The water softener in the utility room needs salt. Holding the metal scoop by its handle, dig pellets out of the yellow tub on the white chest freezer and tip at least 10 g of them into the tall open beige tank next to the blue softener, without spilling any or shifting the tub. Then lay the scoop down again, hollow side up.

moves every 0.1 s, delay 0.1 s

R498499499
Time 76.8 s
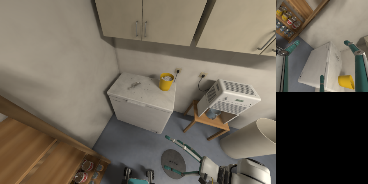C547 R543651280433549556539459583175t500404700i583548700m417548700e630694249 E506547

B503500500
B510501498
B520503496
B530505494
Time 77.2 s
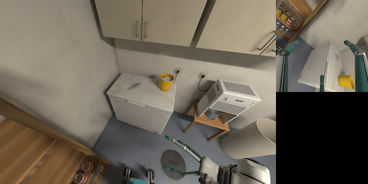C547 R543651280433548556539459583175t500404700i583548700m417548700e629695249 E506547

B540506493
B548507491
B556507490
B562508489
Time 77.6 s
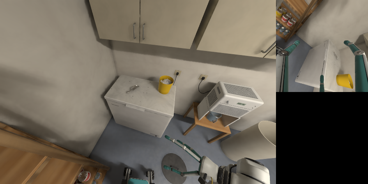C547 R543651280433549556539459583175t500404700i583548700m417548700e630694247 E506547

B567509488
B570510487
B571510487
B571510487
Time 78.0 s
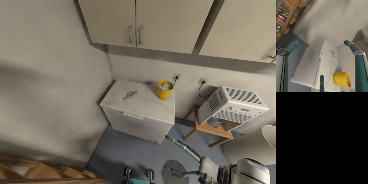C547 R543651280433549556539459583175t500404700i583548700m417548700e630694246 E506547

B570509488
B567509488
B562508489
B556507490
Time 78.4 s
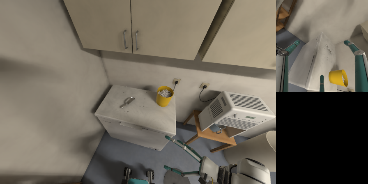C547 R543651279433549556539459583175t500404700i583548700m417548700e630694245 E506547

B549506492
B540506493
B530505494
B520503496
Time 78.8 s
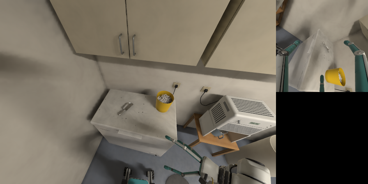C547 R543651279432549555539459583175t500404700i583548700m417548700e630695247 E506547

B511501498
hold
hold
hold
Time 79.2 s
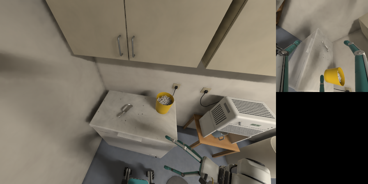C547 R543651279433549556539459583175t500404700i583548700m417548700e630695248 E506547

hold
R495499502499501501500t500501500i499500500m501500500
R491500505497503502500t500507500i494497500m506497500
R485501512494506503500t500512500i490494500m510494500
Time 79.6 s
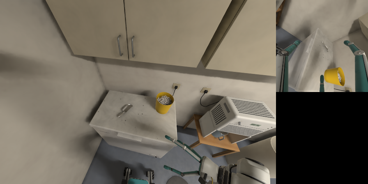C547 R542651280432548556539460583175t500405700i583548700m417548700e630695249 E506547

R478501519490509505500t500511500i490494500m510494500
R471502525487512507500t500511500i491494500m509494500
R467503530486514508500t500511500i491494500m509494500
R466503530486514509500t500511500i491495500m509495500
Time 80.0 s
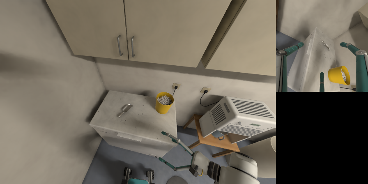C547 R536652286435551557549472582147t500420700i569540700m431540700e633688245 E506547

R468503530486514509500t500511500i490495500m510495500e510454490
R468503529486514509500t500511500i490495500m510495500e501464517
R466502531486515509500t500511500i490495500m510495500e489474548
R463502533485515509500t500511500i490494500m510494500
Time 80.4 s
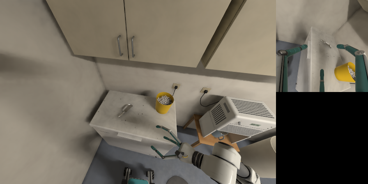C547 R527655297440555558564490576118t500435700i557533700m443533700e637672242 E506547

R462503535484515509500t500511500i490494500m510494500
R462503534484516509500t500511500i490494500m510494500
R463504534484516509500t500511500i490494500m510494500
R463504534484517510500t500512500i490494500m510494500
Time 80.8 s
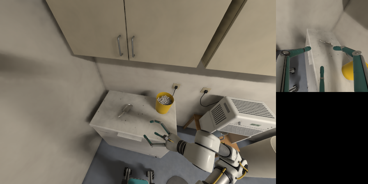C547 R516656307444559557576510565090t500449700i545526700m455526700e629665265 E506547

R464504534483517510500t500503499i496498499m504498499
R464504534483517510500t500514498i483490497m517490497
R464504534483516509500t500503500i497498500m503498500
R463504535484516509500t500510499i490494499m510494499e469487531
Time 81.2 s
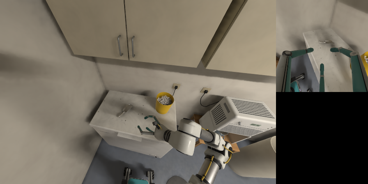C547 R505658318447564555584529546060t500462699i531518698m469518698e618661281 E506547

R463504535484516509500t500496501i505503501m495503501
R464504535484517509500
R464504535484517509500
R464504535484516509500
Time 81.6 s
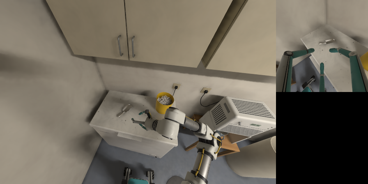C547 R495660330450569552586544524064t500461699i533519699m467519699e606657292 E506547

R464504535484516510500
R464504535484516510500
R464505535484517510500
R464504535484516510500
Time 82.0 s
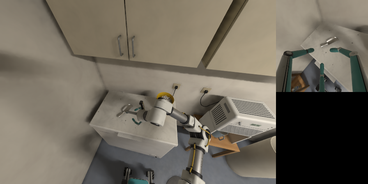C547 R484662341452574547583555499066t500460699i534520699m466520699e595656301 E506547

R464505535484516510500
R465505535484516509500
R465506535484516509500
R468510532485515508500
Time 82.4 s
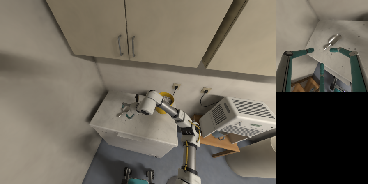C547 R473664352452577542575561474066t500460699i534520699m466520699e583656307 E506547

R473517527487513508500
R480529520491510506500
R488542511494507504500
R495552504
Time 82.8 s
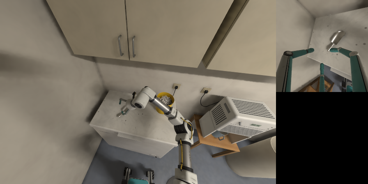C547 R465670360451579537565561455066t500460699i534520699m466520699e573658310 E506547

R500559499
R502562498500501501500
R501563498
R497559499
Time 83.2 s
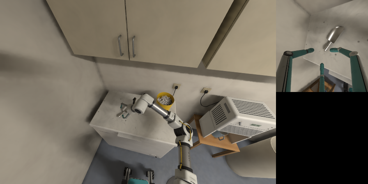C547 R465689361451579537563562453066t500460699i534520699m466520699e576669309 E506547

R493554503
R488546506
R485538509
R484529510
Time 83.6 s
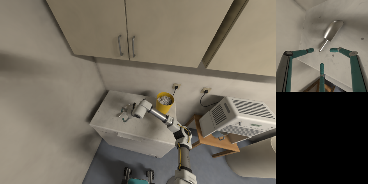C547 R463706362450579537563562452066t500460699i534520699m466520699e578679307 E506547

R487520507
R491513505
hold
hold
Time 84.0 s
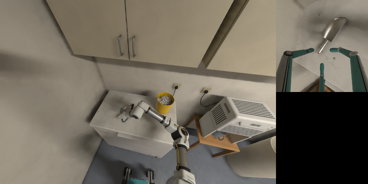C547 R459713365450579537563562452066t500460699i534520699m466520699e574683307 E506547

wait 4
R498498499
hold
hold
R497500500t500501500
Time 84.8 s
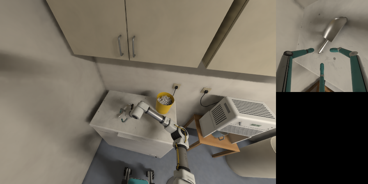C547 R459713365450579537563562453066t500460699i534520699m466520699e574683307 E506547

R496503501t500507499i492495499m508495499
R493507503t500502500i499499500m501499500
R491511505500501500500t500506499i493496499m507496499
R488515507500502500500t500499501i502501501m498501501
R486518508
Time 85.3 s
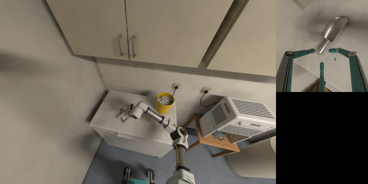C547 R457715366450579537563562452057t500464699i530517699m470517699e572684308 E506547

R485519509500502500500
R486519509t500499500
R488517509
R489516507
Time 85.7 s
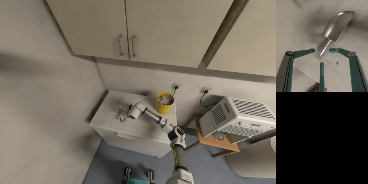C547 R453721369451579538562562451059t500464700i531518699m469518699e568686308 E506547

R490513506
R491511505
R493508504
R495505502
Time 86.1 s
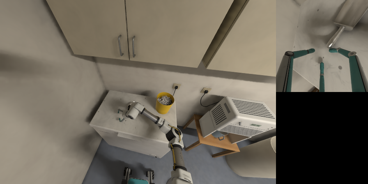C547 R450726371451579538561562451059t500463700i531518699m469518699e565688308 E506547

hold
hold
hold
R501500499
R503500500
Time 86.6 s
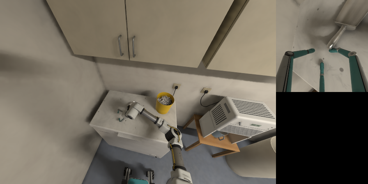C547 R449728372451579538561562451059t500463700i531518699m469518699e564689308 E506547

R506500501500501499500
R509499502
R513499505500502500500
R516500509500502500500
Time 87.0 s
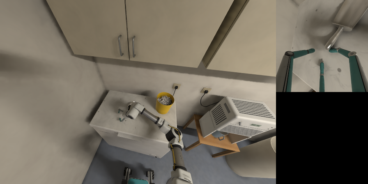C547 R452728373452579538561561450059t500463700i531518699m469518699e565689308 E506547

R517500514500502500500
R517500517500502500500
R514500517500502500500
R513500517501502500500
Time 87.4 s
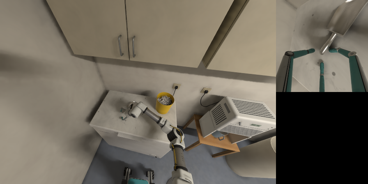C547 R457728377453579539560562449059t500463700i531518699m469518699e568689307 E506547

R509500514
R507499512
R504499509
R503499506
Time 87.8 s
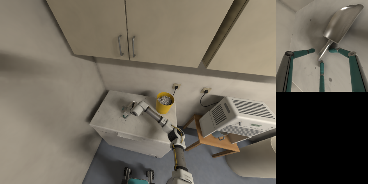C547 R461728382453579540559562449059t500463700i531518699m469518699e569689307 E506547

R501499503
hold
hold
hold
Rt500510502i488493500m512493500
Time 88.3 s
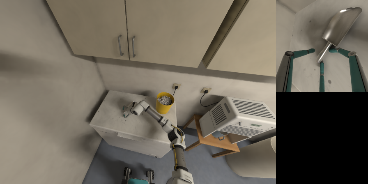C547 R461728384453578541559562448059t500463700i531518699m469518699e569689307 E506547

Rt500511501
Rt500512500
Rt500514499i496498500
Rt500514499
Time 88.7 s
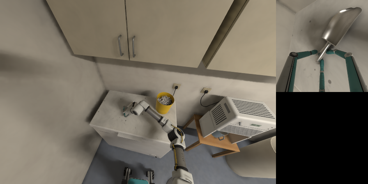C547 R461728384453578541559562448033t500476701i520511700m480511699e569689307 E506547

Rt500513498
Rt500515497i499498500
Rt500516496i499496499m500497500
Ri499494498m500494499
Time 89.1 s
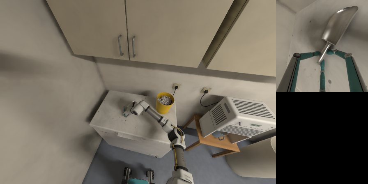C547 R461728384453578541559562449028t500486700i520514700m481515700e569689307 E506547

Ri498491498m500489499
Ri498488497m500485498
Ri497485497m500483497
hold
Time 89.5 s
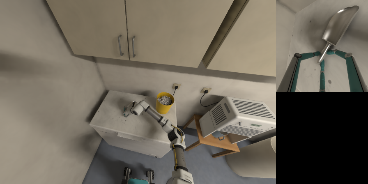C547 R461728384453578541559562449027t500486701i519513699m480512700e569689307 E506547

hold
Ri493496501m509497500
Ri492496502m511498500
Ri492496502m511498501
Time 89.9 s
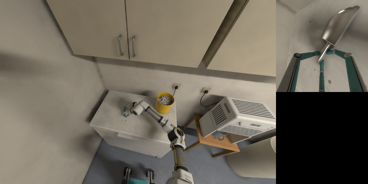C547 R461728383453578541559562449026t500485701i518512700m482512700e569689307 E506547

Ri491491500m511492499
Ri491487496m508486497
Ri496485495m504481495
hold
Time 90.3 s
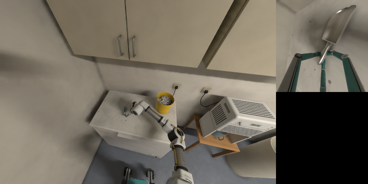C547 R461729383453578541559562448005t500495698i510506701m492506700e569689307 E506547

Rt500504499i508506499m493506501
Ri506512500
Ri505516500
Ri505513500
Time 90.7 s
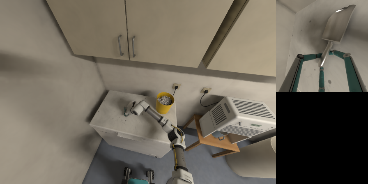C547 R461729383453578541559562448011t500500697i516511699m486507700e569689307 E506547

Ri503506502
Ri500495502
Ri496486501
Ri495480499m500500499
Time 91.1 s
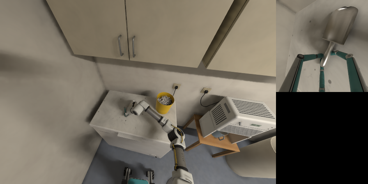C547 R461728383453578541559562448016t500500697i519517701m485509700e569689307 E506547

Rt500480503i497493499m499500500
Rt500471503i503501499m494503500
Rt500467501i510510499m489506500
Ri517512499m486509500
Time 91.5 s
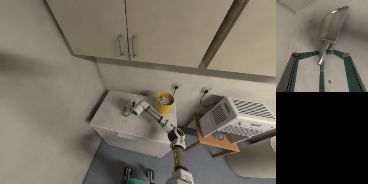C547 R461729383453578541559562448030t500476700i518509700m482510700e569689307 E506547

Ri514509499m489507499
Rt500499500i507504500m494504500
Ri501500500
hold
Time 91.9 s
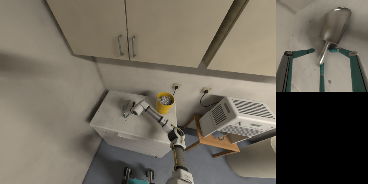C547 R461728383453578541559562448061t500463699i533519699m469518699e569689307 E506547

hold
Rt500502500i498499500m502499500
R500499499501498501500t500505500i496498500m504497500
R501500498502496503500
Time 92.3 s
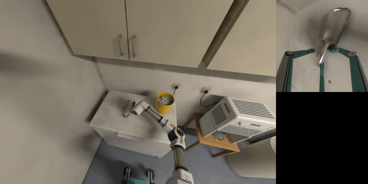C547 R461728383453578541559562449058t500465699i531518699m469518699e569689307 E506547

R502500498503494504500t500505500i496498500m504497500
R503501497504493506500t500500501i500501500m501500500
R502501497505492506500t500506499i492496499m509495498
R502501497505492507500t500501500i499499500m501500500
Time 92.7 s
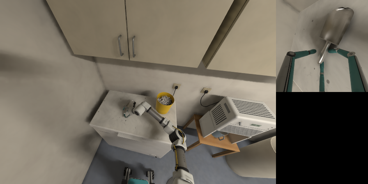C547 R462728383447575540559566454050t500469700i528516699m473515699e572691305 E506547

R502501497505492506500t500505499i495497499m505497499
R501500498504493505500t500498501i501501501m497502501
R501500498
R500500499501497502500i502501501
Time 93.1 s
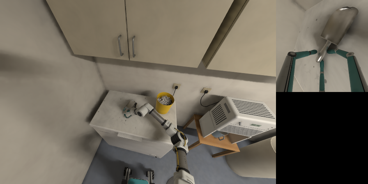C547 R462729382439569539558572463042t500472699i524514699m477513699e576696302 E506547

hold
hold
R499499499
hold
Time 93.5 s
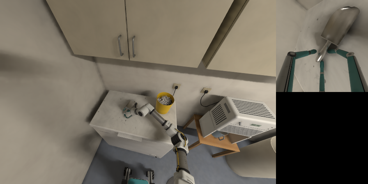C547 R462729382438568538558573464046t500471700i525515700m475514699e577697302 E506547

hold
hold
R500499499t500506500i496497500m504498500
R501499499
Rt500506500i496497500m504497500
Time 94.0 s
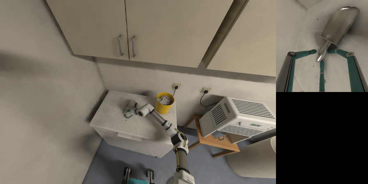C547 R462729382438568538558573464044t500472700i525514700m476514699e577697302 E506547

Rt500505500i495498500m504497500
Ri495498500m504498500
Rt500504499i496498499m504498499
Rt500509497i491494497m510494497
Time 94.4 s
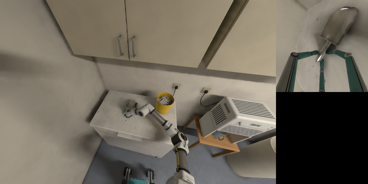C547 R462729382438568538558573464030t500479700i519511700m481511699e577697302 E506547

Rt500511496i489493496m511493496
Ri491494497m508493497
Rt500508498i494493498m502496499
Rt500505499i501495500m498497501
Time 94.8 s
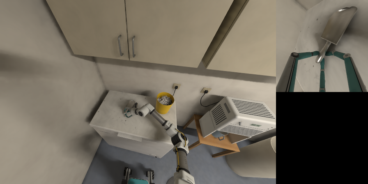C547 R462729382438568538558573464016t500483698i511509697m490508697e577697301 E506547

Rt500500501i501499501m500501501
Rt500498501i502501501m499502501
Rt500491501i508505501m493505501
Rt500483502i515508502m485509502
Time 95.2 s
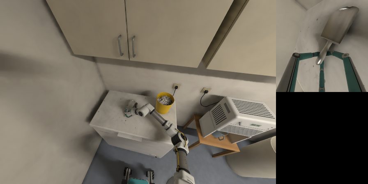C547 R462729382438568538558573464012t500488698i511506698m489506698e577697301 E506547

Rt500482502i516509502m484509502
Rt500489501i513507501
Ri508504500
hold
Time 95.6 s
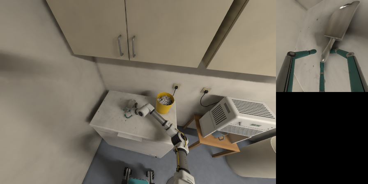C547 R462729382438568538558573464049t500469700i527516700m473515700e577697301 E506547

hold
hold
hold
Ri500501500
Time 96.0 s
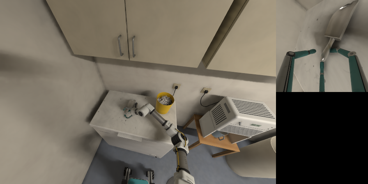C547 R462729382438568538558573464053t500468700i530517699m472516700e577697302 E506547

hold
Ri499501500
Ri499500500
Ri498500500
R501499499
R503498500500498500500i498500500
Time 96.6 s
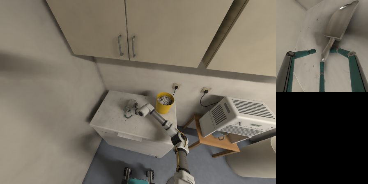C547 R462729382438568538558573464052t500468700i529516699m472516700e577697302 E506547

R506497501500497500500
R508497502500496499500
R510497502500495499500
R510498502500495499500
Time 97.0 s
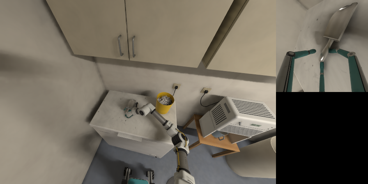C547 R464728383437569536560573466051t500468700i528517699m472516700e578697301 E506547

R509498502500495499500
R507499502500496500500
R505499501500497499500
hold
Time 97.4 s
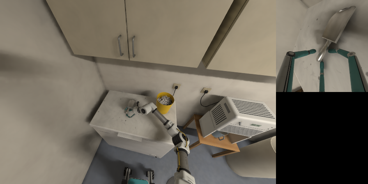C547 R467728384435569532562572469051t500468700i528517699m472516700e579697301 E506547

hold
hold
R499499500499499500500t500501500m501500500
R499499501497496502500t500506500i495497500m506497500
R499499502494493503500t500512500i490494500m511494500
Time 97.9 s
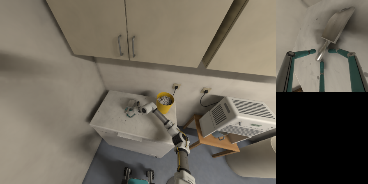C547 R468728384435570531563572470051t500468700i528517699m472516700e579697301 E506547

Rt500512500i490494500m511494500
R499499501t500512500i490494500m510494500
Rt500499500i496497500m501499500
Rt500502499i499499500m502497499
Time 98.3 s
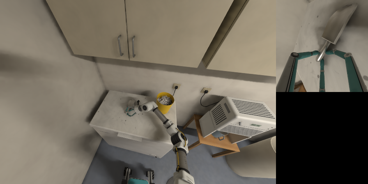C547 R468728384432569524562572470028t500480700i518511699m483511700e576697302 E506547

Rt500514495i487491494m515489493
Rt500527490i473483487m529482486
Rt500535485i463477480m538476479
Rt500535485i472477484m528476484
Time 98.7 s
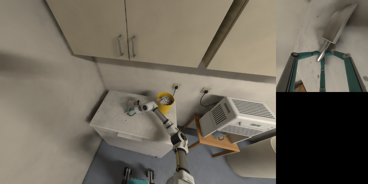C547 R468728384432569524562572470017t500481699i509509697m492510697e576697302 E506547

Ri479478487m519477488
Rt500530488i480478488m517477489
Rt500529489i482478489m515477490
Ri483478490m514477491
Rt500529489i485478490m513477491
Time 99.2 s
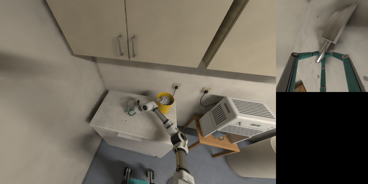C547 R468728384432569524562572470009t500483698i505507695m497507695e576697302 E506547

Rt500529489i486479491m512478492
Rt500528489i488480492m510479492
Rt500527490i490480493m508479494
Rt500526490i492481494m506480494
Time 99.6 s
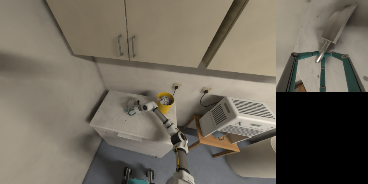C547 R468728384432569524562572470000t500490696i505501695m496501695e576697302 E506547

Rt500493504i508509505m492508504
Ri509512506
Ri510513506m493508504
Rt500498501i506507503
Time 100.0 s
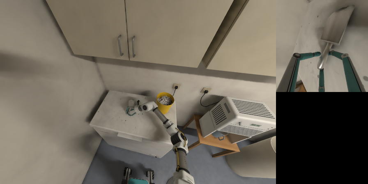C547 R468728384432569524562572470014t500487699i512508700m489505698e576697302 E506547

Ri501500500
Ri497496498
Rt500494500i502499498m494503500
R500499499t500488500i508503499m489506500
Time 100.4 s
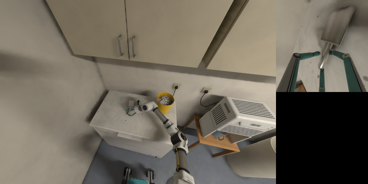C547 R468728384432569524562572470018t500486699i514509700m487507700e576697302 E506547

Rt500484500i515507499m486508500
Rt500489500i514507499m491505500
Ri511505499
hold
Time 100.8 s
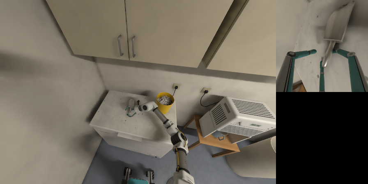C547 R468728384432569524562572470050t500470699i529517699m474515700e576697302 E506547

R500498498i503501500
R501498498i501500501
R502497498i499499501
R502497497i498499501
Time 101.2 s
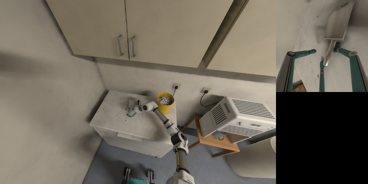C547 R468728384432569524562572470052t500469699i532518699m474515700e576697302 E506547

R502496497i497498500
R502496497i496498500
R502497498i496498500
R502498498i496498500
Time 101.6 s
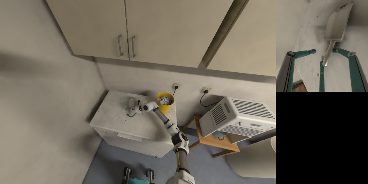C547 R469727383432569524562572470050t500469699i529517700m474515700e577697301 E506547

Ri497498500
Ri498498500
R500498499
hold
hold
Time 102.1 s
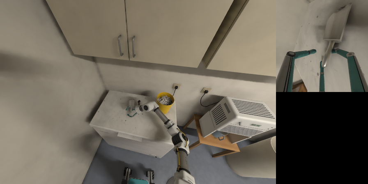C547 R470727383432569524562572470048t500469699i526515700m474515700e578697301 E506547

hold
R498499499500500499500t500498500i502500499m498501499
R496499499499500497500t500493500i507503499m493504500
R492498500498499494500i508504499
R488498501498499491500i508503500
R485497502497500489500
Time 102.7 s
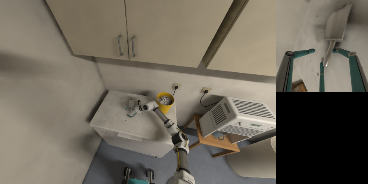C547 R469728383433571523564570469060t500463699i532519699m468518700e577696302 E506547

R483497502497500486500
R482497502496500485500
R481498503496500484500i499499500
R482500503496500483500i498499500
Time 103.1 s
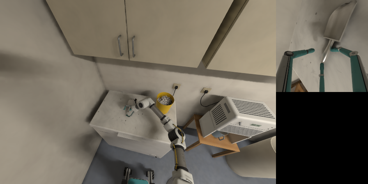C547 R465727384443580520573560467065t500462699i536520699m467519700e568688307 E506547

R482500504496500483500i497499500
R483500503497500484500
R485500503497500486500
R488500502498500489500
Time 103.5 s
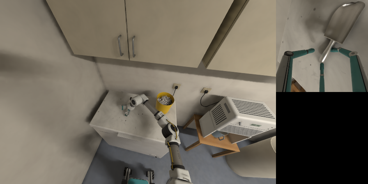C547 R461729385458590515582544465064t500462699i534519699m467519700e555678312 E506547

R492499501498500492500
R495499500
hold
hold
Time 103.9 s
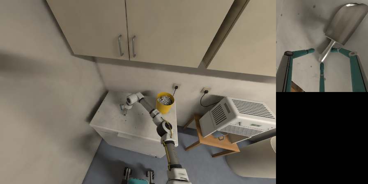C547 R459729385468594513586535464063t500462699i533519699m467519700e546673313 E506547

hold
R500499499501500501500
R501499499501500503500
R503499500502501507500
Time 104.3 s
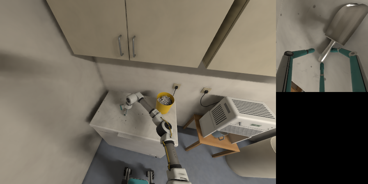C547 R459729385468594513586535464063t500462699i533519699m467519700e546673313 E506547

R506498500502501510500
R507498500503501513500
R509498501503501516500
R509499500503502518500
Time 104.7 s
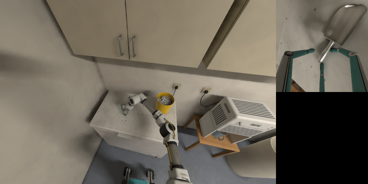C547 R460729386458589516582545464063t500462699i533519699m467519700e552677312 E506547

R509499501503502518500
R509498500503502517500
R507498500503502515500
R505499500503501512500
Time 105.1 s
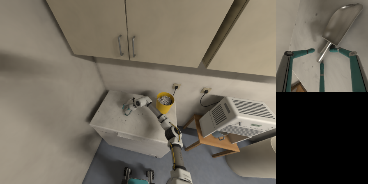C547 R462728387442579520571561464063t500462699i533519699m467519700e563686309 E506547

R503499500502501508500
hold
hold
R499499499500500501500
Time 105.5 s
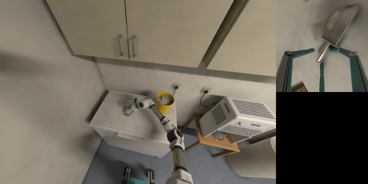C547 R463727387435573522565568465063t500462699i533519699m467519700e568692306 E506547

hold
hold
hold
Rt500505500i496498500m505497500
hold
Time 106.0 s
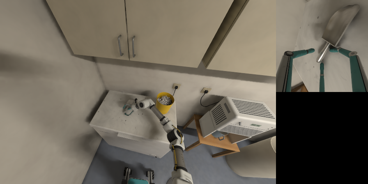C547 R463727387435573522564568464063t500462699i533519699m467519700e568692306 E506547

Rt500505500i496498500
Rt500504500i496498500m503498500
Rt500506499i493496499m508496498
Rt500501500i499499500m502499500
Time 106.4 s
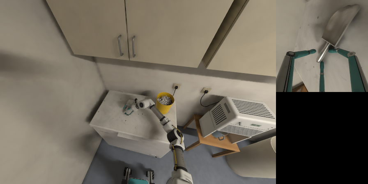C547 R463727387435573522564568464050t500469699i528516699m473516700e568692306 E506547

R499500499i499500500
R499501499i501501501
R499502499
hold
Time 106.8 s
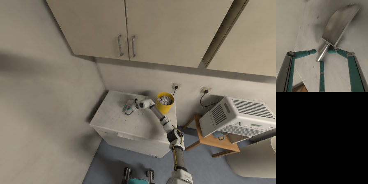C547 R463728387435573522564568464048t500469699i526515700m474515700e568692306 E506547

hold
hold
hold
hold
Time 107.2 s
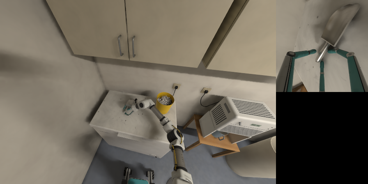C547 R463728387435573522564568464048t500469699i526515700m474515700e568693306 E506547

hold
Rt500509502i497498500m503498500
Rt500510501
Rt500512500
Rt500514498
Rt500514498
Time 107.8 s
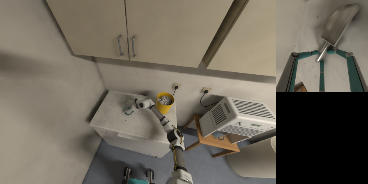C547 R463728387435573522564568464037t500479701i523514700m477513700e568693306 E506547

Rt500514498
Rt500515497m499496499
Rt500516495m499493498
Rt500519494i500497499m499488498
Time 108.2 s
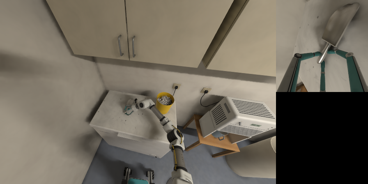C547 R463728387435573522564568465032t500489700i523515700m477518700e568693306 E506547

Rt500520492i499493498m500484497
Rt500520492i499490498m503482498
hold
hold
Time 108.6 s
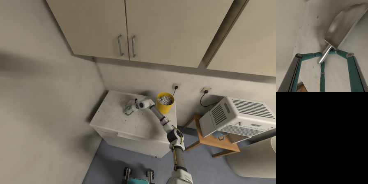C547 R463728387435573522564568465031t500492700i523516699m475517699e568693306 E506547

Rt500504499i500499500m501498500
Rt500501500i500501500m500500499
Rt500499500i501501500m499500500
Rt500499500i502500500m498500500
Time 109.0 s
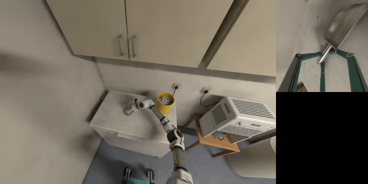C547 R463728387435573522564568465032t500491700i523517699m476518700e568693306 E506547

Rt500498499i503501500m497500500
Rt500498500i503501500m497501500
Rt500488500i509503500m492503500
Rt500478500i516506500m488505500
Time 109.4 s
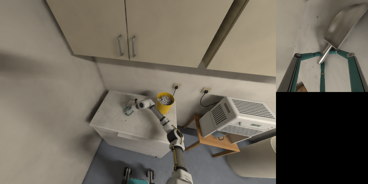C547 R463728387435573522564568464037t500489700i525518699m473519699e568693306 E506547

Rt500478500i519508500m488505500
Ri518508500m494502500
Ri514508500m499499500
R499501499i511508500m502498500
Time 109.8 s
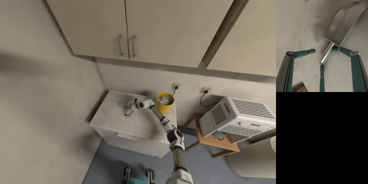C547 R463728387435573522564568465070t500465700i539520699m461524699e568693306 E506547

Rm503498500
Rm504498500
Ri506508501m504498500
R500502500m504497500
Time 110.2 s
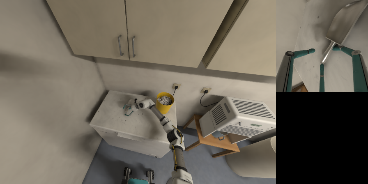C547 R463727387435573522564568465071t500464700i543521698m463521700e568693306 E506547

Ri505509501m504498500
hold
Ri504509502
hold
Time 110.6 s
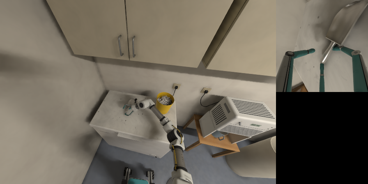C547 R463727387435573522564568465067t500464700i542522699m468519700e568693306 E506547

Ri504510502
Ri503510501
hold
Ri503510501
hold
Ri502510501
hold
hold
Ri502511501
Ri502511500
hold
Ri501511500
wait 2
R500503498
R501502498i501511500
R503501498i500511500
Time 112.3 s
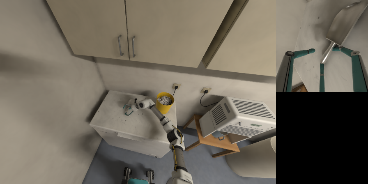C547 R463727388435572523564568465067t500464700i541523700m468519700e568692306 E506547

R504500498
R506500498499500499500
R508501498
R508501498500499498500
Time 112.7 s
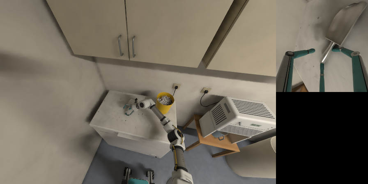C547 R464727387435573522564568465067t500464700i539526699m468519700e569692306 E506547

R508502498i503507501
R506502498i503506501
R504503498
R503503498499500499500i504505500
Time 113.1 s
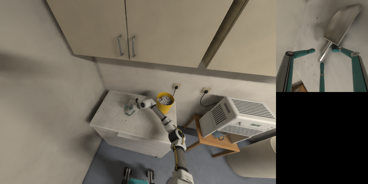C547 R466727387436573522566568466066t500464700i538526700m468519700e571692306 E506547

Ri505505500
Ri505505500
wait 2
R500499500t500504499i497498500m504497500
R499497500i491494500
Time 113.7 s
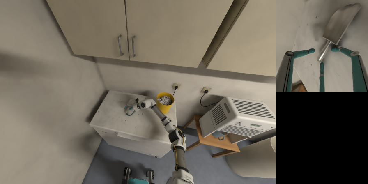C547 R467727387436574522566567466066t500464700i539524699m468519700e571692306 E506547

R499497500500500500500i490493500
Rt500501500i499499500m502499500
Rt500508499i495497499m510495498
Rt500500501i498499500m501500500
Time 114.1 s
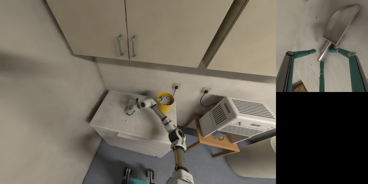C547 R467727387436574521566567466053t500468699i530518700m472516700e571691306 E506547

Rt500502500i494496499m503498499
Rt500496501i499499501m495502501
hold
hold
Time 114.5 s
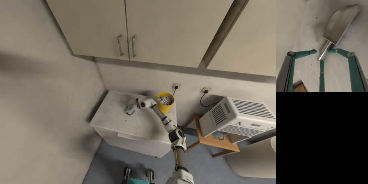C547 R467727387436574522566567466046t500470699i527516699m476514699e571691306 E506547

R500501499m499501500
R501503499
R501504499
hold
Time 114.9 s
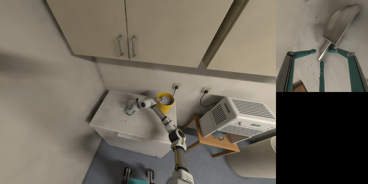C547 R467727387436574522566567466050t500469700i528516700m473516700e571692305 E506547

R500502499
hold
R499500499
hold
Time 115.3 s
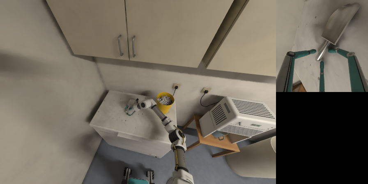C547 R468728387436574521566567466051t500469700i528516700m473516699e572692305 E506547

hold
R497498499
R496497499
hold
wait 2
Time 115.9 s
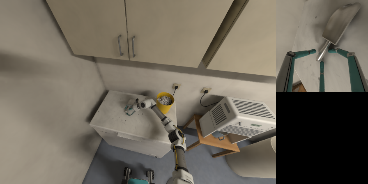C547 R467728387436574521566567466051t500469700i528516700m473516699e571692305 E506547

hold
Rt500510501i491495499m508495500
Rt500511501i491495500
Rt500512500m507496500
Rt500514499
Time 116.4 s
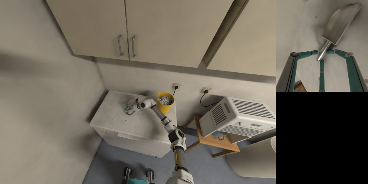C547 R467728387436574521566567466033t500478701i520512700m479512700e571692305 E506547

Rt500514498
Rt500513498i499499499m502498500
Ri499496498m502494499
Ri498493497m503489498
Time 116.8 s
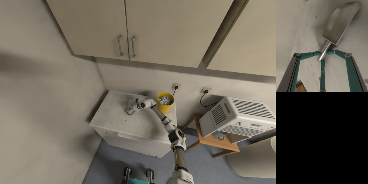C547 R467728387436574522566567466030t500485701i520514700m480516700e571692306 E506547

Ri497491497m503485497
Ri496489498m504483496
hold
hold
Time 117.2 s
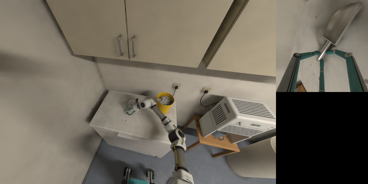C547 R467728387436574522566567466029t500482702i519510698m480510699e571692305 E506547

Rt500490499i510507500m493506501
Rt500493498i509507499m490509501
Rt500494497i508508498m489511500
Rt500494499i503503500m496505500
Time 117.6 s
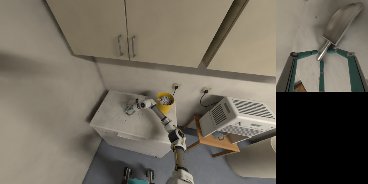C547 R467728387436574522566567466045t500475701i526515698m473516700e571692305 E506547

Rt500499500i499499502m503498500
Rt500501500i498497502m505495500
Rt500504500
hold
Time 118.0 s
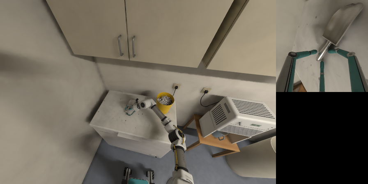C547 R467728387436574521566567466045t500473700i526515699m474515700e571692305 E506547

hold
hold
R498500499502502499500
R496501499503504498500
hold
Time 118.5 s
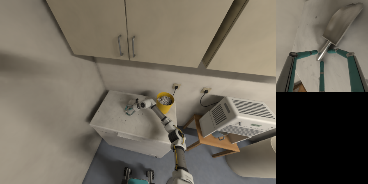C547 R467728387436574522566567466043t500475700i526515699m474515700e571692305 E506547

R497500498502503499500
hold
R499499499
hold
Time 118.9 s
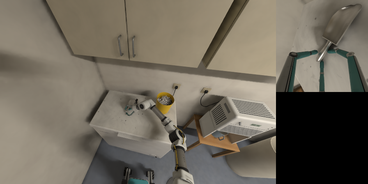C547 R466728387438574526566567465043t500475700i525515699m474514700e572692305 E506547

hold
Rt500512500i494496500m506497500
hold
Rt500512499
Rt500514498i496497500m503498500
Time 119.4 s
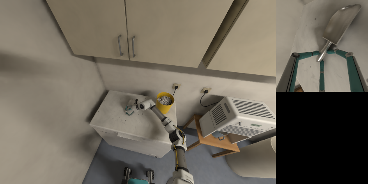C547 R466728387438574526566567465032t500483700i522513699m478513700e572692305 E506547

Rt500514497i494496500m504496499
Rt500513497i492494500m506493499
Ri491491499m506488498
Ri492488497m507485497
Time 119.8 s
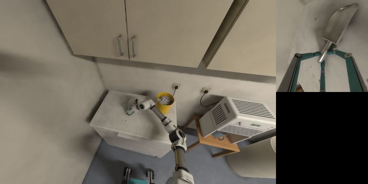C547 R466728387438574526566567465028t500488701i520514701m480515700e572692305 E506547

Ri494486495m507482496
hold
hold
hold
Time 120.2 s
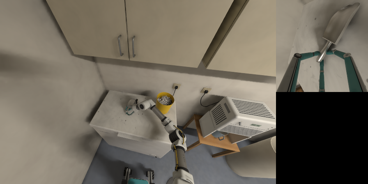C547 R466728387438574526566567465026t500485702i517510700m480510700e572692305 E506547

R499496499
R499493499
R499487499
R499481499
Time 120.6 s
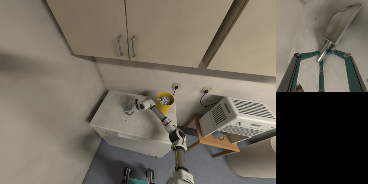C547 R466728387438574526566567465025t500485702i517510699m480509700e572692305 E506547

R499477499
R499476499
R499480498t500504499i509515504m495513503
R499485499i512522504m494514503
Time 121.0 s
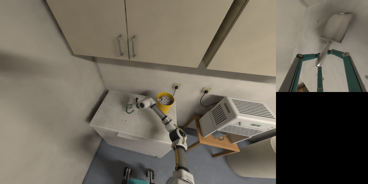C547 R466722387438574526566567465007t500498698i514502697m487497696e572689306 E506547

Ri511523504
R499495499i509515502
Ri502499500
Ri498490499
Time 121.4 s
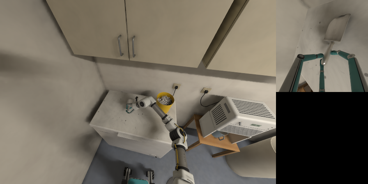C547 R466718387438574526566567465027t500501697i526528702m481511699e572687307 E506547

Ri497490499
Rt500502499
R499500499i497497500
R498501499500500498500t500503499
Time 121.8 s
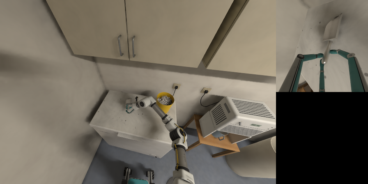C547 R466718387438574526566567465025t500500697i527522702m481511699e572687307 E506547

R497503500499500497500
R495504500498499495500
R493507501498499493500t500501499i498497499
R492508501497499491500
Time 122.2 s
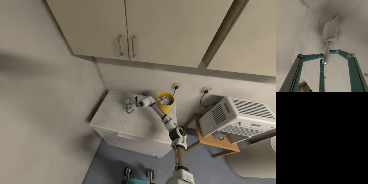C547 R466719387440576526567565465026t500501697i527523702m481511699e571686307 E506547

R492510502497499490500
R491510501497499490500
R492510501497499490500
R493508501498499491500
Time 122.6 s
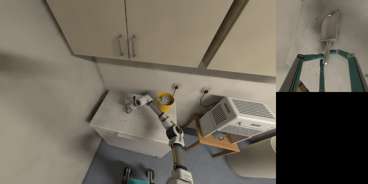C547 R464723388448582522574557464026t500501696i527522701m481511699e564682310 E506547

R495506500498499493500
R496504500499499495500
R497503499499500497500
hold
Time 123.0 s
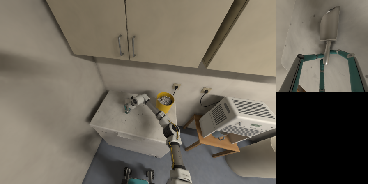C547 R463726388454587519579550463026t500502696i526522701m481511699e558679312 E506547

hold
hold
R499499499500500499500
R498499499499499497500i499499500
R497500498499499495500t500499500i501500500
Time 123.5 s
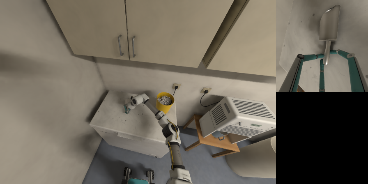C547 R463727388456588519579548463026t500502696i526522701m481511699e557678312 E506547

R495501498498499492500i501501500m499501500
R495502497497499491500t500498500i502501500m498501500
R495502497497499490500t500497500i502501500m497502500
R496502497497499492500t500493501i503501500m496502500
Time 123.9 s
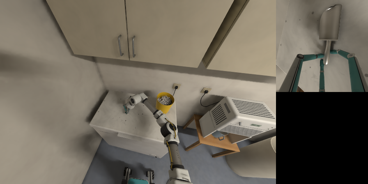C547 R462728388461591517583542463027t500500696i528523701m480511699e553675313 E506547

R497501498499499494500t500479502i507500499m492505500
Rt500472503i511501499m488507500
R499500499500500498500t500472502i514503498m486508500
Rt500483501i509502499m491505500
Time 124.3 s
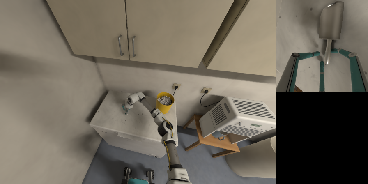C547 R462729387468594514586535463050t500480698i535523701m472516700e548673313 E506547

Rt500492500i503500499m497502500
Rt500497500i498498500m502499500
Ri496498500m503498500
Ri496497500
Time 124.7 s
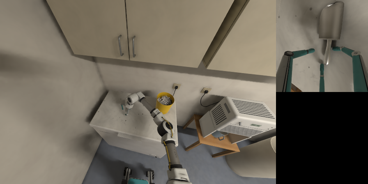C547 R462729387469594514586534462073t500463699i543525700m464521700e547672313 E506547

Ri496497500m502499500
R499499499500499500500t500502500i496498500m503498500
R500499499500498501500i496498500
R502499499500496503500i496498500m502499500
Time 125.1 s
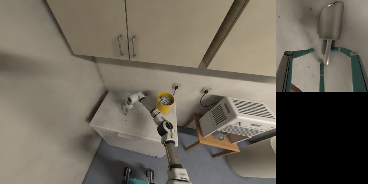C547 R462729387469594514586534463067t500462699i538522700m467519700e547672313 E506547

R505499499501493506500i496497500
R508499499501490508500i499499500m501500500
R510499499501487510500t500505499i495497499m506497499
R511498500501485510500t500500501i498499500m500500499
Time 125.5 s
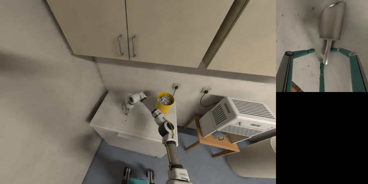C547 R463729387463592512587539468061t500464699i534519700m469518700e550674313 E506547

R510498501501484511500t500499500i498499500m499501500
R510499502501484511500
R510499502501484512500t500499500
R510499502501485511500
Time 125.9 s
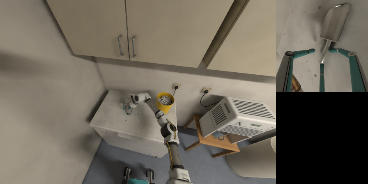C547 R466728387451587506586549483059t500464699i531518699m469518699e555679312 E506547

R509499503501486510500
R507498503501489508500
R504499502500492506500
R503499500500495504500
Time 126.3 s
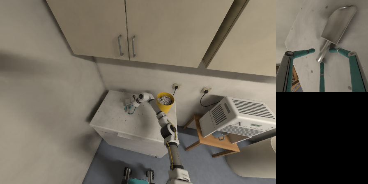C547 R468728388441581498581559497059t500464700i531518699m469518699e554681311 E506547

hold
R500499499
hold
hold
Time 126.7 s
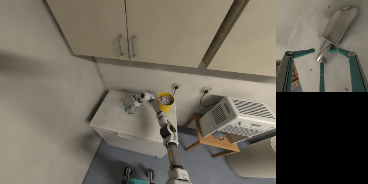C547 R469727388438579495579562501059t500464700i531518699m469518699e553682311 E506547

hold
Rt500505500i496498500m504497500
hold
Rt500505500i496498500m504497500
Rt500505500i496497500m504498500
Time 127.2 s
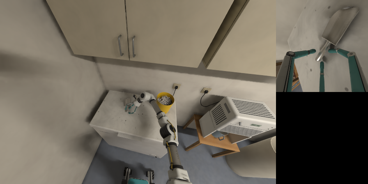C547 R469727388438579495579562501051t500468700i528516700m472516699e553681312 E506547

Rt500507498i492495498m508495498
Rt500502500i498499500m501499500
Rm500500501
Ri502501501m498502501
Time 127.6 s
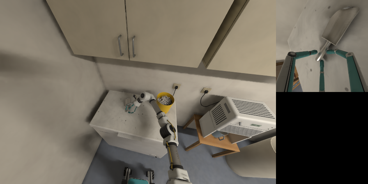C547 R469727388438579495579562501042t500472699i524514699m476513699e553681312 E506547

R499500498
R498501498500501500500
R498501497
hold
R499500498
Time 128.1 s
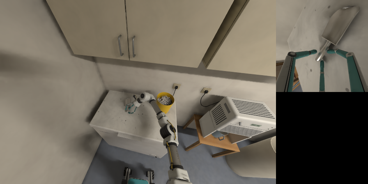C547 R469728388438579495579562500043t500472700i524514699m476514699e554682311 E506547

hold
hold
R500499499t500506500i495498500m504497500
R501500499t500512500i490495500m509494500
Rt500512500i490494500m510494500
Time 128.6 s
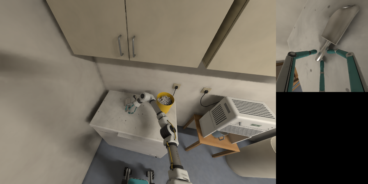C547 R469728388438579496579562500041t500473700i523513699m477514699e554682311 E506547

Rt500503499i496498499m504498499
Rt500514494i484490493m516489493
Rt500526489i471482485m529481485
Rt500531487i467478482m533477482
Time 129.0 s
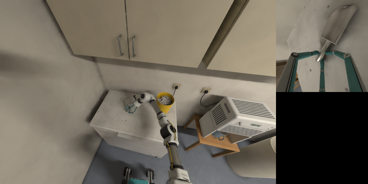C547 R469728388438579496579562500024t500481699i514510698m485510699e554682311 E506547

Rt500533486i476478486m524477486
Rt500520493i475486488m525487488
Rt500517494i478488490m522489490
Rt500489506i509506506m491506506
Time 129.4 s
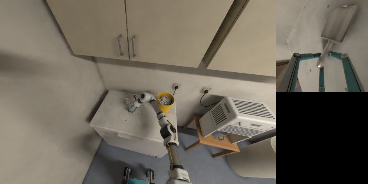C547 R469729388438579496579562500000t500495694i503501694m496501694e554682311 E506547

Rt500491505m492506505
hold
hold
Ri502500500m499500500
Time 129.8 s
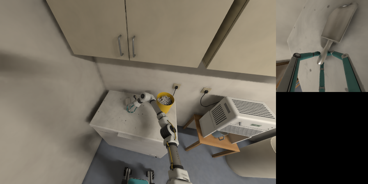C547 R469728388438579496579562500014t500486700i512507700m489507699e554682311 E506547

Rt500497499i504501500m497501500
R499499499500500499500t500491500i510504500m492504500
R499499499500500498500t500486500i516508500m488507500
R498498498500500496500t500485500i515508499m486508500
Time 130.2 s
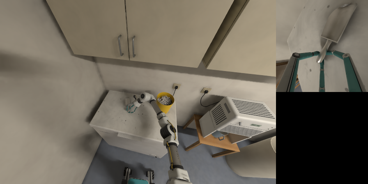C547 R469728388438579496579562500023t500482699i516509700m485509700e554682311 E506547

R498498498500500495500i508505500m489506500
R497498498500500493500i501502500m495503500
R497499499500500493500i499500500
R497498499501500493500
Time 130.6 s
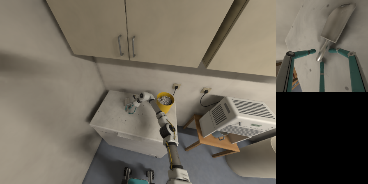C547 R469728388442581495582558500054t500467699i530517700m471517700e552680312 E506547

R497498499501500493500
hold
R497498498500500496500
hold
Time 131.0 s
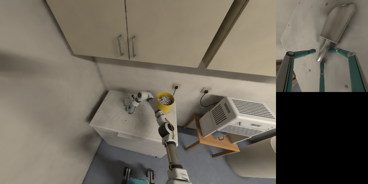C547 R469729388448586496586552500053t500467699i529517699m471517700e549677313 E506547

hold
hold
hold
hold
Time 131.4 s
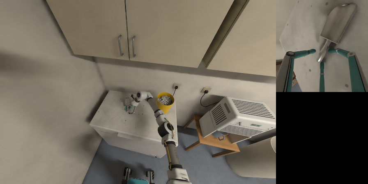C547 R469728388450586496586550500053t500467699i529517699m471517700e549676313 E506547

hold
R500499498
hold
hold
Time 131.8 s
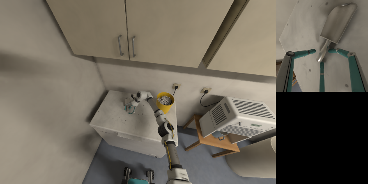C547 R469728388450586496586550500053t500467699i529517699m471517700e549676313 E506547

hold
Rt500501500i499500500m501499500
R500499499500499501500t500502500i497498500m503498500
R501499500500498503500t500511498i487492497m514492497
R502498501500496505500t500501500i499499500m501499500
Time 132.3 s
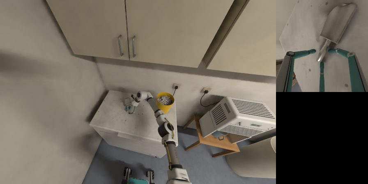C547 R469728388449586496586551500049t500469699i527516699m473516700e549676313 E506547

R502498502500496505500t500509498i489494497m511494497
R503497502500495505500t500496501i505503502m495503501
R502498501500496504500
R501498500500497503500
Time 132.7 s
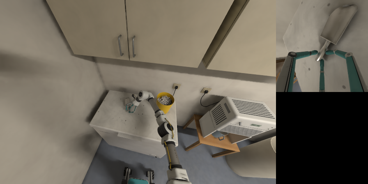C547 R470728388445583493583555504036t500474699i521512698m480512698e548677313 E506547

hold
hold
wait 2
Rt500505500i495497500m504498500
R500498499t500511500i490494500m509495500
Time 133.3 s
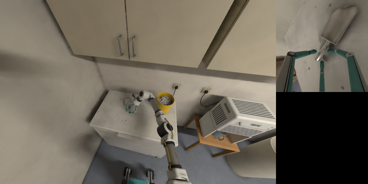C547 R470728389443582492582557506045t500471699i525514700m475514699e547677313 E506547

Rt500512500i489494500m509494500
Rt500510500i495497500m509495500
Rt500501499m500499500
Rt500513495i485490493m514491494
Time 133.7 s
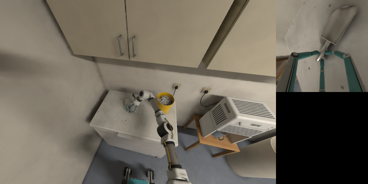C547 R470727389443582492582557506026t500480700i516510700m483511700e547677313 E506547

Rt500524490i470481485m527482487
R499499498t500532487i463476480m535477481
Rt500534485i474476484m525477485
Rt500536485i478475486m520477488
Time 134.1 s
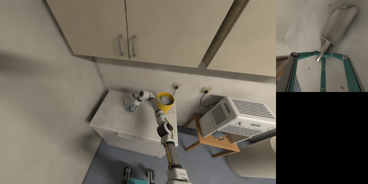C547 R470728389443582492582557506013t500481699i504509696m496509695e547677313 E506547

Rt500533486i479474486m519476488
Ri479473486m518475488
hold
Rt500534486i481473487m517475488
hold
Rt500535486i482472487m516475489
hold
Ri484472487m514474489
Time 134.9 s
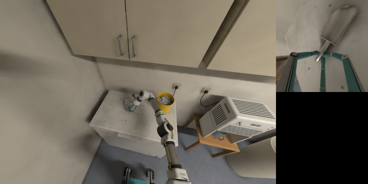C547 R470728389443582492582557506012t500480699i504507696m495507696e548677313 E506547

Ri485472487m513474489
Ri486472488m512475490
Ri487472489m511475491
hold
Ri489471489m510475491
Ri490471489m509474491
Ri490472490m508474492
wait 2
R499496498
R499494498
R499488498i491473490m507475491
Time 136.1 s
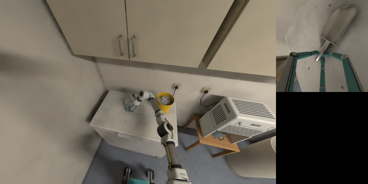C547 R470728389443582492582557506012t500479699i505506697m495506696e547677313 E506547

R500482498
R500474498
R499468498
R499465498
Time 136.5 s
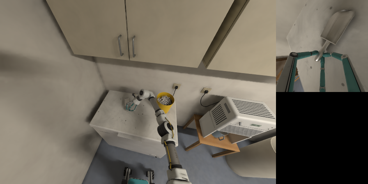C547 R470723388443582492582557506012t500479699i505506697m495506696e548674313 E506547

R499465498
R499472498
R499479498
R499488498t500537484m507475492
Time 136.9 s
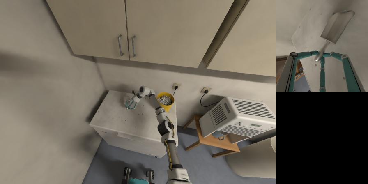C547 R470713388444582492582557506012t500479699i505506697m495506696e547669314 E506547

hold
hold
Rt500539484i490472490m508474492
hold
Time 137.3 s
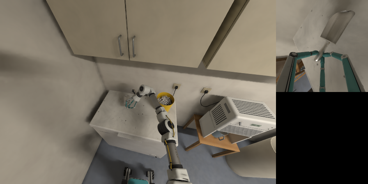C547 R470710388444582492582557505012t500478699i505506697m495506696e547667314 E506547

hold
R499493498
R499486498
R499472498
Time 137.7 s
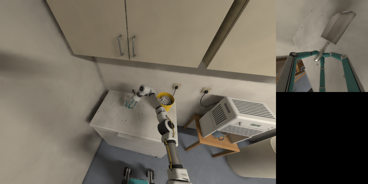C547 R470710388444582492582557505012t500478699i504506697m494505696e547667314 E506547

R499459498t500538484i492473490m508475492
R499445498
R499437497
R498435493501503500500
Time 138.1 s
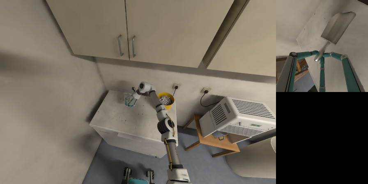C547 R470699388443582492582557506012t500478699i504506697m494505696e545661314 E506547

R497438488501506500500
R496447481501511500500
R495455474500515500500
R493463466500519500500
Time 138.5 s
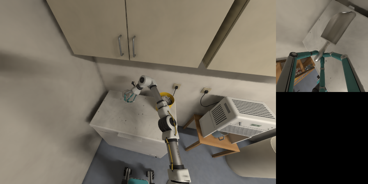C547 R470680386443582495582557501012t500478699i504506697m494505696e547651313 E506547

R492469462501522500500
R495474462501524500500
R499477466500525500500
R508481477499525501500e531500493
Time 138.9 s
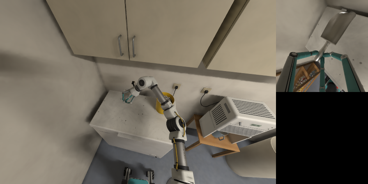C547 R468669377444583509581556483012t500478699i504506697m494505696e561652312 E506547

R517485488499525502500
R527489498499525503500i493473491m508476492
R533491506498525503500
R536492509498525503500
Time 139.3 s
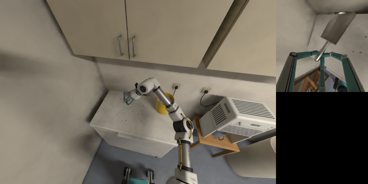C547 R473665373448582524572557461012t500478699i504506697m494505696e572651310 E506547

R537493511498525502500
R538494512499525502500
R538493512499525502500
R538493512499525502500
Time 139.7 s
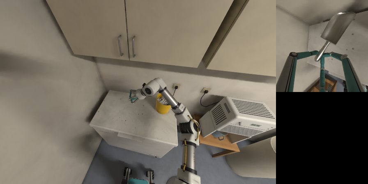C547 R485662377453581536557558442012t500478699i504506697m494505696e580650307 E506547

R537493512499525502500
R536493512499525502500
R537493512499525503500
R537493512499525503500
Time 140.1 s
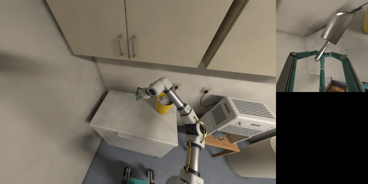C547 R498661382463580547537559428012t500478699i504506697m494505696e587648304 E506547

R537493512499525503500
R536493513499526502500
R536493513498525502500
R535492513498525503500
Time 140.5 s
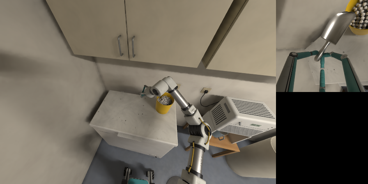C547 R510659387474580554513559420012t500478699i504506697m494505696e591645301 E506547

R535490512499523505500
R532487509499519508500
R530485506499514512500
R526480503499509517500
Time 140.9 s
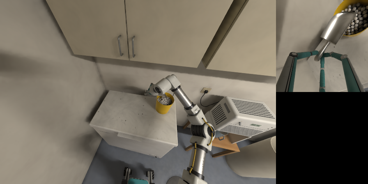C547 R523657392484580558489557419012t500478699i504506697m494505696e593643299 E506547

R523478501500505520500
R522475499501502523500
R521474498502501524500
R520474498502500525500
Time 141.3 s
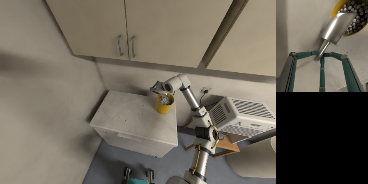C547 R530650393473576559471552420012t500478699i504506697m494505696e599646296 E506547

R519474498501500525500
R517477498501500523500
R515479498501500521500
R511484498501500516500
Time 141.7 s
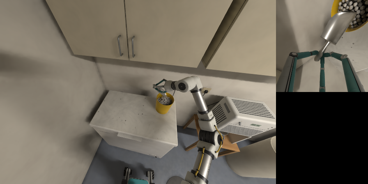C547 R535642393453565560458543420012t500478699i504506697m494505696e606652292 E506547

R507488498501500511500
R503492499501500506500
hold
hold
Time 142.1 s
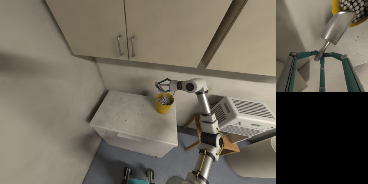C547 R538637393444556561451537421012t500478699i504506697m494505696e608656290 E506547

hold
R499498499500500500500
hold
hold
R499499499500500502500
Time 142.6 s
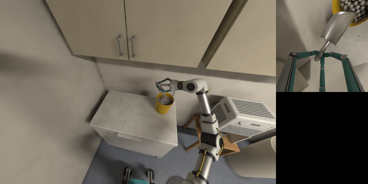C547 R538637393443556561451537421012t500478699i504506697m494505696e608656290 E506547

R501499499500500504500
R505501500501500508500
R509501501501500512500
R512503502502500517500
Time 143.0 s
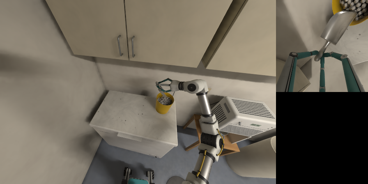C547 R539637393441553561449534421012t500478699i504506697m494505696e609658290 E506547

R515503503502500520500
R516504504502500522500
R517504504502500522500
R516507503502501522500
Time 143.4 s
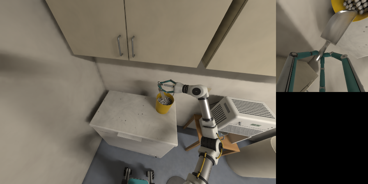C547 R543637395431538562443524421012t500478699i504506697m494505696e612668286 E506547

R517510502502501521500
R516515500502500519500i494474491
R516519500502500518500
R515521499501500516500
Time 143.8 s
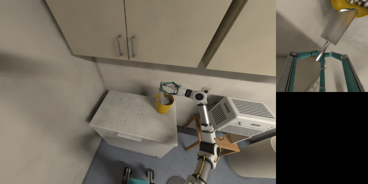C547 R548640396425520563438512422012t500478699i504506697m494505696e614680282 E506547

R514520499501500514500
R510515498501500510500
R506510498500500507500
R502505498500500504500t500539483i493473491m509475491
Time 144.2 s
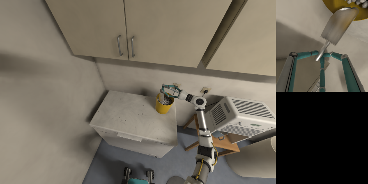C547 R552646396423508563437503422012t500478699i504506697m494505696e614691278 E506547

hold
hold
hold
hold
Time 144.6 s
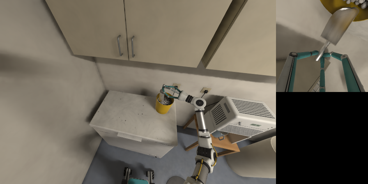C547 R553647396422506563437501422012t500478698i504506697m494505696e613694277 E506547

hold
R498498499
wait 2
R498499499
R498501499
R498503499
R498505499
R498505498
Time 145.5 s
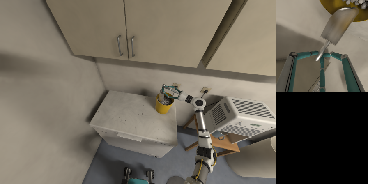C547 R553647396422506563437501422012t500478698i504506697m494505696e613694277 E506547

R499506498
R499506498
R499506499
R498506499
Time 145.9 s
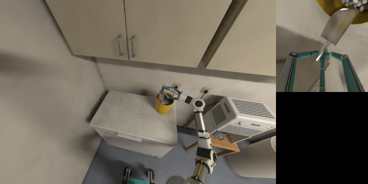C547 R553650396422506563437502422012t500478698i504506697m494505696e613695276 E506547

R498507499
R498507499
R499498499
hold
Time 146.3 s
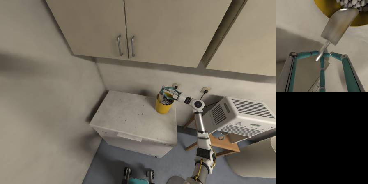C547 R553652396422506563437502422012t500478698i504506697m494505696e613697276 E506547

hold
hold
hold
hold
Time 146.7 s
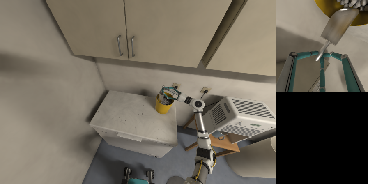C547 R553651396422506563437501422012t500478698i504506697m494505696e613696276 E506547

hold
Rt500540483m510474491
hold
hold
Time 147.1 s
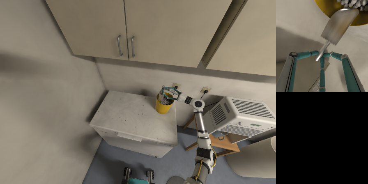C547 R553651396422506563437501422012t500478699i504506697m494505696e613696276 E506547

hold
hold
hold
hold
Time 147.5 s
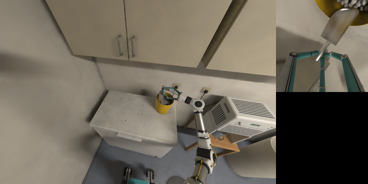C547 R553651396422506563437501422012t500478699i504506697m494505697e613696276 E506547

Rt500539483m509475491
hold
hold
hold
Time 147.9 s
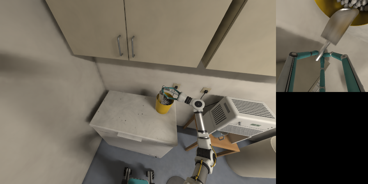C547 R553651396422506563437501422012t500478698i504506697m494505697e613696276 E506547

hold
hold
hold
hold
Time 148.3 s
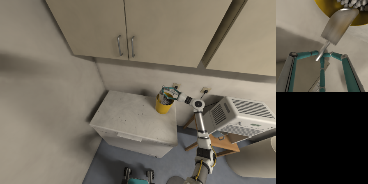C547 R553651396422506563437501422012t500478698i504506697m494505697e613696276 E506547

hold
hold
hold
R501499498501500501500
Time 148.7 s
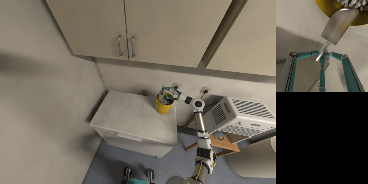C547 R553651396422506563437501422012t500478698i504506697m494505697e613696276 E506547

R503500498501500503500
R508503499501499506500
R513504499502498509500
R518506499502498511500
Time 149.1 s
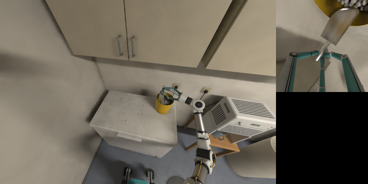C547 R555651396422502563437500422012t500478698i504506697m494505697e613698275 E506547

R521507499503498512500
R523507499502498511500
R524506499502498508500
R525505499
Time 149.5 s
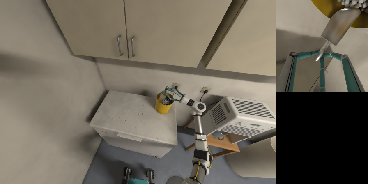C547 R562653396421491560440494420012t500478698i504506697m494505697e610704274 E506547

R524503498t500540483m510475490
R524502498
R524502498500501499500
R525502498500501498500
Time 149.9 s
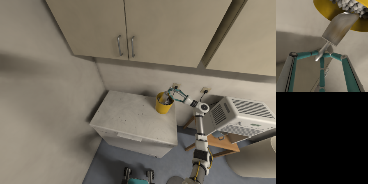C547 R570654395421488560441493420012t500478698i503506697m493505696e610704274 E506547

R524501497
R522500498500500497500i496472491m512475490
R517499498500500496500
R508497498500500493500
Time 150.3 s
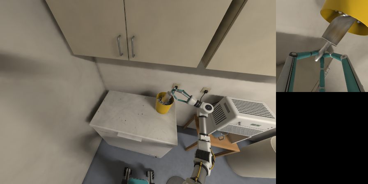C547 R578655395421490560440494420012t500478698i503506697m493505696e612702273 E506547

R499496498500500490500
R489493499500500487500
R482492499500500485500
R477491500500500483500
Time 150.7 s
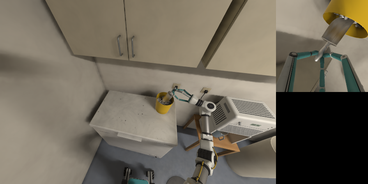C547 R577655395420498560440499420012t500478698i503506697m493505696e614698274 E506547

R476491499499501482500
R475490499499500482500
R475490499499500483500
R474491500500500483500
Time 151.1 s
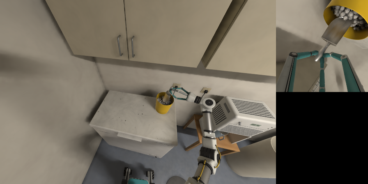C547 R570654395421513560441510420012t500478698i503506697m493505696e616691275 E506547

R474491500500500482500
R472491500500500481500
R471491499499500481500
R470492499499500481500
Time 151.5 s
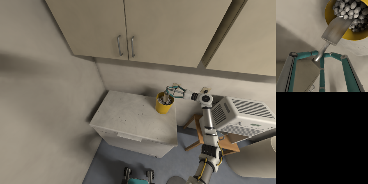C547 R562652396425528560444520420012t500478698i503506697m493505696e617683278 E506547

R469492499499500480500
R468491500499500479500
R467490500499500479500
R468490500499501480500
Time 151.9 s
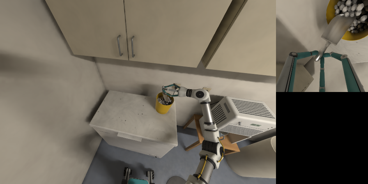C547 R553652396433544559449531419012t500478698i504506697m493505696e615674282 E506547

R471491499500501482500
R477493499500500485500
R483495499500500489500
R490497499
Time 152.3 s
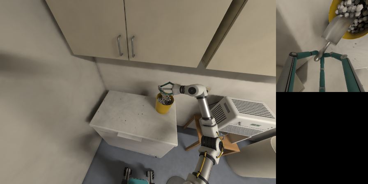C547 R545650396442556559456539419012t500478698i503506697m493505696e612665287 E506547

hold
hold
hold
hold
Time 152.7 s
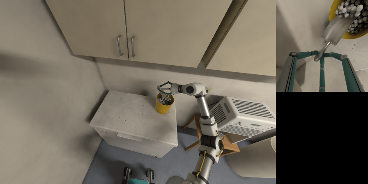C547 R544650396445559559457541419012t500478698i504506697m493505696e611662288 E506547

hold
hold
hold
hold
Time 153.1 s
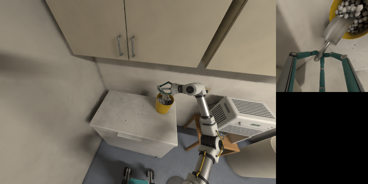C547 R544650396445559559457541419012t500478698i504506697m493505696e610663288 E506547

hold
hold
hold
hold
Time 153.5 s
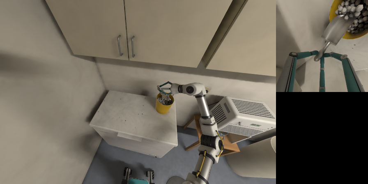C547 R544650396445559559457541419012t500478698i504506697m493505696e611663288 E506547

hold
hold
hold
hold
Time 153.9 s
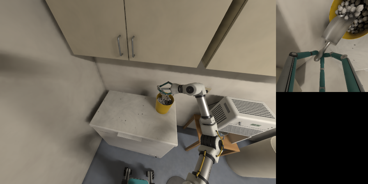C547 R544650396445559559457541419012t500478698i504506697m493505696e610663288 E506547

hold
hold
hold
hold
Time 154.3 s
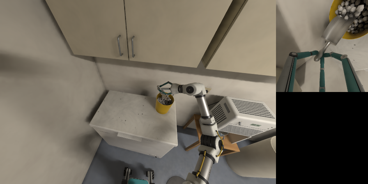C547 R544650396445559559457541419012t500478698i504506697m493505696e610663288 E506547

hold
hold
hold
hold
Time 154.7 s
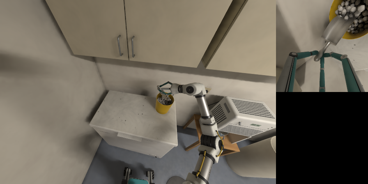C547 R544650396445559559457541419012t500478698i504506697m493505696e610663288 E506547

hold
hold
hold
hold
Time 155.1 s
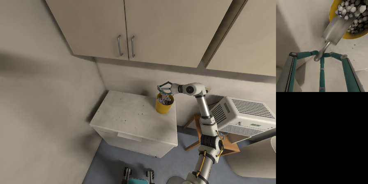C547 R544650396445559559457541419012t500478698i504506697m493505696e610663288 E506547

hold
hold
hold
hold
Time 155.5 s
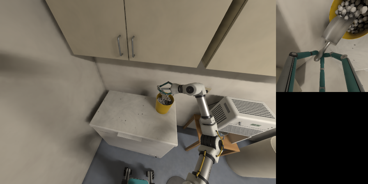C547 R544650396445559559457541419012t500478698i504506697m493505696e610663288 E506547

hold
hold
hold
hold
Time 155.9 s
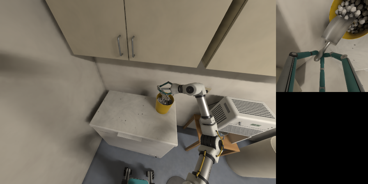C547 R544650396445559559457541419012t500478698i504506697m493505696e610663288 E506547

hold
hold
hold
hold
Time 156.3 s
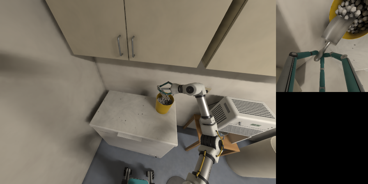C547 R544650396445559559457541419012t500478698i504506697m493505696e610663288 E506547

R496498499500500497500
R492499499500500495500
R486499499501501490500
R480501499501501486500
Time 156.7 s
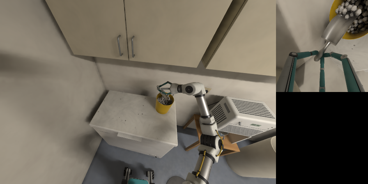C547 R543651396446560559458542419012t500478698i504506697m493505696e610662288 E506547

R474501499501502482500
R469503499501502478500
R468505499501502476500
R469507499501501475500
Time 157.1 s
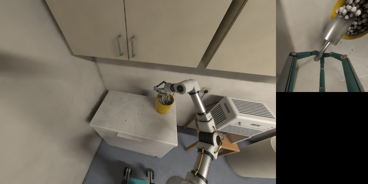C547 R536653397460569560466550420012t500478698i504506697m493505696e606656292 E506547

R472509499500501475500
R475512499500501475500
R477514499500501475500
R479516499500500475500
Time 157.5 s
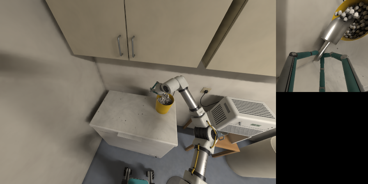C547 R529657397480577561480558421012t500478698i503506697m493505696e598647297 E506547

R480516499499500475500
R482517500499500475500
R484519499499500475500
R487520499499500475500
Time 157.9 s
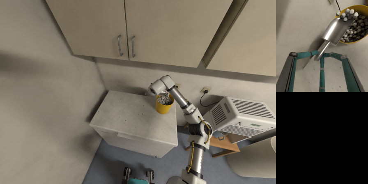C547 R525663397501580560496560420012t500478698i503506697m493505696e589642301 E506547

R491521499499500475500
R494521499499500475500
R497522499499500475500
R498523499499500475500
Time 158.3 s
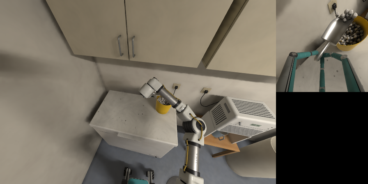C547 R524670397522577559512558420012t500478698i503506697m493505696e580638305 E506547

R498521498500500477500
R498519498500500479500
R499514498500500484500
R499509498500500488500
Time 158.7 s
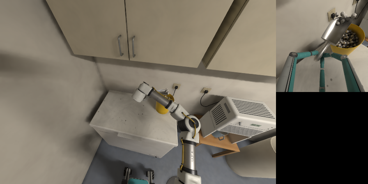C547 R525677397540570559525553419012t500478698i503506697m493505696e572637307 E506547

R499504499
R499501499500500496500
hold
hold
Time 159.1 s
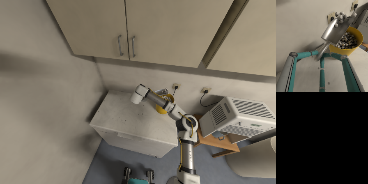C547 R526679397546567559529551419012t500478698i503506697m493505696e569637308 E506547

hold
hold
hold
hold
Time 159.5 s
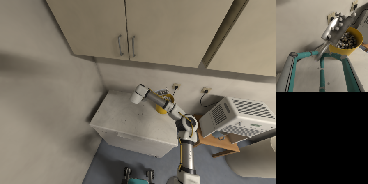C547 R526679397546567559530551419012t500478698i503506697m493505696e569637308 E506547

hold
hold
hold
hold
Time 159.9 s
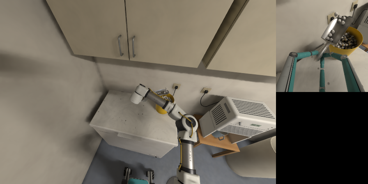C547 R526679397546567559529551419012t500478698i503506697m493505696e569637308 E506547

hold
hold
hold
hold
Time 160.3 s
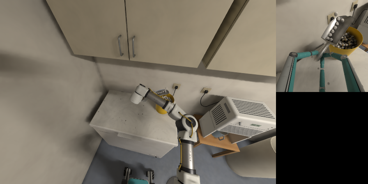C547 R526679397546567559529551419012t500478698i503506697m493505696e569637308 E506547

hold
hold
hold
hold
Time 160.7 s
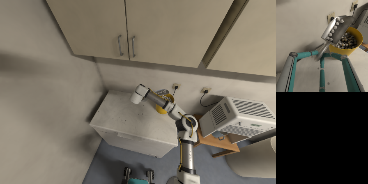C547 R526679397546567559530551419012t500478698i503506697m493505696e569637308 E506547

hold
hold
hold
hold
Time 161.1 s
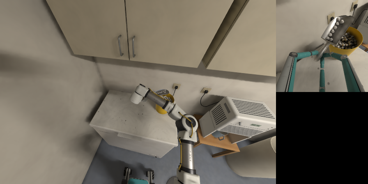C547 R526679397546567559530551419012t500478698i503506697m493505696e569637308 E506547

hold
hold
hold
hold
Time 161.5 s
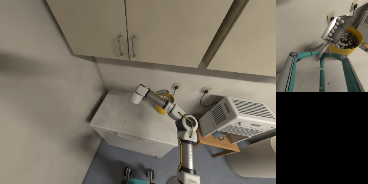C547 R526679397546567559530551419012t500478698i503506697m493505696e569637308 E506547

hold
hold
hold
hold
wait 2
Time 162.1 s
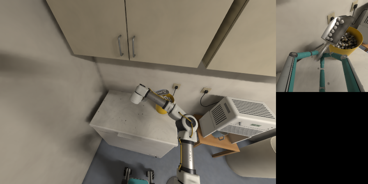C547 R526679397546567559530551419012t500478698i503506697m493505696e569637308 E506547

hold
Rt499540483i496471491m513475490 E498500
E483498
E457495
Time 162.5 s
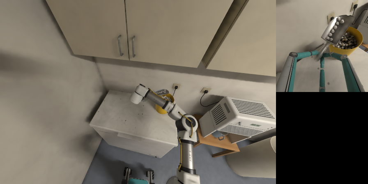C547 R526679397546567559530551419012t500478698i504506697m494505696e569637308 E505547

E424491
E392488
E365485
E347483
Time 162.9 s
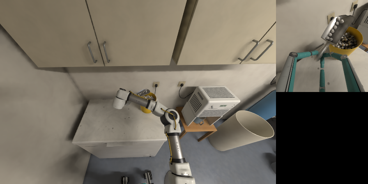C545 R473679397525567570553551432012t500478698i504506697m494505696e541638326 E487545

E339481
E342482
E356483
E379486
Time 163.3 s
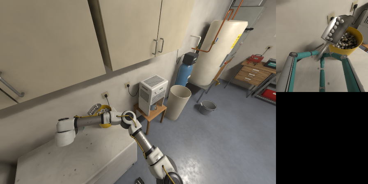C541 R375681346477567571584551479012t500478698i504506697m494505696e473639332 E450541

E410490
E446494
hold
hold
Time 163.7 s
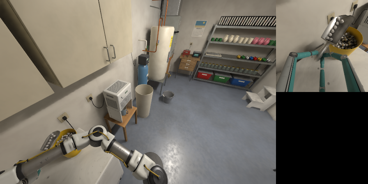C538 R341682293453567558585551511012t500478698i504506697m494505696e437640316 E428538

hold
hold
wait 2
R504496497
R507493495
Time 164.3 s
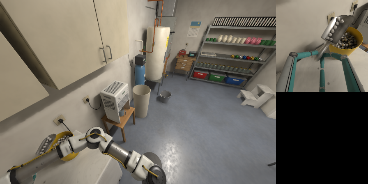C538 R339682290452567557585551513012t500478698i504506697m494505696e435640315 E427538

R513488493
R519483490e505489503
R527479488500500501500
R533477488500500502500
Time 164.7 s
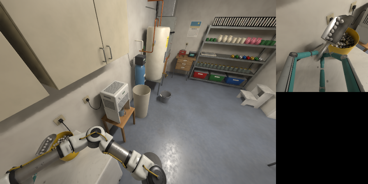C538 R343679289452567557585551513012t500478698i504506697m494505696e436639315 E427538

R539480489500499504500e523459511
R543484491499499505500e528456515
R548487493498499507500e533454518
R551491494497499508500e531469522
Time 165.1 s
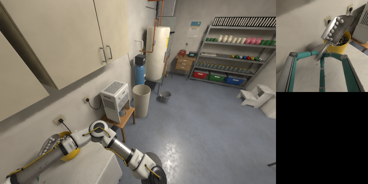C538 R355673286447564556582555514012t500478698i504506697m494505696e442628319 E427538

R548494495497499508500e526481522
R543496496497499507500e524484519
R533496497498499506500e520486514
R523497497e516486508
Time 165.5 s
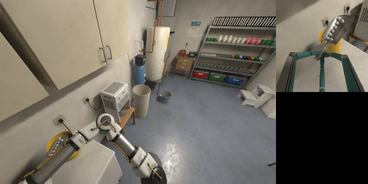C538 R369671284441561552576563513012t500478698i504506697m494505696e450620325 E427538

R514497497e510490504
hold
hold
R501499499
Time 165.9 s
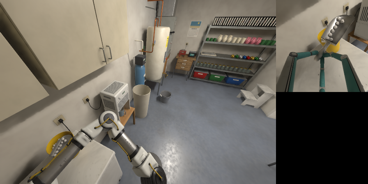C538 R373670284439560551575565513012t500478698i504506697m494505696e454616326 E427538

hold
hold
hold
hold
B495499499
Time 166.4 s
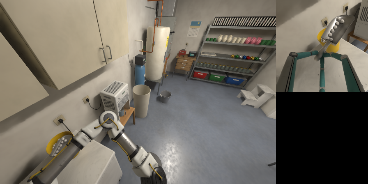C538 R373670284439560552575565512012t500478698i504506697m494505696e454616326 E427538

B487497499
R503498498500500501500 B477494498
B469491496
B460489495
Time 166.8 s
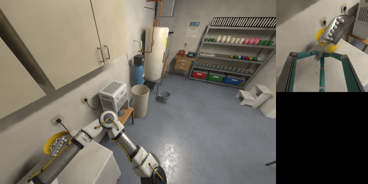C538 R374671284439560552575565512012t500478698i504506697m494505696e454616327 E427538

R502498500 B451487494
B444486493
B439485493
B435484492
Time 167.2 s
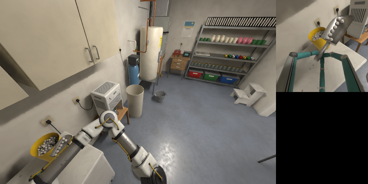C538 R373670284439560551575566512012t500478698i504506697m494505696e452616327 E427538

B431483492
B429482491
B429482491
B430482491
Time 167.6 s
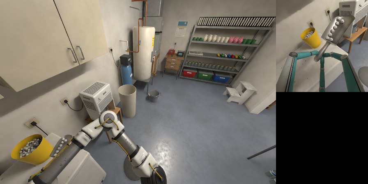C538 R373670284439560551575566512012t500478698i504506697m494505696e450616327 E427538

B432482492
B436483493
B441485493
B448487493
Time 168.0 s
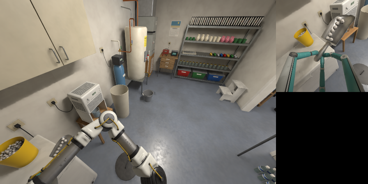C538 R373670284439560551574566512012t500478698i504506697m494505696e450616326 E427538

B455489494
B463490496
B471492497
B480495498
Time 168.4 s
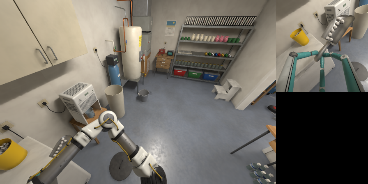C538 R373670283439560551574566512012t500478698i504506697m494505696e452616326 E427538

B490498498
B497498499
B501494500
B501487500
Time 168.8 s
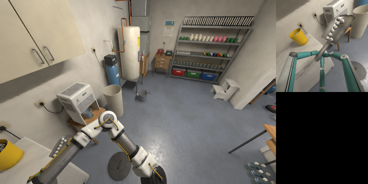C538 R373671283439560551575565512012t500478698i504506697m494505696e454616326 E427538

B500480500
B499474500
B500468499
B500463499
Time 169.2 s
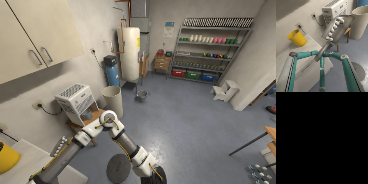C538 R373670285439560552575565512012t500478698i504506697m494505696e455616328 E427538

B499458499
B499453499
B499448499
B499443499
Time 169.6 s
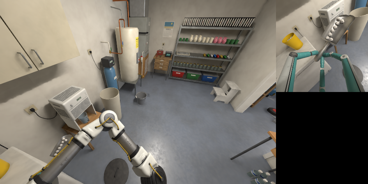C538 R373670285439560551575565512012t500478698i504506697m494505696e454616327 E427538

B499439499
B499435499
B499432498
B499429498
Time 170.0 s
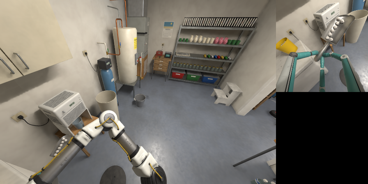C538 R374670285439560551575565512012t500478698i504506697m494505696e454616325 E427538

B499427498
B499425499
B499423499
B499422498
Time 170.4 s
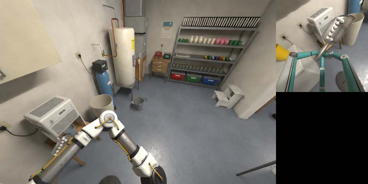C538 R373670285439560551575566512012t500478698i504506697m494505696e454616324 E427538

B498422498
B498422498
B499423498
B499424498
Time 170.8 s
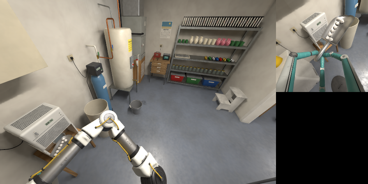C538 R373670284439560551575566512012t500478698i504506697m494505696e454616324 E427538

B499426499
B499428499
B499431498
B499434498
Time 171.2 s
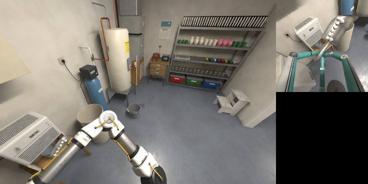C538 R373670284439560551575566512012t500478698i504506697m494505696e453616323 E427538

B499437499
B499441499
B499446499
B499451499
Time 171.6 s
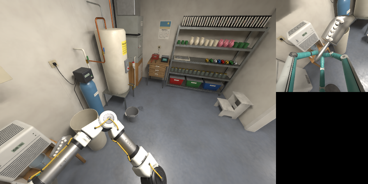C538 R373670283439560551575566512012t500478698i504506697m494505696e453616323 E427538

B499455499
B499460499
B500466499
B500473499
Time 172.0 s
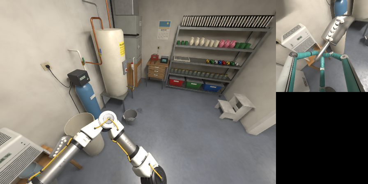C538 R373670283439560551575566512012t500478698i504506697m494505696e453616323 E427538

B500479500
B499485500
B500491500
B501496500
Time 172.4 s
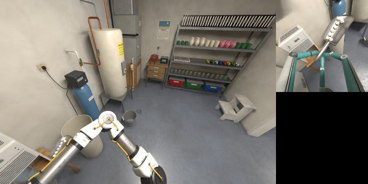C538 R373670282439560551575566512012t500478698i504506697m494505696e453615324 E427538

B506496500
B513491500
B522485500
B531479499
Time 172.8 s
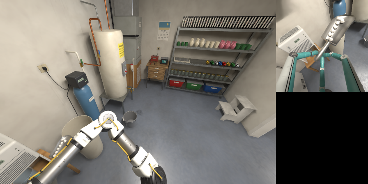C538 R373670284439560552575565513012t500478698i504506697m494505696e455616327 E427538

B539474499
B545471500
B550468500
B555465499
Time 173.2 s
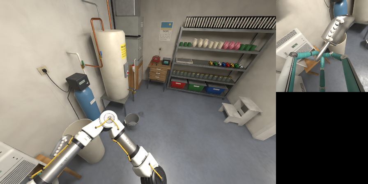C538 R373671285439560551575566512012t500478698i504506697m494505696e457616326 E427538

B559463499
B561462500
B561461500
B560461500
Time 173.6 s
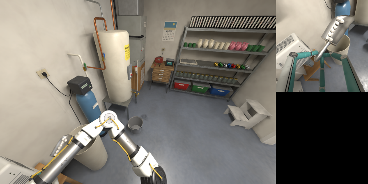C538 R373671284439560551575566512012t500478698i504506697m494505696e458616325 E427538

B557462499
B554465499
B549468499
B543472500
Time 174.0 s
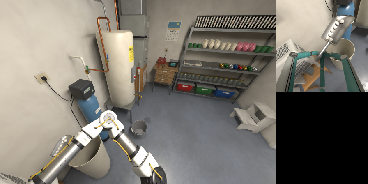C538 R373670283439560551575566512012t500478698i504506697m494505696e457616324 E427538

B536477500
B529482500
B521487500
B512492500
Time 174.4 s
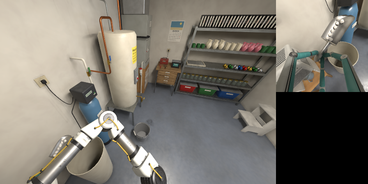C538 R373670282439560551575566512012t500478698i504506697m494505696e455615323 E427538

hold
hold
hold
hold
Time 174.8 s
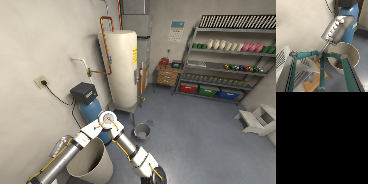C538 R373670283439560551575566512012t500478698i504506697m494505696e454615325 E427538

hold
hold
hold
hold
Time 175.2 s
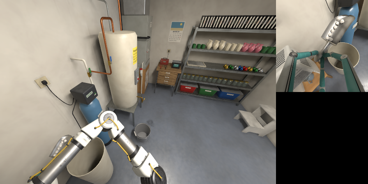C538 R373670284439560551575566512012t500478698i504506697m494505696e454616326 E427538

hold
E501500
E514504
E541511
E576520
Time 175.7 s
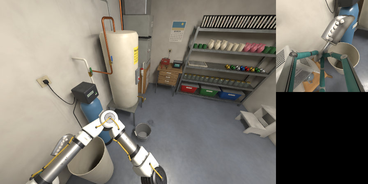C539 R375670287440560553575566510012t500478698i504506697m494505696e457616328 E428538

E609528
E632534
E641537
E636536
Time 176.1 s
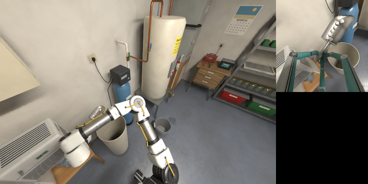C545 R411668334468560573572566478012t500478698i504506697m494505696e503613336 E454545

E615530
E582522
hold
hold
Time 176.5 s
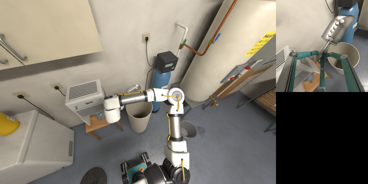C552 R467665363504560580554566448012t500478698i504506697m494505696e550611324 E480552

hold
hold
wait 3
R498504500
R497510502500500500500
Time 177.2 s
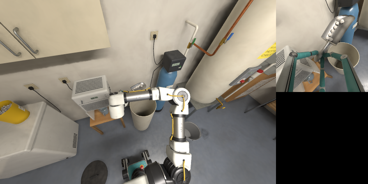C553 R472665364508560579552566445012t500478698i504506697m494505696e554611322 E483553

R495523505
R494534509499500501500
R491546512499500502500
R490554515498500502500
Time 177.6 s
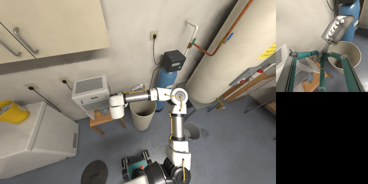C553 R471673367507561579552566445012t500478698i504506697m494505696e553614323 E483553

R489560517498501502500
R489561517498501502500e490535515
R489562517498500503500e491534513
R489560516498500503500e491535512
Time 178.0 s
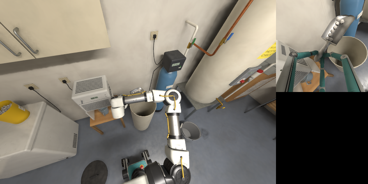C553 R468693373507563577549565442012t500478698i504506697m494505696e549624329 E483553

R491557514497500505500e497535511
R492549513496500507500e503532509
R495538510494500511500e515529507
R497528506492500515500e527526505
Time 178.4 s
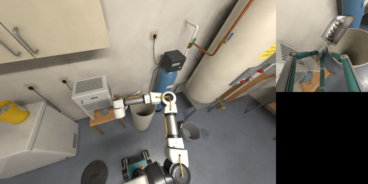C553 R465711377503566575545566440012t500478698i504506697m494505696e547634332 E483553

R499520505490500518500e537524503
R500514503489500520500e541521500
R501511502488500521500
R502509501488500522500
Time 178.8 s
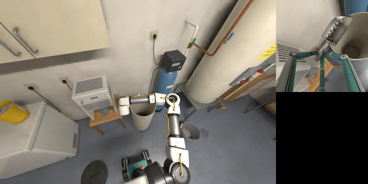C553 R464719379489574567532566432012t500478698i504506697m494505696e556642333 E483553

R505508502488500522500
R509504503489499522500
R516499505489499523500
R522494507490499523500
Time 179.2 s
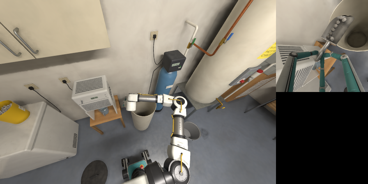C553 R464722379471577557516562424012t500478698i504506697m494505696e571650331 E483553

R528489509491500524500
R531486510492500524500
R533484510492500524500
R533484511492500524500
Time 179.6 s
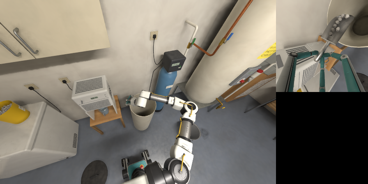C553 R471719382451572548501556417012t500478698i504506697m494505696e590657324 E483553

R534484511492500524500
R533484511492500524500
R533484511493500524500
R533485512493500524500t499540483m511476491
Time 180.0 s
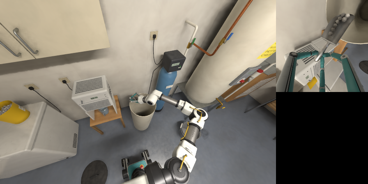C553 R480714385433561541487546412012t500478698i504506697m494505696e605663314 E483553

R534486512493501524500
R534487512492501524500
R534489512492501524500
R533493512493500524500
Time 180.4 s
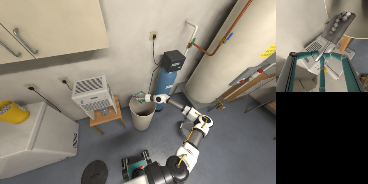C553 R489709388419546537477533408012t500478698i504506697m494505696e615671304 E483553

R533499512493500525500
R533504511493501525500
R534508511492501525500
R534510511492501525500
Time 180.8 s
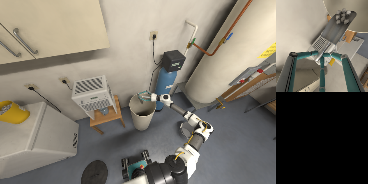C553 R499708392409526533470517406012t500478698i504505697m494505696e619683296 E483553

R534511511492501525500e495537487
R533512511493501525500t499540483i494473490e492535490
R533512511493501524500
R533512511493501524500
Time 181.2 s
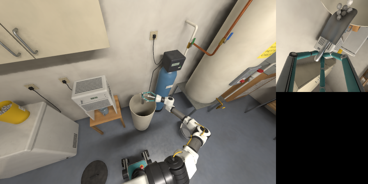C553 R510710396406504532467500405011t500478698i505505697m494505696e618694291 E483553

R533512510492501524500
R532512510492500525500
R531512509492500525500
R531512510492500525500
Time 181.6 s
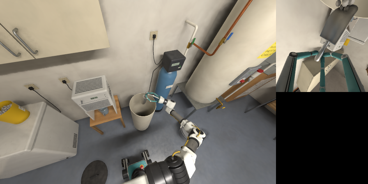C553 R521713400408482533469483406011t500478698i506505697m495505696e614704289 E483553

R530512509492500524500
R528511508492500522500
R523508507493500519500
R518505505495500515500
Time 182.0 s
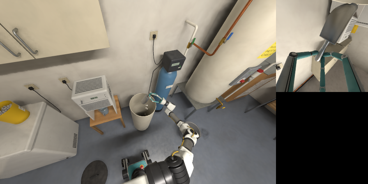C553 R531716403415462536476467409011t500478698i506505697m496505696e606713290 E483553

R512501503497500510500
R507499501498501506500
Ri492473491m508474491
hold
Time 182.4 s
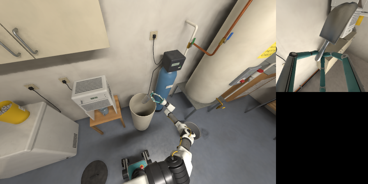C553 R536717405420454538480461410011t500478698i506505697m496505696e602717292 E483553

R499497499500500501500
hold
hold
hold
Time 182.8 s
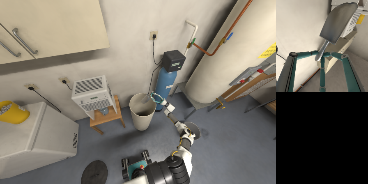C553 R536717405420453538480461410011t500478698i506505697m496505696e601717291 E483553

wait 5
R498496498501500498500
R495493497501500496500
R489488495503500491500
R483484492505499487500
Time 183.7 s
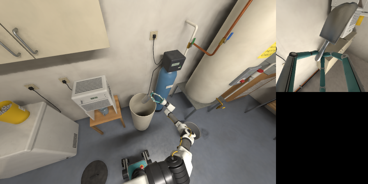C553 R535716405419455538479462410011t500478698i506505697m496505696e602716291 E483553

R477479490507499482500t500541482i491473491m507474491
R473476489508498479500
R471474489508498477500
R470473488508498476500
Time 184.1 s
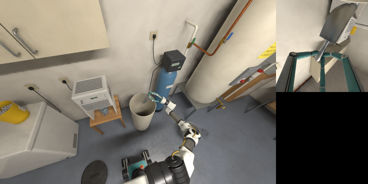C553 R528711402411469534474473407011t500478698i506505697m496505696e608710290 E483553

R470472488508498476500
R469472488509498476500
R468473488509498476500
R468474488509499476500
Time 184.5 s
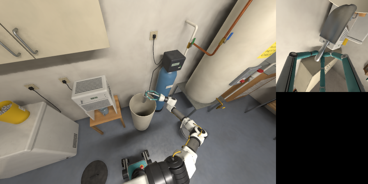C553 R517704399405491530471489405011t500478698i506505697m495505696e615699291 E483553

R467476487509499476500
R466477486509499476500
R464479486508499476500
R463481486508500476500
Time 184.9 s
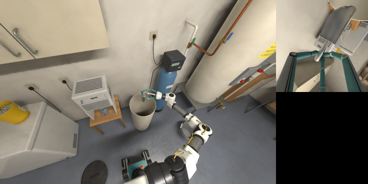C553 R507699395405513529472506404011t500478698i506505697m495505696e619688293 E483553

R463482485508500476500i490473490
R463482485509500476500
R462482485509500476500
R461483485509500475500
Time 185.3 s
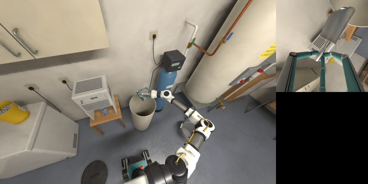C553 R495695391411534531475521406011t500478698i506505697m495505696e618677299 E483553

R462483486509500475500
R463484485508500475500e474461530
R467486485508500475500e473462528
R470488484508500475500e472463526
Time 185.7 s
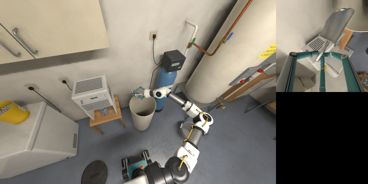C553 R484692386423553535483536408011t500478698i506505697m495505696e612666307 E483553

R476491484509500475500
R480493483509500475500
R483495482509500475500m506475492
R484496482509500475500
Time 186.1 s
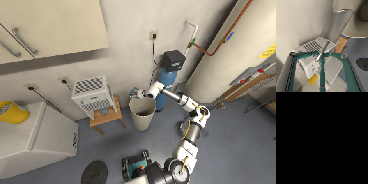C553 R478691382439568541495547412011t500478698i506505697m495505696e603654315 E483553

R484497481509501475500
R484497481509501475500
R484498481509501475500
R484497482508500476500e453468515
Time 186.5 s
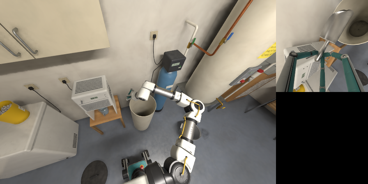C553 R474691377459578548508555417011t500478698i505505697m495505696e592644322 E483553

R485498483508500477500e454469512
R486498485507500480500
R490498488506500484500
R493499490504500489500
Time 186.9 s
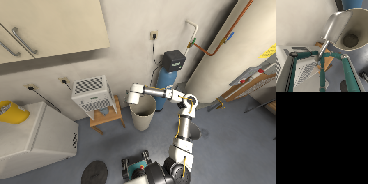C553 R472691372478581555522559422011t500478698i505505697m495505696e577634326 E483553

hold
R498499496501500496500
hold
hold
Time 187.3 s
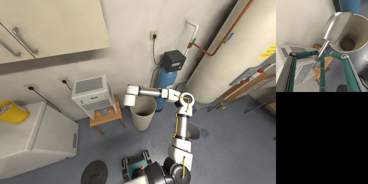C553 R471691371485581557526559423011t500478698i505505697m495505696e571631327 E483553

hold
Ri489472489
hold
R499499499
hold
R499500499
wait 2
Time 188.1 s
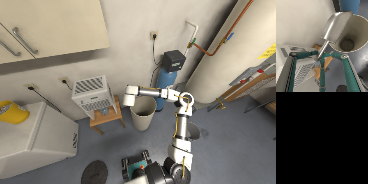C553 R471691371485581557527559423011t500478698i505505697m495505696e571631327 E483553

hold
hold
B496503500
B488508500
B479514500
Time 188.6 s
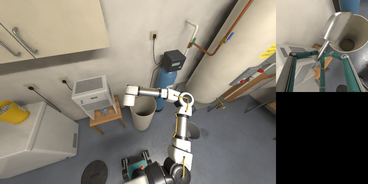C553 R471692370485581556526558423011t500478698i505505697m495505696e570631327 E483553

B471519500
B464524500
B457529500
B451533500
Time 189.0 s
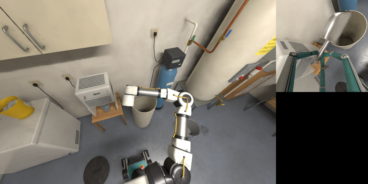C553 R469691370485581557527558423011t500478698i505505697m495505696e569630329 E483553

B446536500
B442538500
B440539500
B440539500
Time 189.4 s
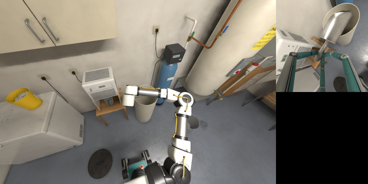C553 R470691371485581557527558423011t500478698i505505697m495505696e570630331 E483553

B441539500
B442538500
B445536500
B450533500
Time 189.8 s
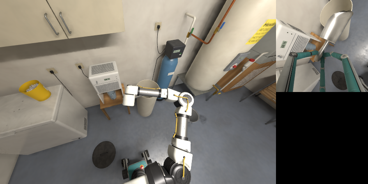C553 R471691371485581557527559423011t500478698i505505697m495505696e571631331 E483553

B456529500
R500499500 B463525500
B470520500
B478515500
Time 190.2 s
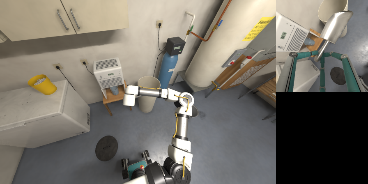C553 R472691372485581557527559423011t500478698i505505697m495505696e572631330 E483553

B487509500
hold
B500504500
B501509500
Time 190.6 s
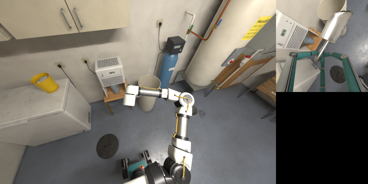C553 R472691372485581557527559423011t500478698i505505697m495505696e573631328 E483553

B500516500
B500523500
B500529500
B500534500
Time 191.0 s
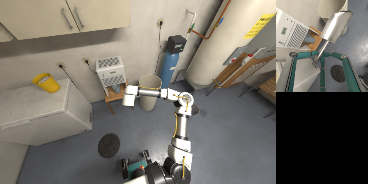C553 R469691370485581557526559423011t500478698i505505697m495505696e569631327 E483553

B500539500
B500544500
B500549500
B500554501
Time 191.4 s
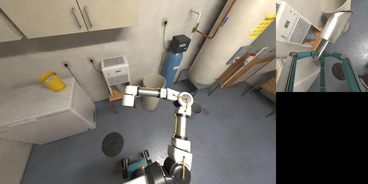C553 R469691370485581557527559423011t500478698i505505697m495505696e570630328 E483553

B500559500
B500563500
B500566500
B500569500
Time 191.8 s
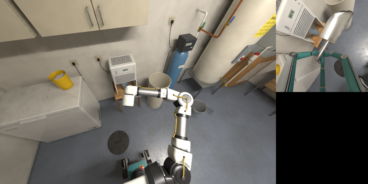C553 R469691370485581557527559423011t500478698i505505697m495505696e571630328 E483553

B500572500
B500574500
B500576500
B500577500
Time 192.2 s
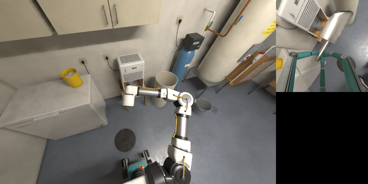C553 R470691371485581557527559423011t500478698i505505697m495505696e572630328 E483553

B500578500
B500578501
B500578501
B500577500
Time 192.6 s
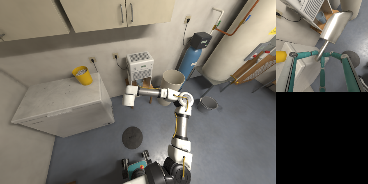C553 R470691371485581557527559423011t500478698i505505697m495505696e573631328 E483553

B500576500
B500574500
B500571500
B500569500
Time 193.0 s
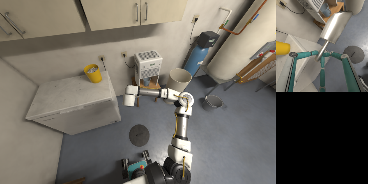C553 R471691371485581557527559423011t500478698i505505697m495505696e574631328 E483553

B500566500
B500562500
B500558500
B500553500
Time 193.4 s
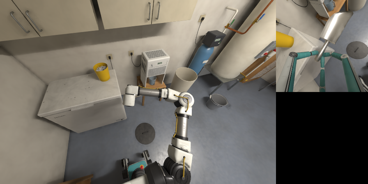C553 R471691371485581557527559423011t500478698i505505697m495505696e574631328 E483553

Rm505475493 B500549500
B500543500
B500538500
B500533500
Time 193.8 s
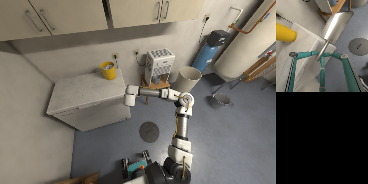C553 R472691371485581557527559423011t500478698i505505697m495505696e574631328 E483553

B500527500
B500521500
B500515500
B500509500
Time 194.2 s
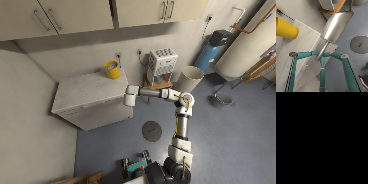C553 R472691371485581557527559423011t500478698i505505697m495505696e573631328 E483553

B502504500
B509503500
B521507500
R498500500500500500500 B535512500
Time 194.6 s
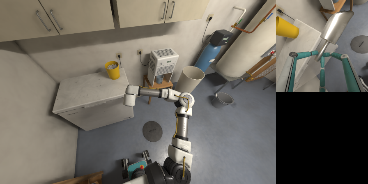C553 R471691372485581557526559424012t500478698i505505697m495505696e571631327 E483553

B546517500
B555520501
B560522501
B562522500
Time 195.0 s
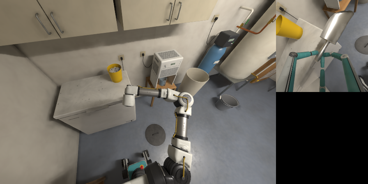C553 R470691371485581557526559423012t500478698i505505697m495505696e571631325 E483553

B561521500
B557519500
B550517500
R501498498 B541514500
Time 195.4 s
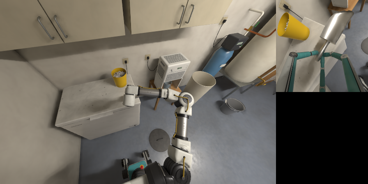C553 R471691371485581557526558423011t500478698i505505697m495505696e573631324 E483553

B529510500
B515505501
hold
hold
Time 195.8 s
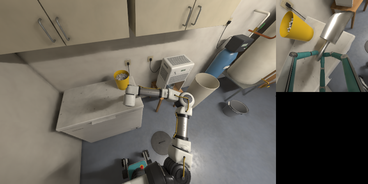C553 R472691371485581556526558423011t500478698i505505697m495505696e573631326 E483553

hold
hold
hold
hold
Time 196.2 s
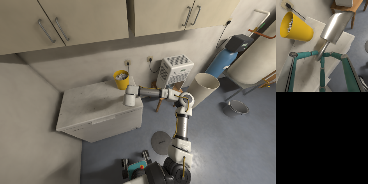C553 R471691371485581557526559423011t500478698i505505697m495505696e571631327 E483553

hold
hold
R498499499
R494500499
R488503500
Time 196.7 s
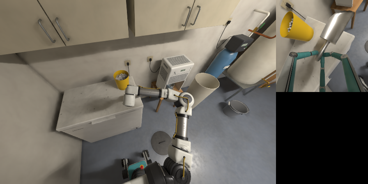C553 R471691371485581557526559423011t500478698i505505697m495505696e571631327 E483553

R477507502
R465512505500501500500
R453516507
R445519509
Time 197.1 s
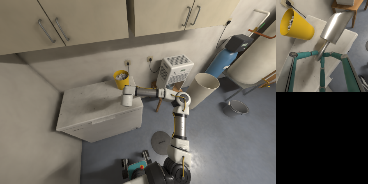C553 R465693372485581556526558423012t500478698i505505697m495505696e564632329 E483553

R440521509500501499500
R439522509
R439522509501501500500e437514502
R440523509501501500500e441515499
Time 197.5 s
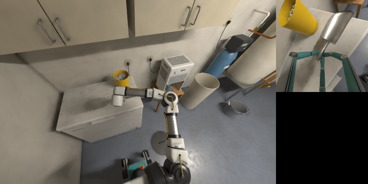C553 R447700375486582556526557422011t500478698i505505697m495505696e546635332 E483553

R444524508e443515496
R449526508501501500500
R457528507
R465530505
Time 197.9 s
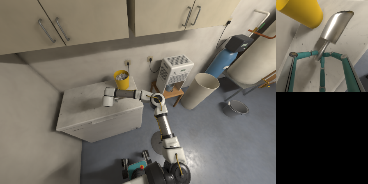C553 R430709379487582556525557422011t500478698i505505697m495505696e528640331 E483553

R475530504
R482528503
R490524501
R494519500
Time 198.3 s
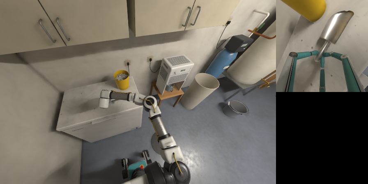C553 R420719381487582556524558422011t500478698i505505697m495505696e518646330 E483553

R497513499
R499509499
hold
hold
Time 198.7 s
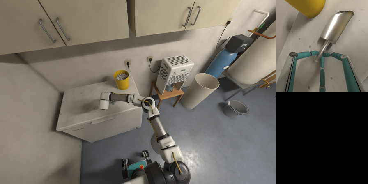C553 R419724381487581557524558422011t500478698i505505697m495505696e516649330 E483553

R499499498500500500500
hold
Rt500540483i489473489m506475492
hold
R500499499t500521493i492490496m505491497
R500500499t500500499i500500501m500500501
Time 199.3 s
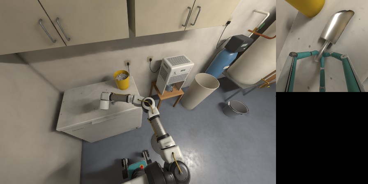C553 R419725381487581556524558422012t500478698i505505697m495505696e516650330 E483553

R500501499t500501500i500499500m500499500
R500502499
R499502498t500499501i503497501m496499502
R499502498t500504499i498495499m501496500
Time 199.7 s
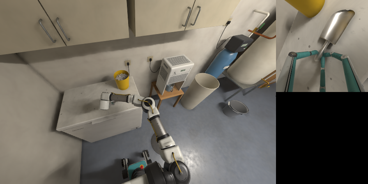C553 R419725381487581557524558422015t500476699i505507698m494507697e516650330 E483553

Rt500506498i496494498m503495499
Rt500506498i495496498m505496498
R500500499t500504499i498497499m502498499
Rt500503500i499498500m501498500
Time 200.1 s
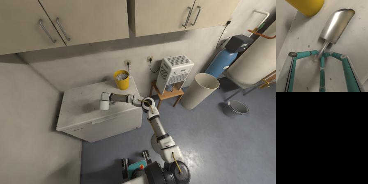C553 R419726381487581557524558422015t500476699i506506698m493506698e516650330 E483553

hold
Rt500503500
Rt500502500i500498500m500498500
Ri501499500m499499500
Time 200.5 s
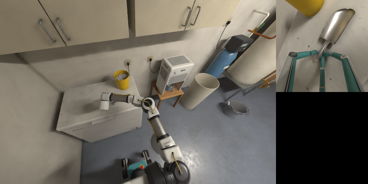C553 R419726381487581557524558422015t500475699i506506699m493506699e516651330 E483553

Rt500501499
Ri502499500m499500500
Rm499500500
R500499499t500501500
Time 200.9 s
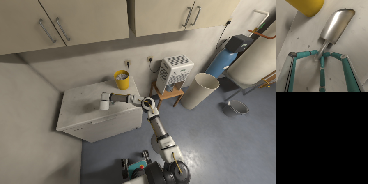C553 R419726381487581557524558422017t500474699i506506699m492506699e516651330 E483553

Rt500504500i498498500m503498499
Rt500506499i495497499m504496499
hold
Rt500504499i497499499m501497499
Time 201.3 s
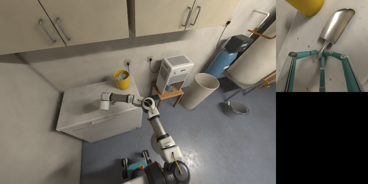C553 R419726381487581557524558422015t500475699i506506699m493506699e516651330 E483553

Rt500501500i500499500m500499500
Rt500499500i502500500m499501500
Rt500498500i503501500m498501500
Rt500498500i503501500
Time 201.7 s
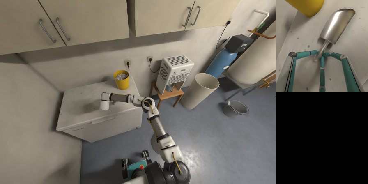C553 R419726381487581557524558422016t500474700i506506699m493506699e516651330 E483553

Rt500497500i503501500m497501500
Rt500494500i507503500m493504500
Rt500491500i516508500m484508500
Rt500494500i516508501m485507501
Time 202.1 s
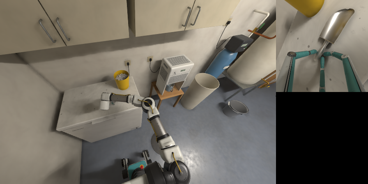C553 R419727381487581557524558422024t500470700i510508699m489508699e516651330 E483553

Rt500499500
Rt500503500
Rt500504500i501500500
Rt500504500
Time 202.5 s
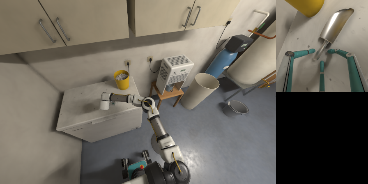C553 R419726381487581557524558422049t500466700i525516700m475515700e516651330 E483553

hold
hold
hold
hold
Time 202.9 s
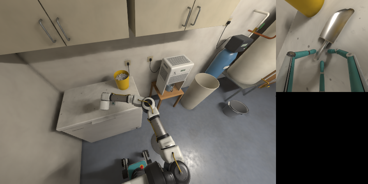C553 R419726381487581557524558422047t500470700i525515700m475515700e516651330 E483553

R500497497t500498500i503501500m497501500
R500494495t500492500i508504500m492504500
R501489492t500487500i512506500m488507500
R502484489
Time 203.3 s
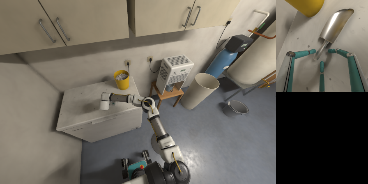C553 R419726381487581557524558422053t500467700i528516700m472516700e516650330 E483553

R503478486
R504473483
R504466480
R505460478
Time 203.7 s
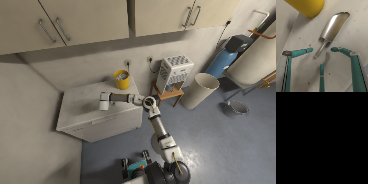C553 R420720377487581557524558422074t500457699i538521700m462522700e518647330 E483553

R505453477
R505448475
R505445474
R505444474
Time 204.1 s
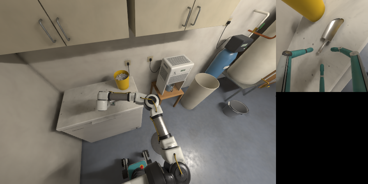C553 R422707371487581557524558422074t500457699i538521700m462522700e520639329 E483553

R505447476
R504453478
R503463483
R502474488
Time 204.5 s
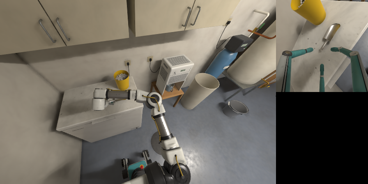C553 R423690363487581557524558422074t500457699i538521700m462522700e522630327 E483553

R501485493
hold
hold
hold
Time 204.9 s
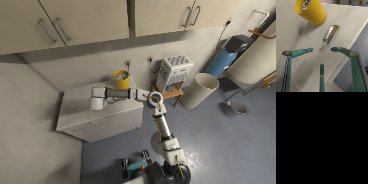C553 R424684361487581557524558422074t500457699i538521700m462522700e523626326 E483553

hold
hold
hold
hold
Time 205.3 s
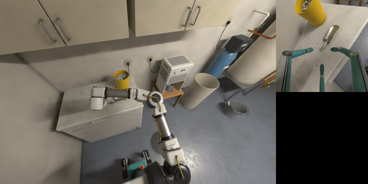C553 R424684361487581557524558422074t500457699i538521700m462522700e522626326 E483553

hold
hold
hold
hold
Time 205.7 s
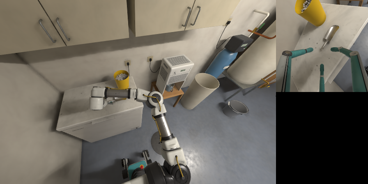C553 R424684361487581557524558422074t500457699i538521700m462522700e522626326 E483553

done
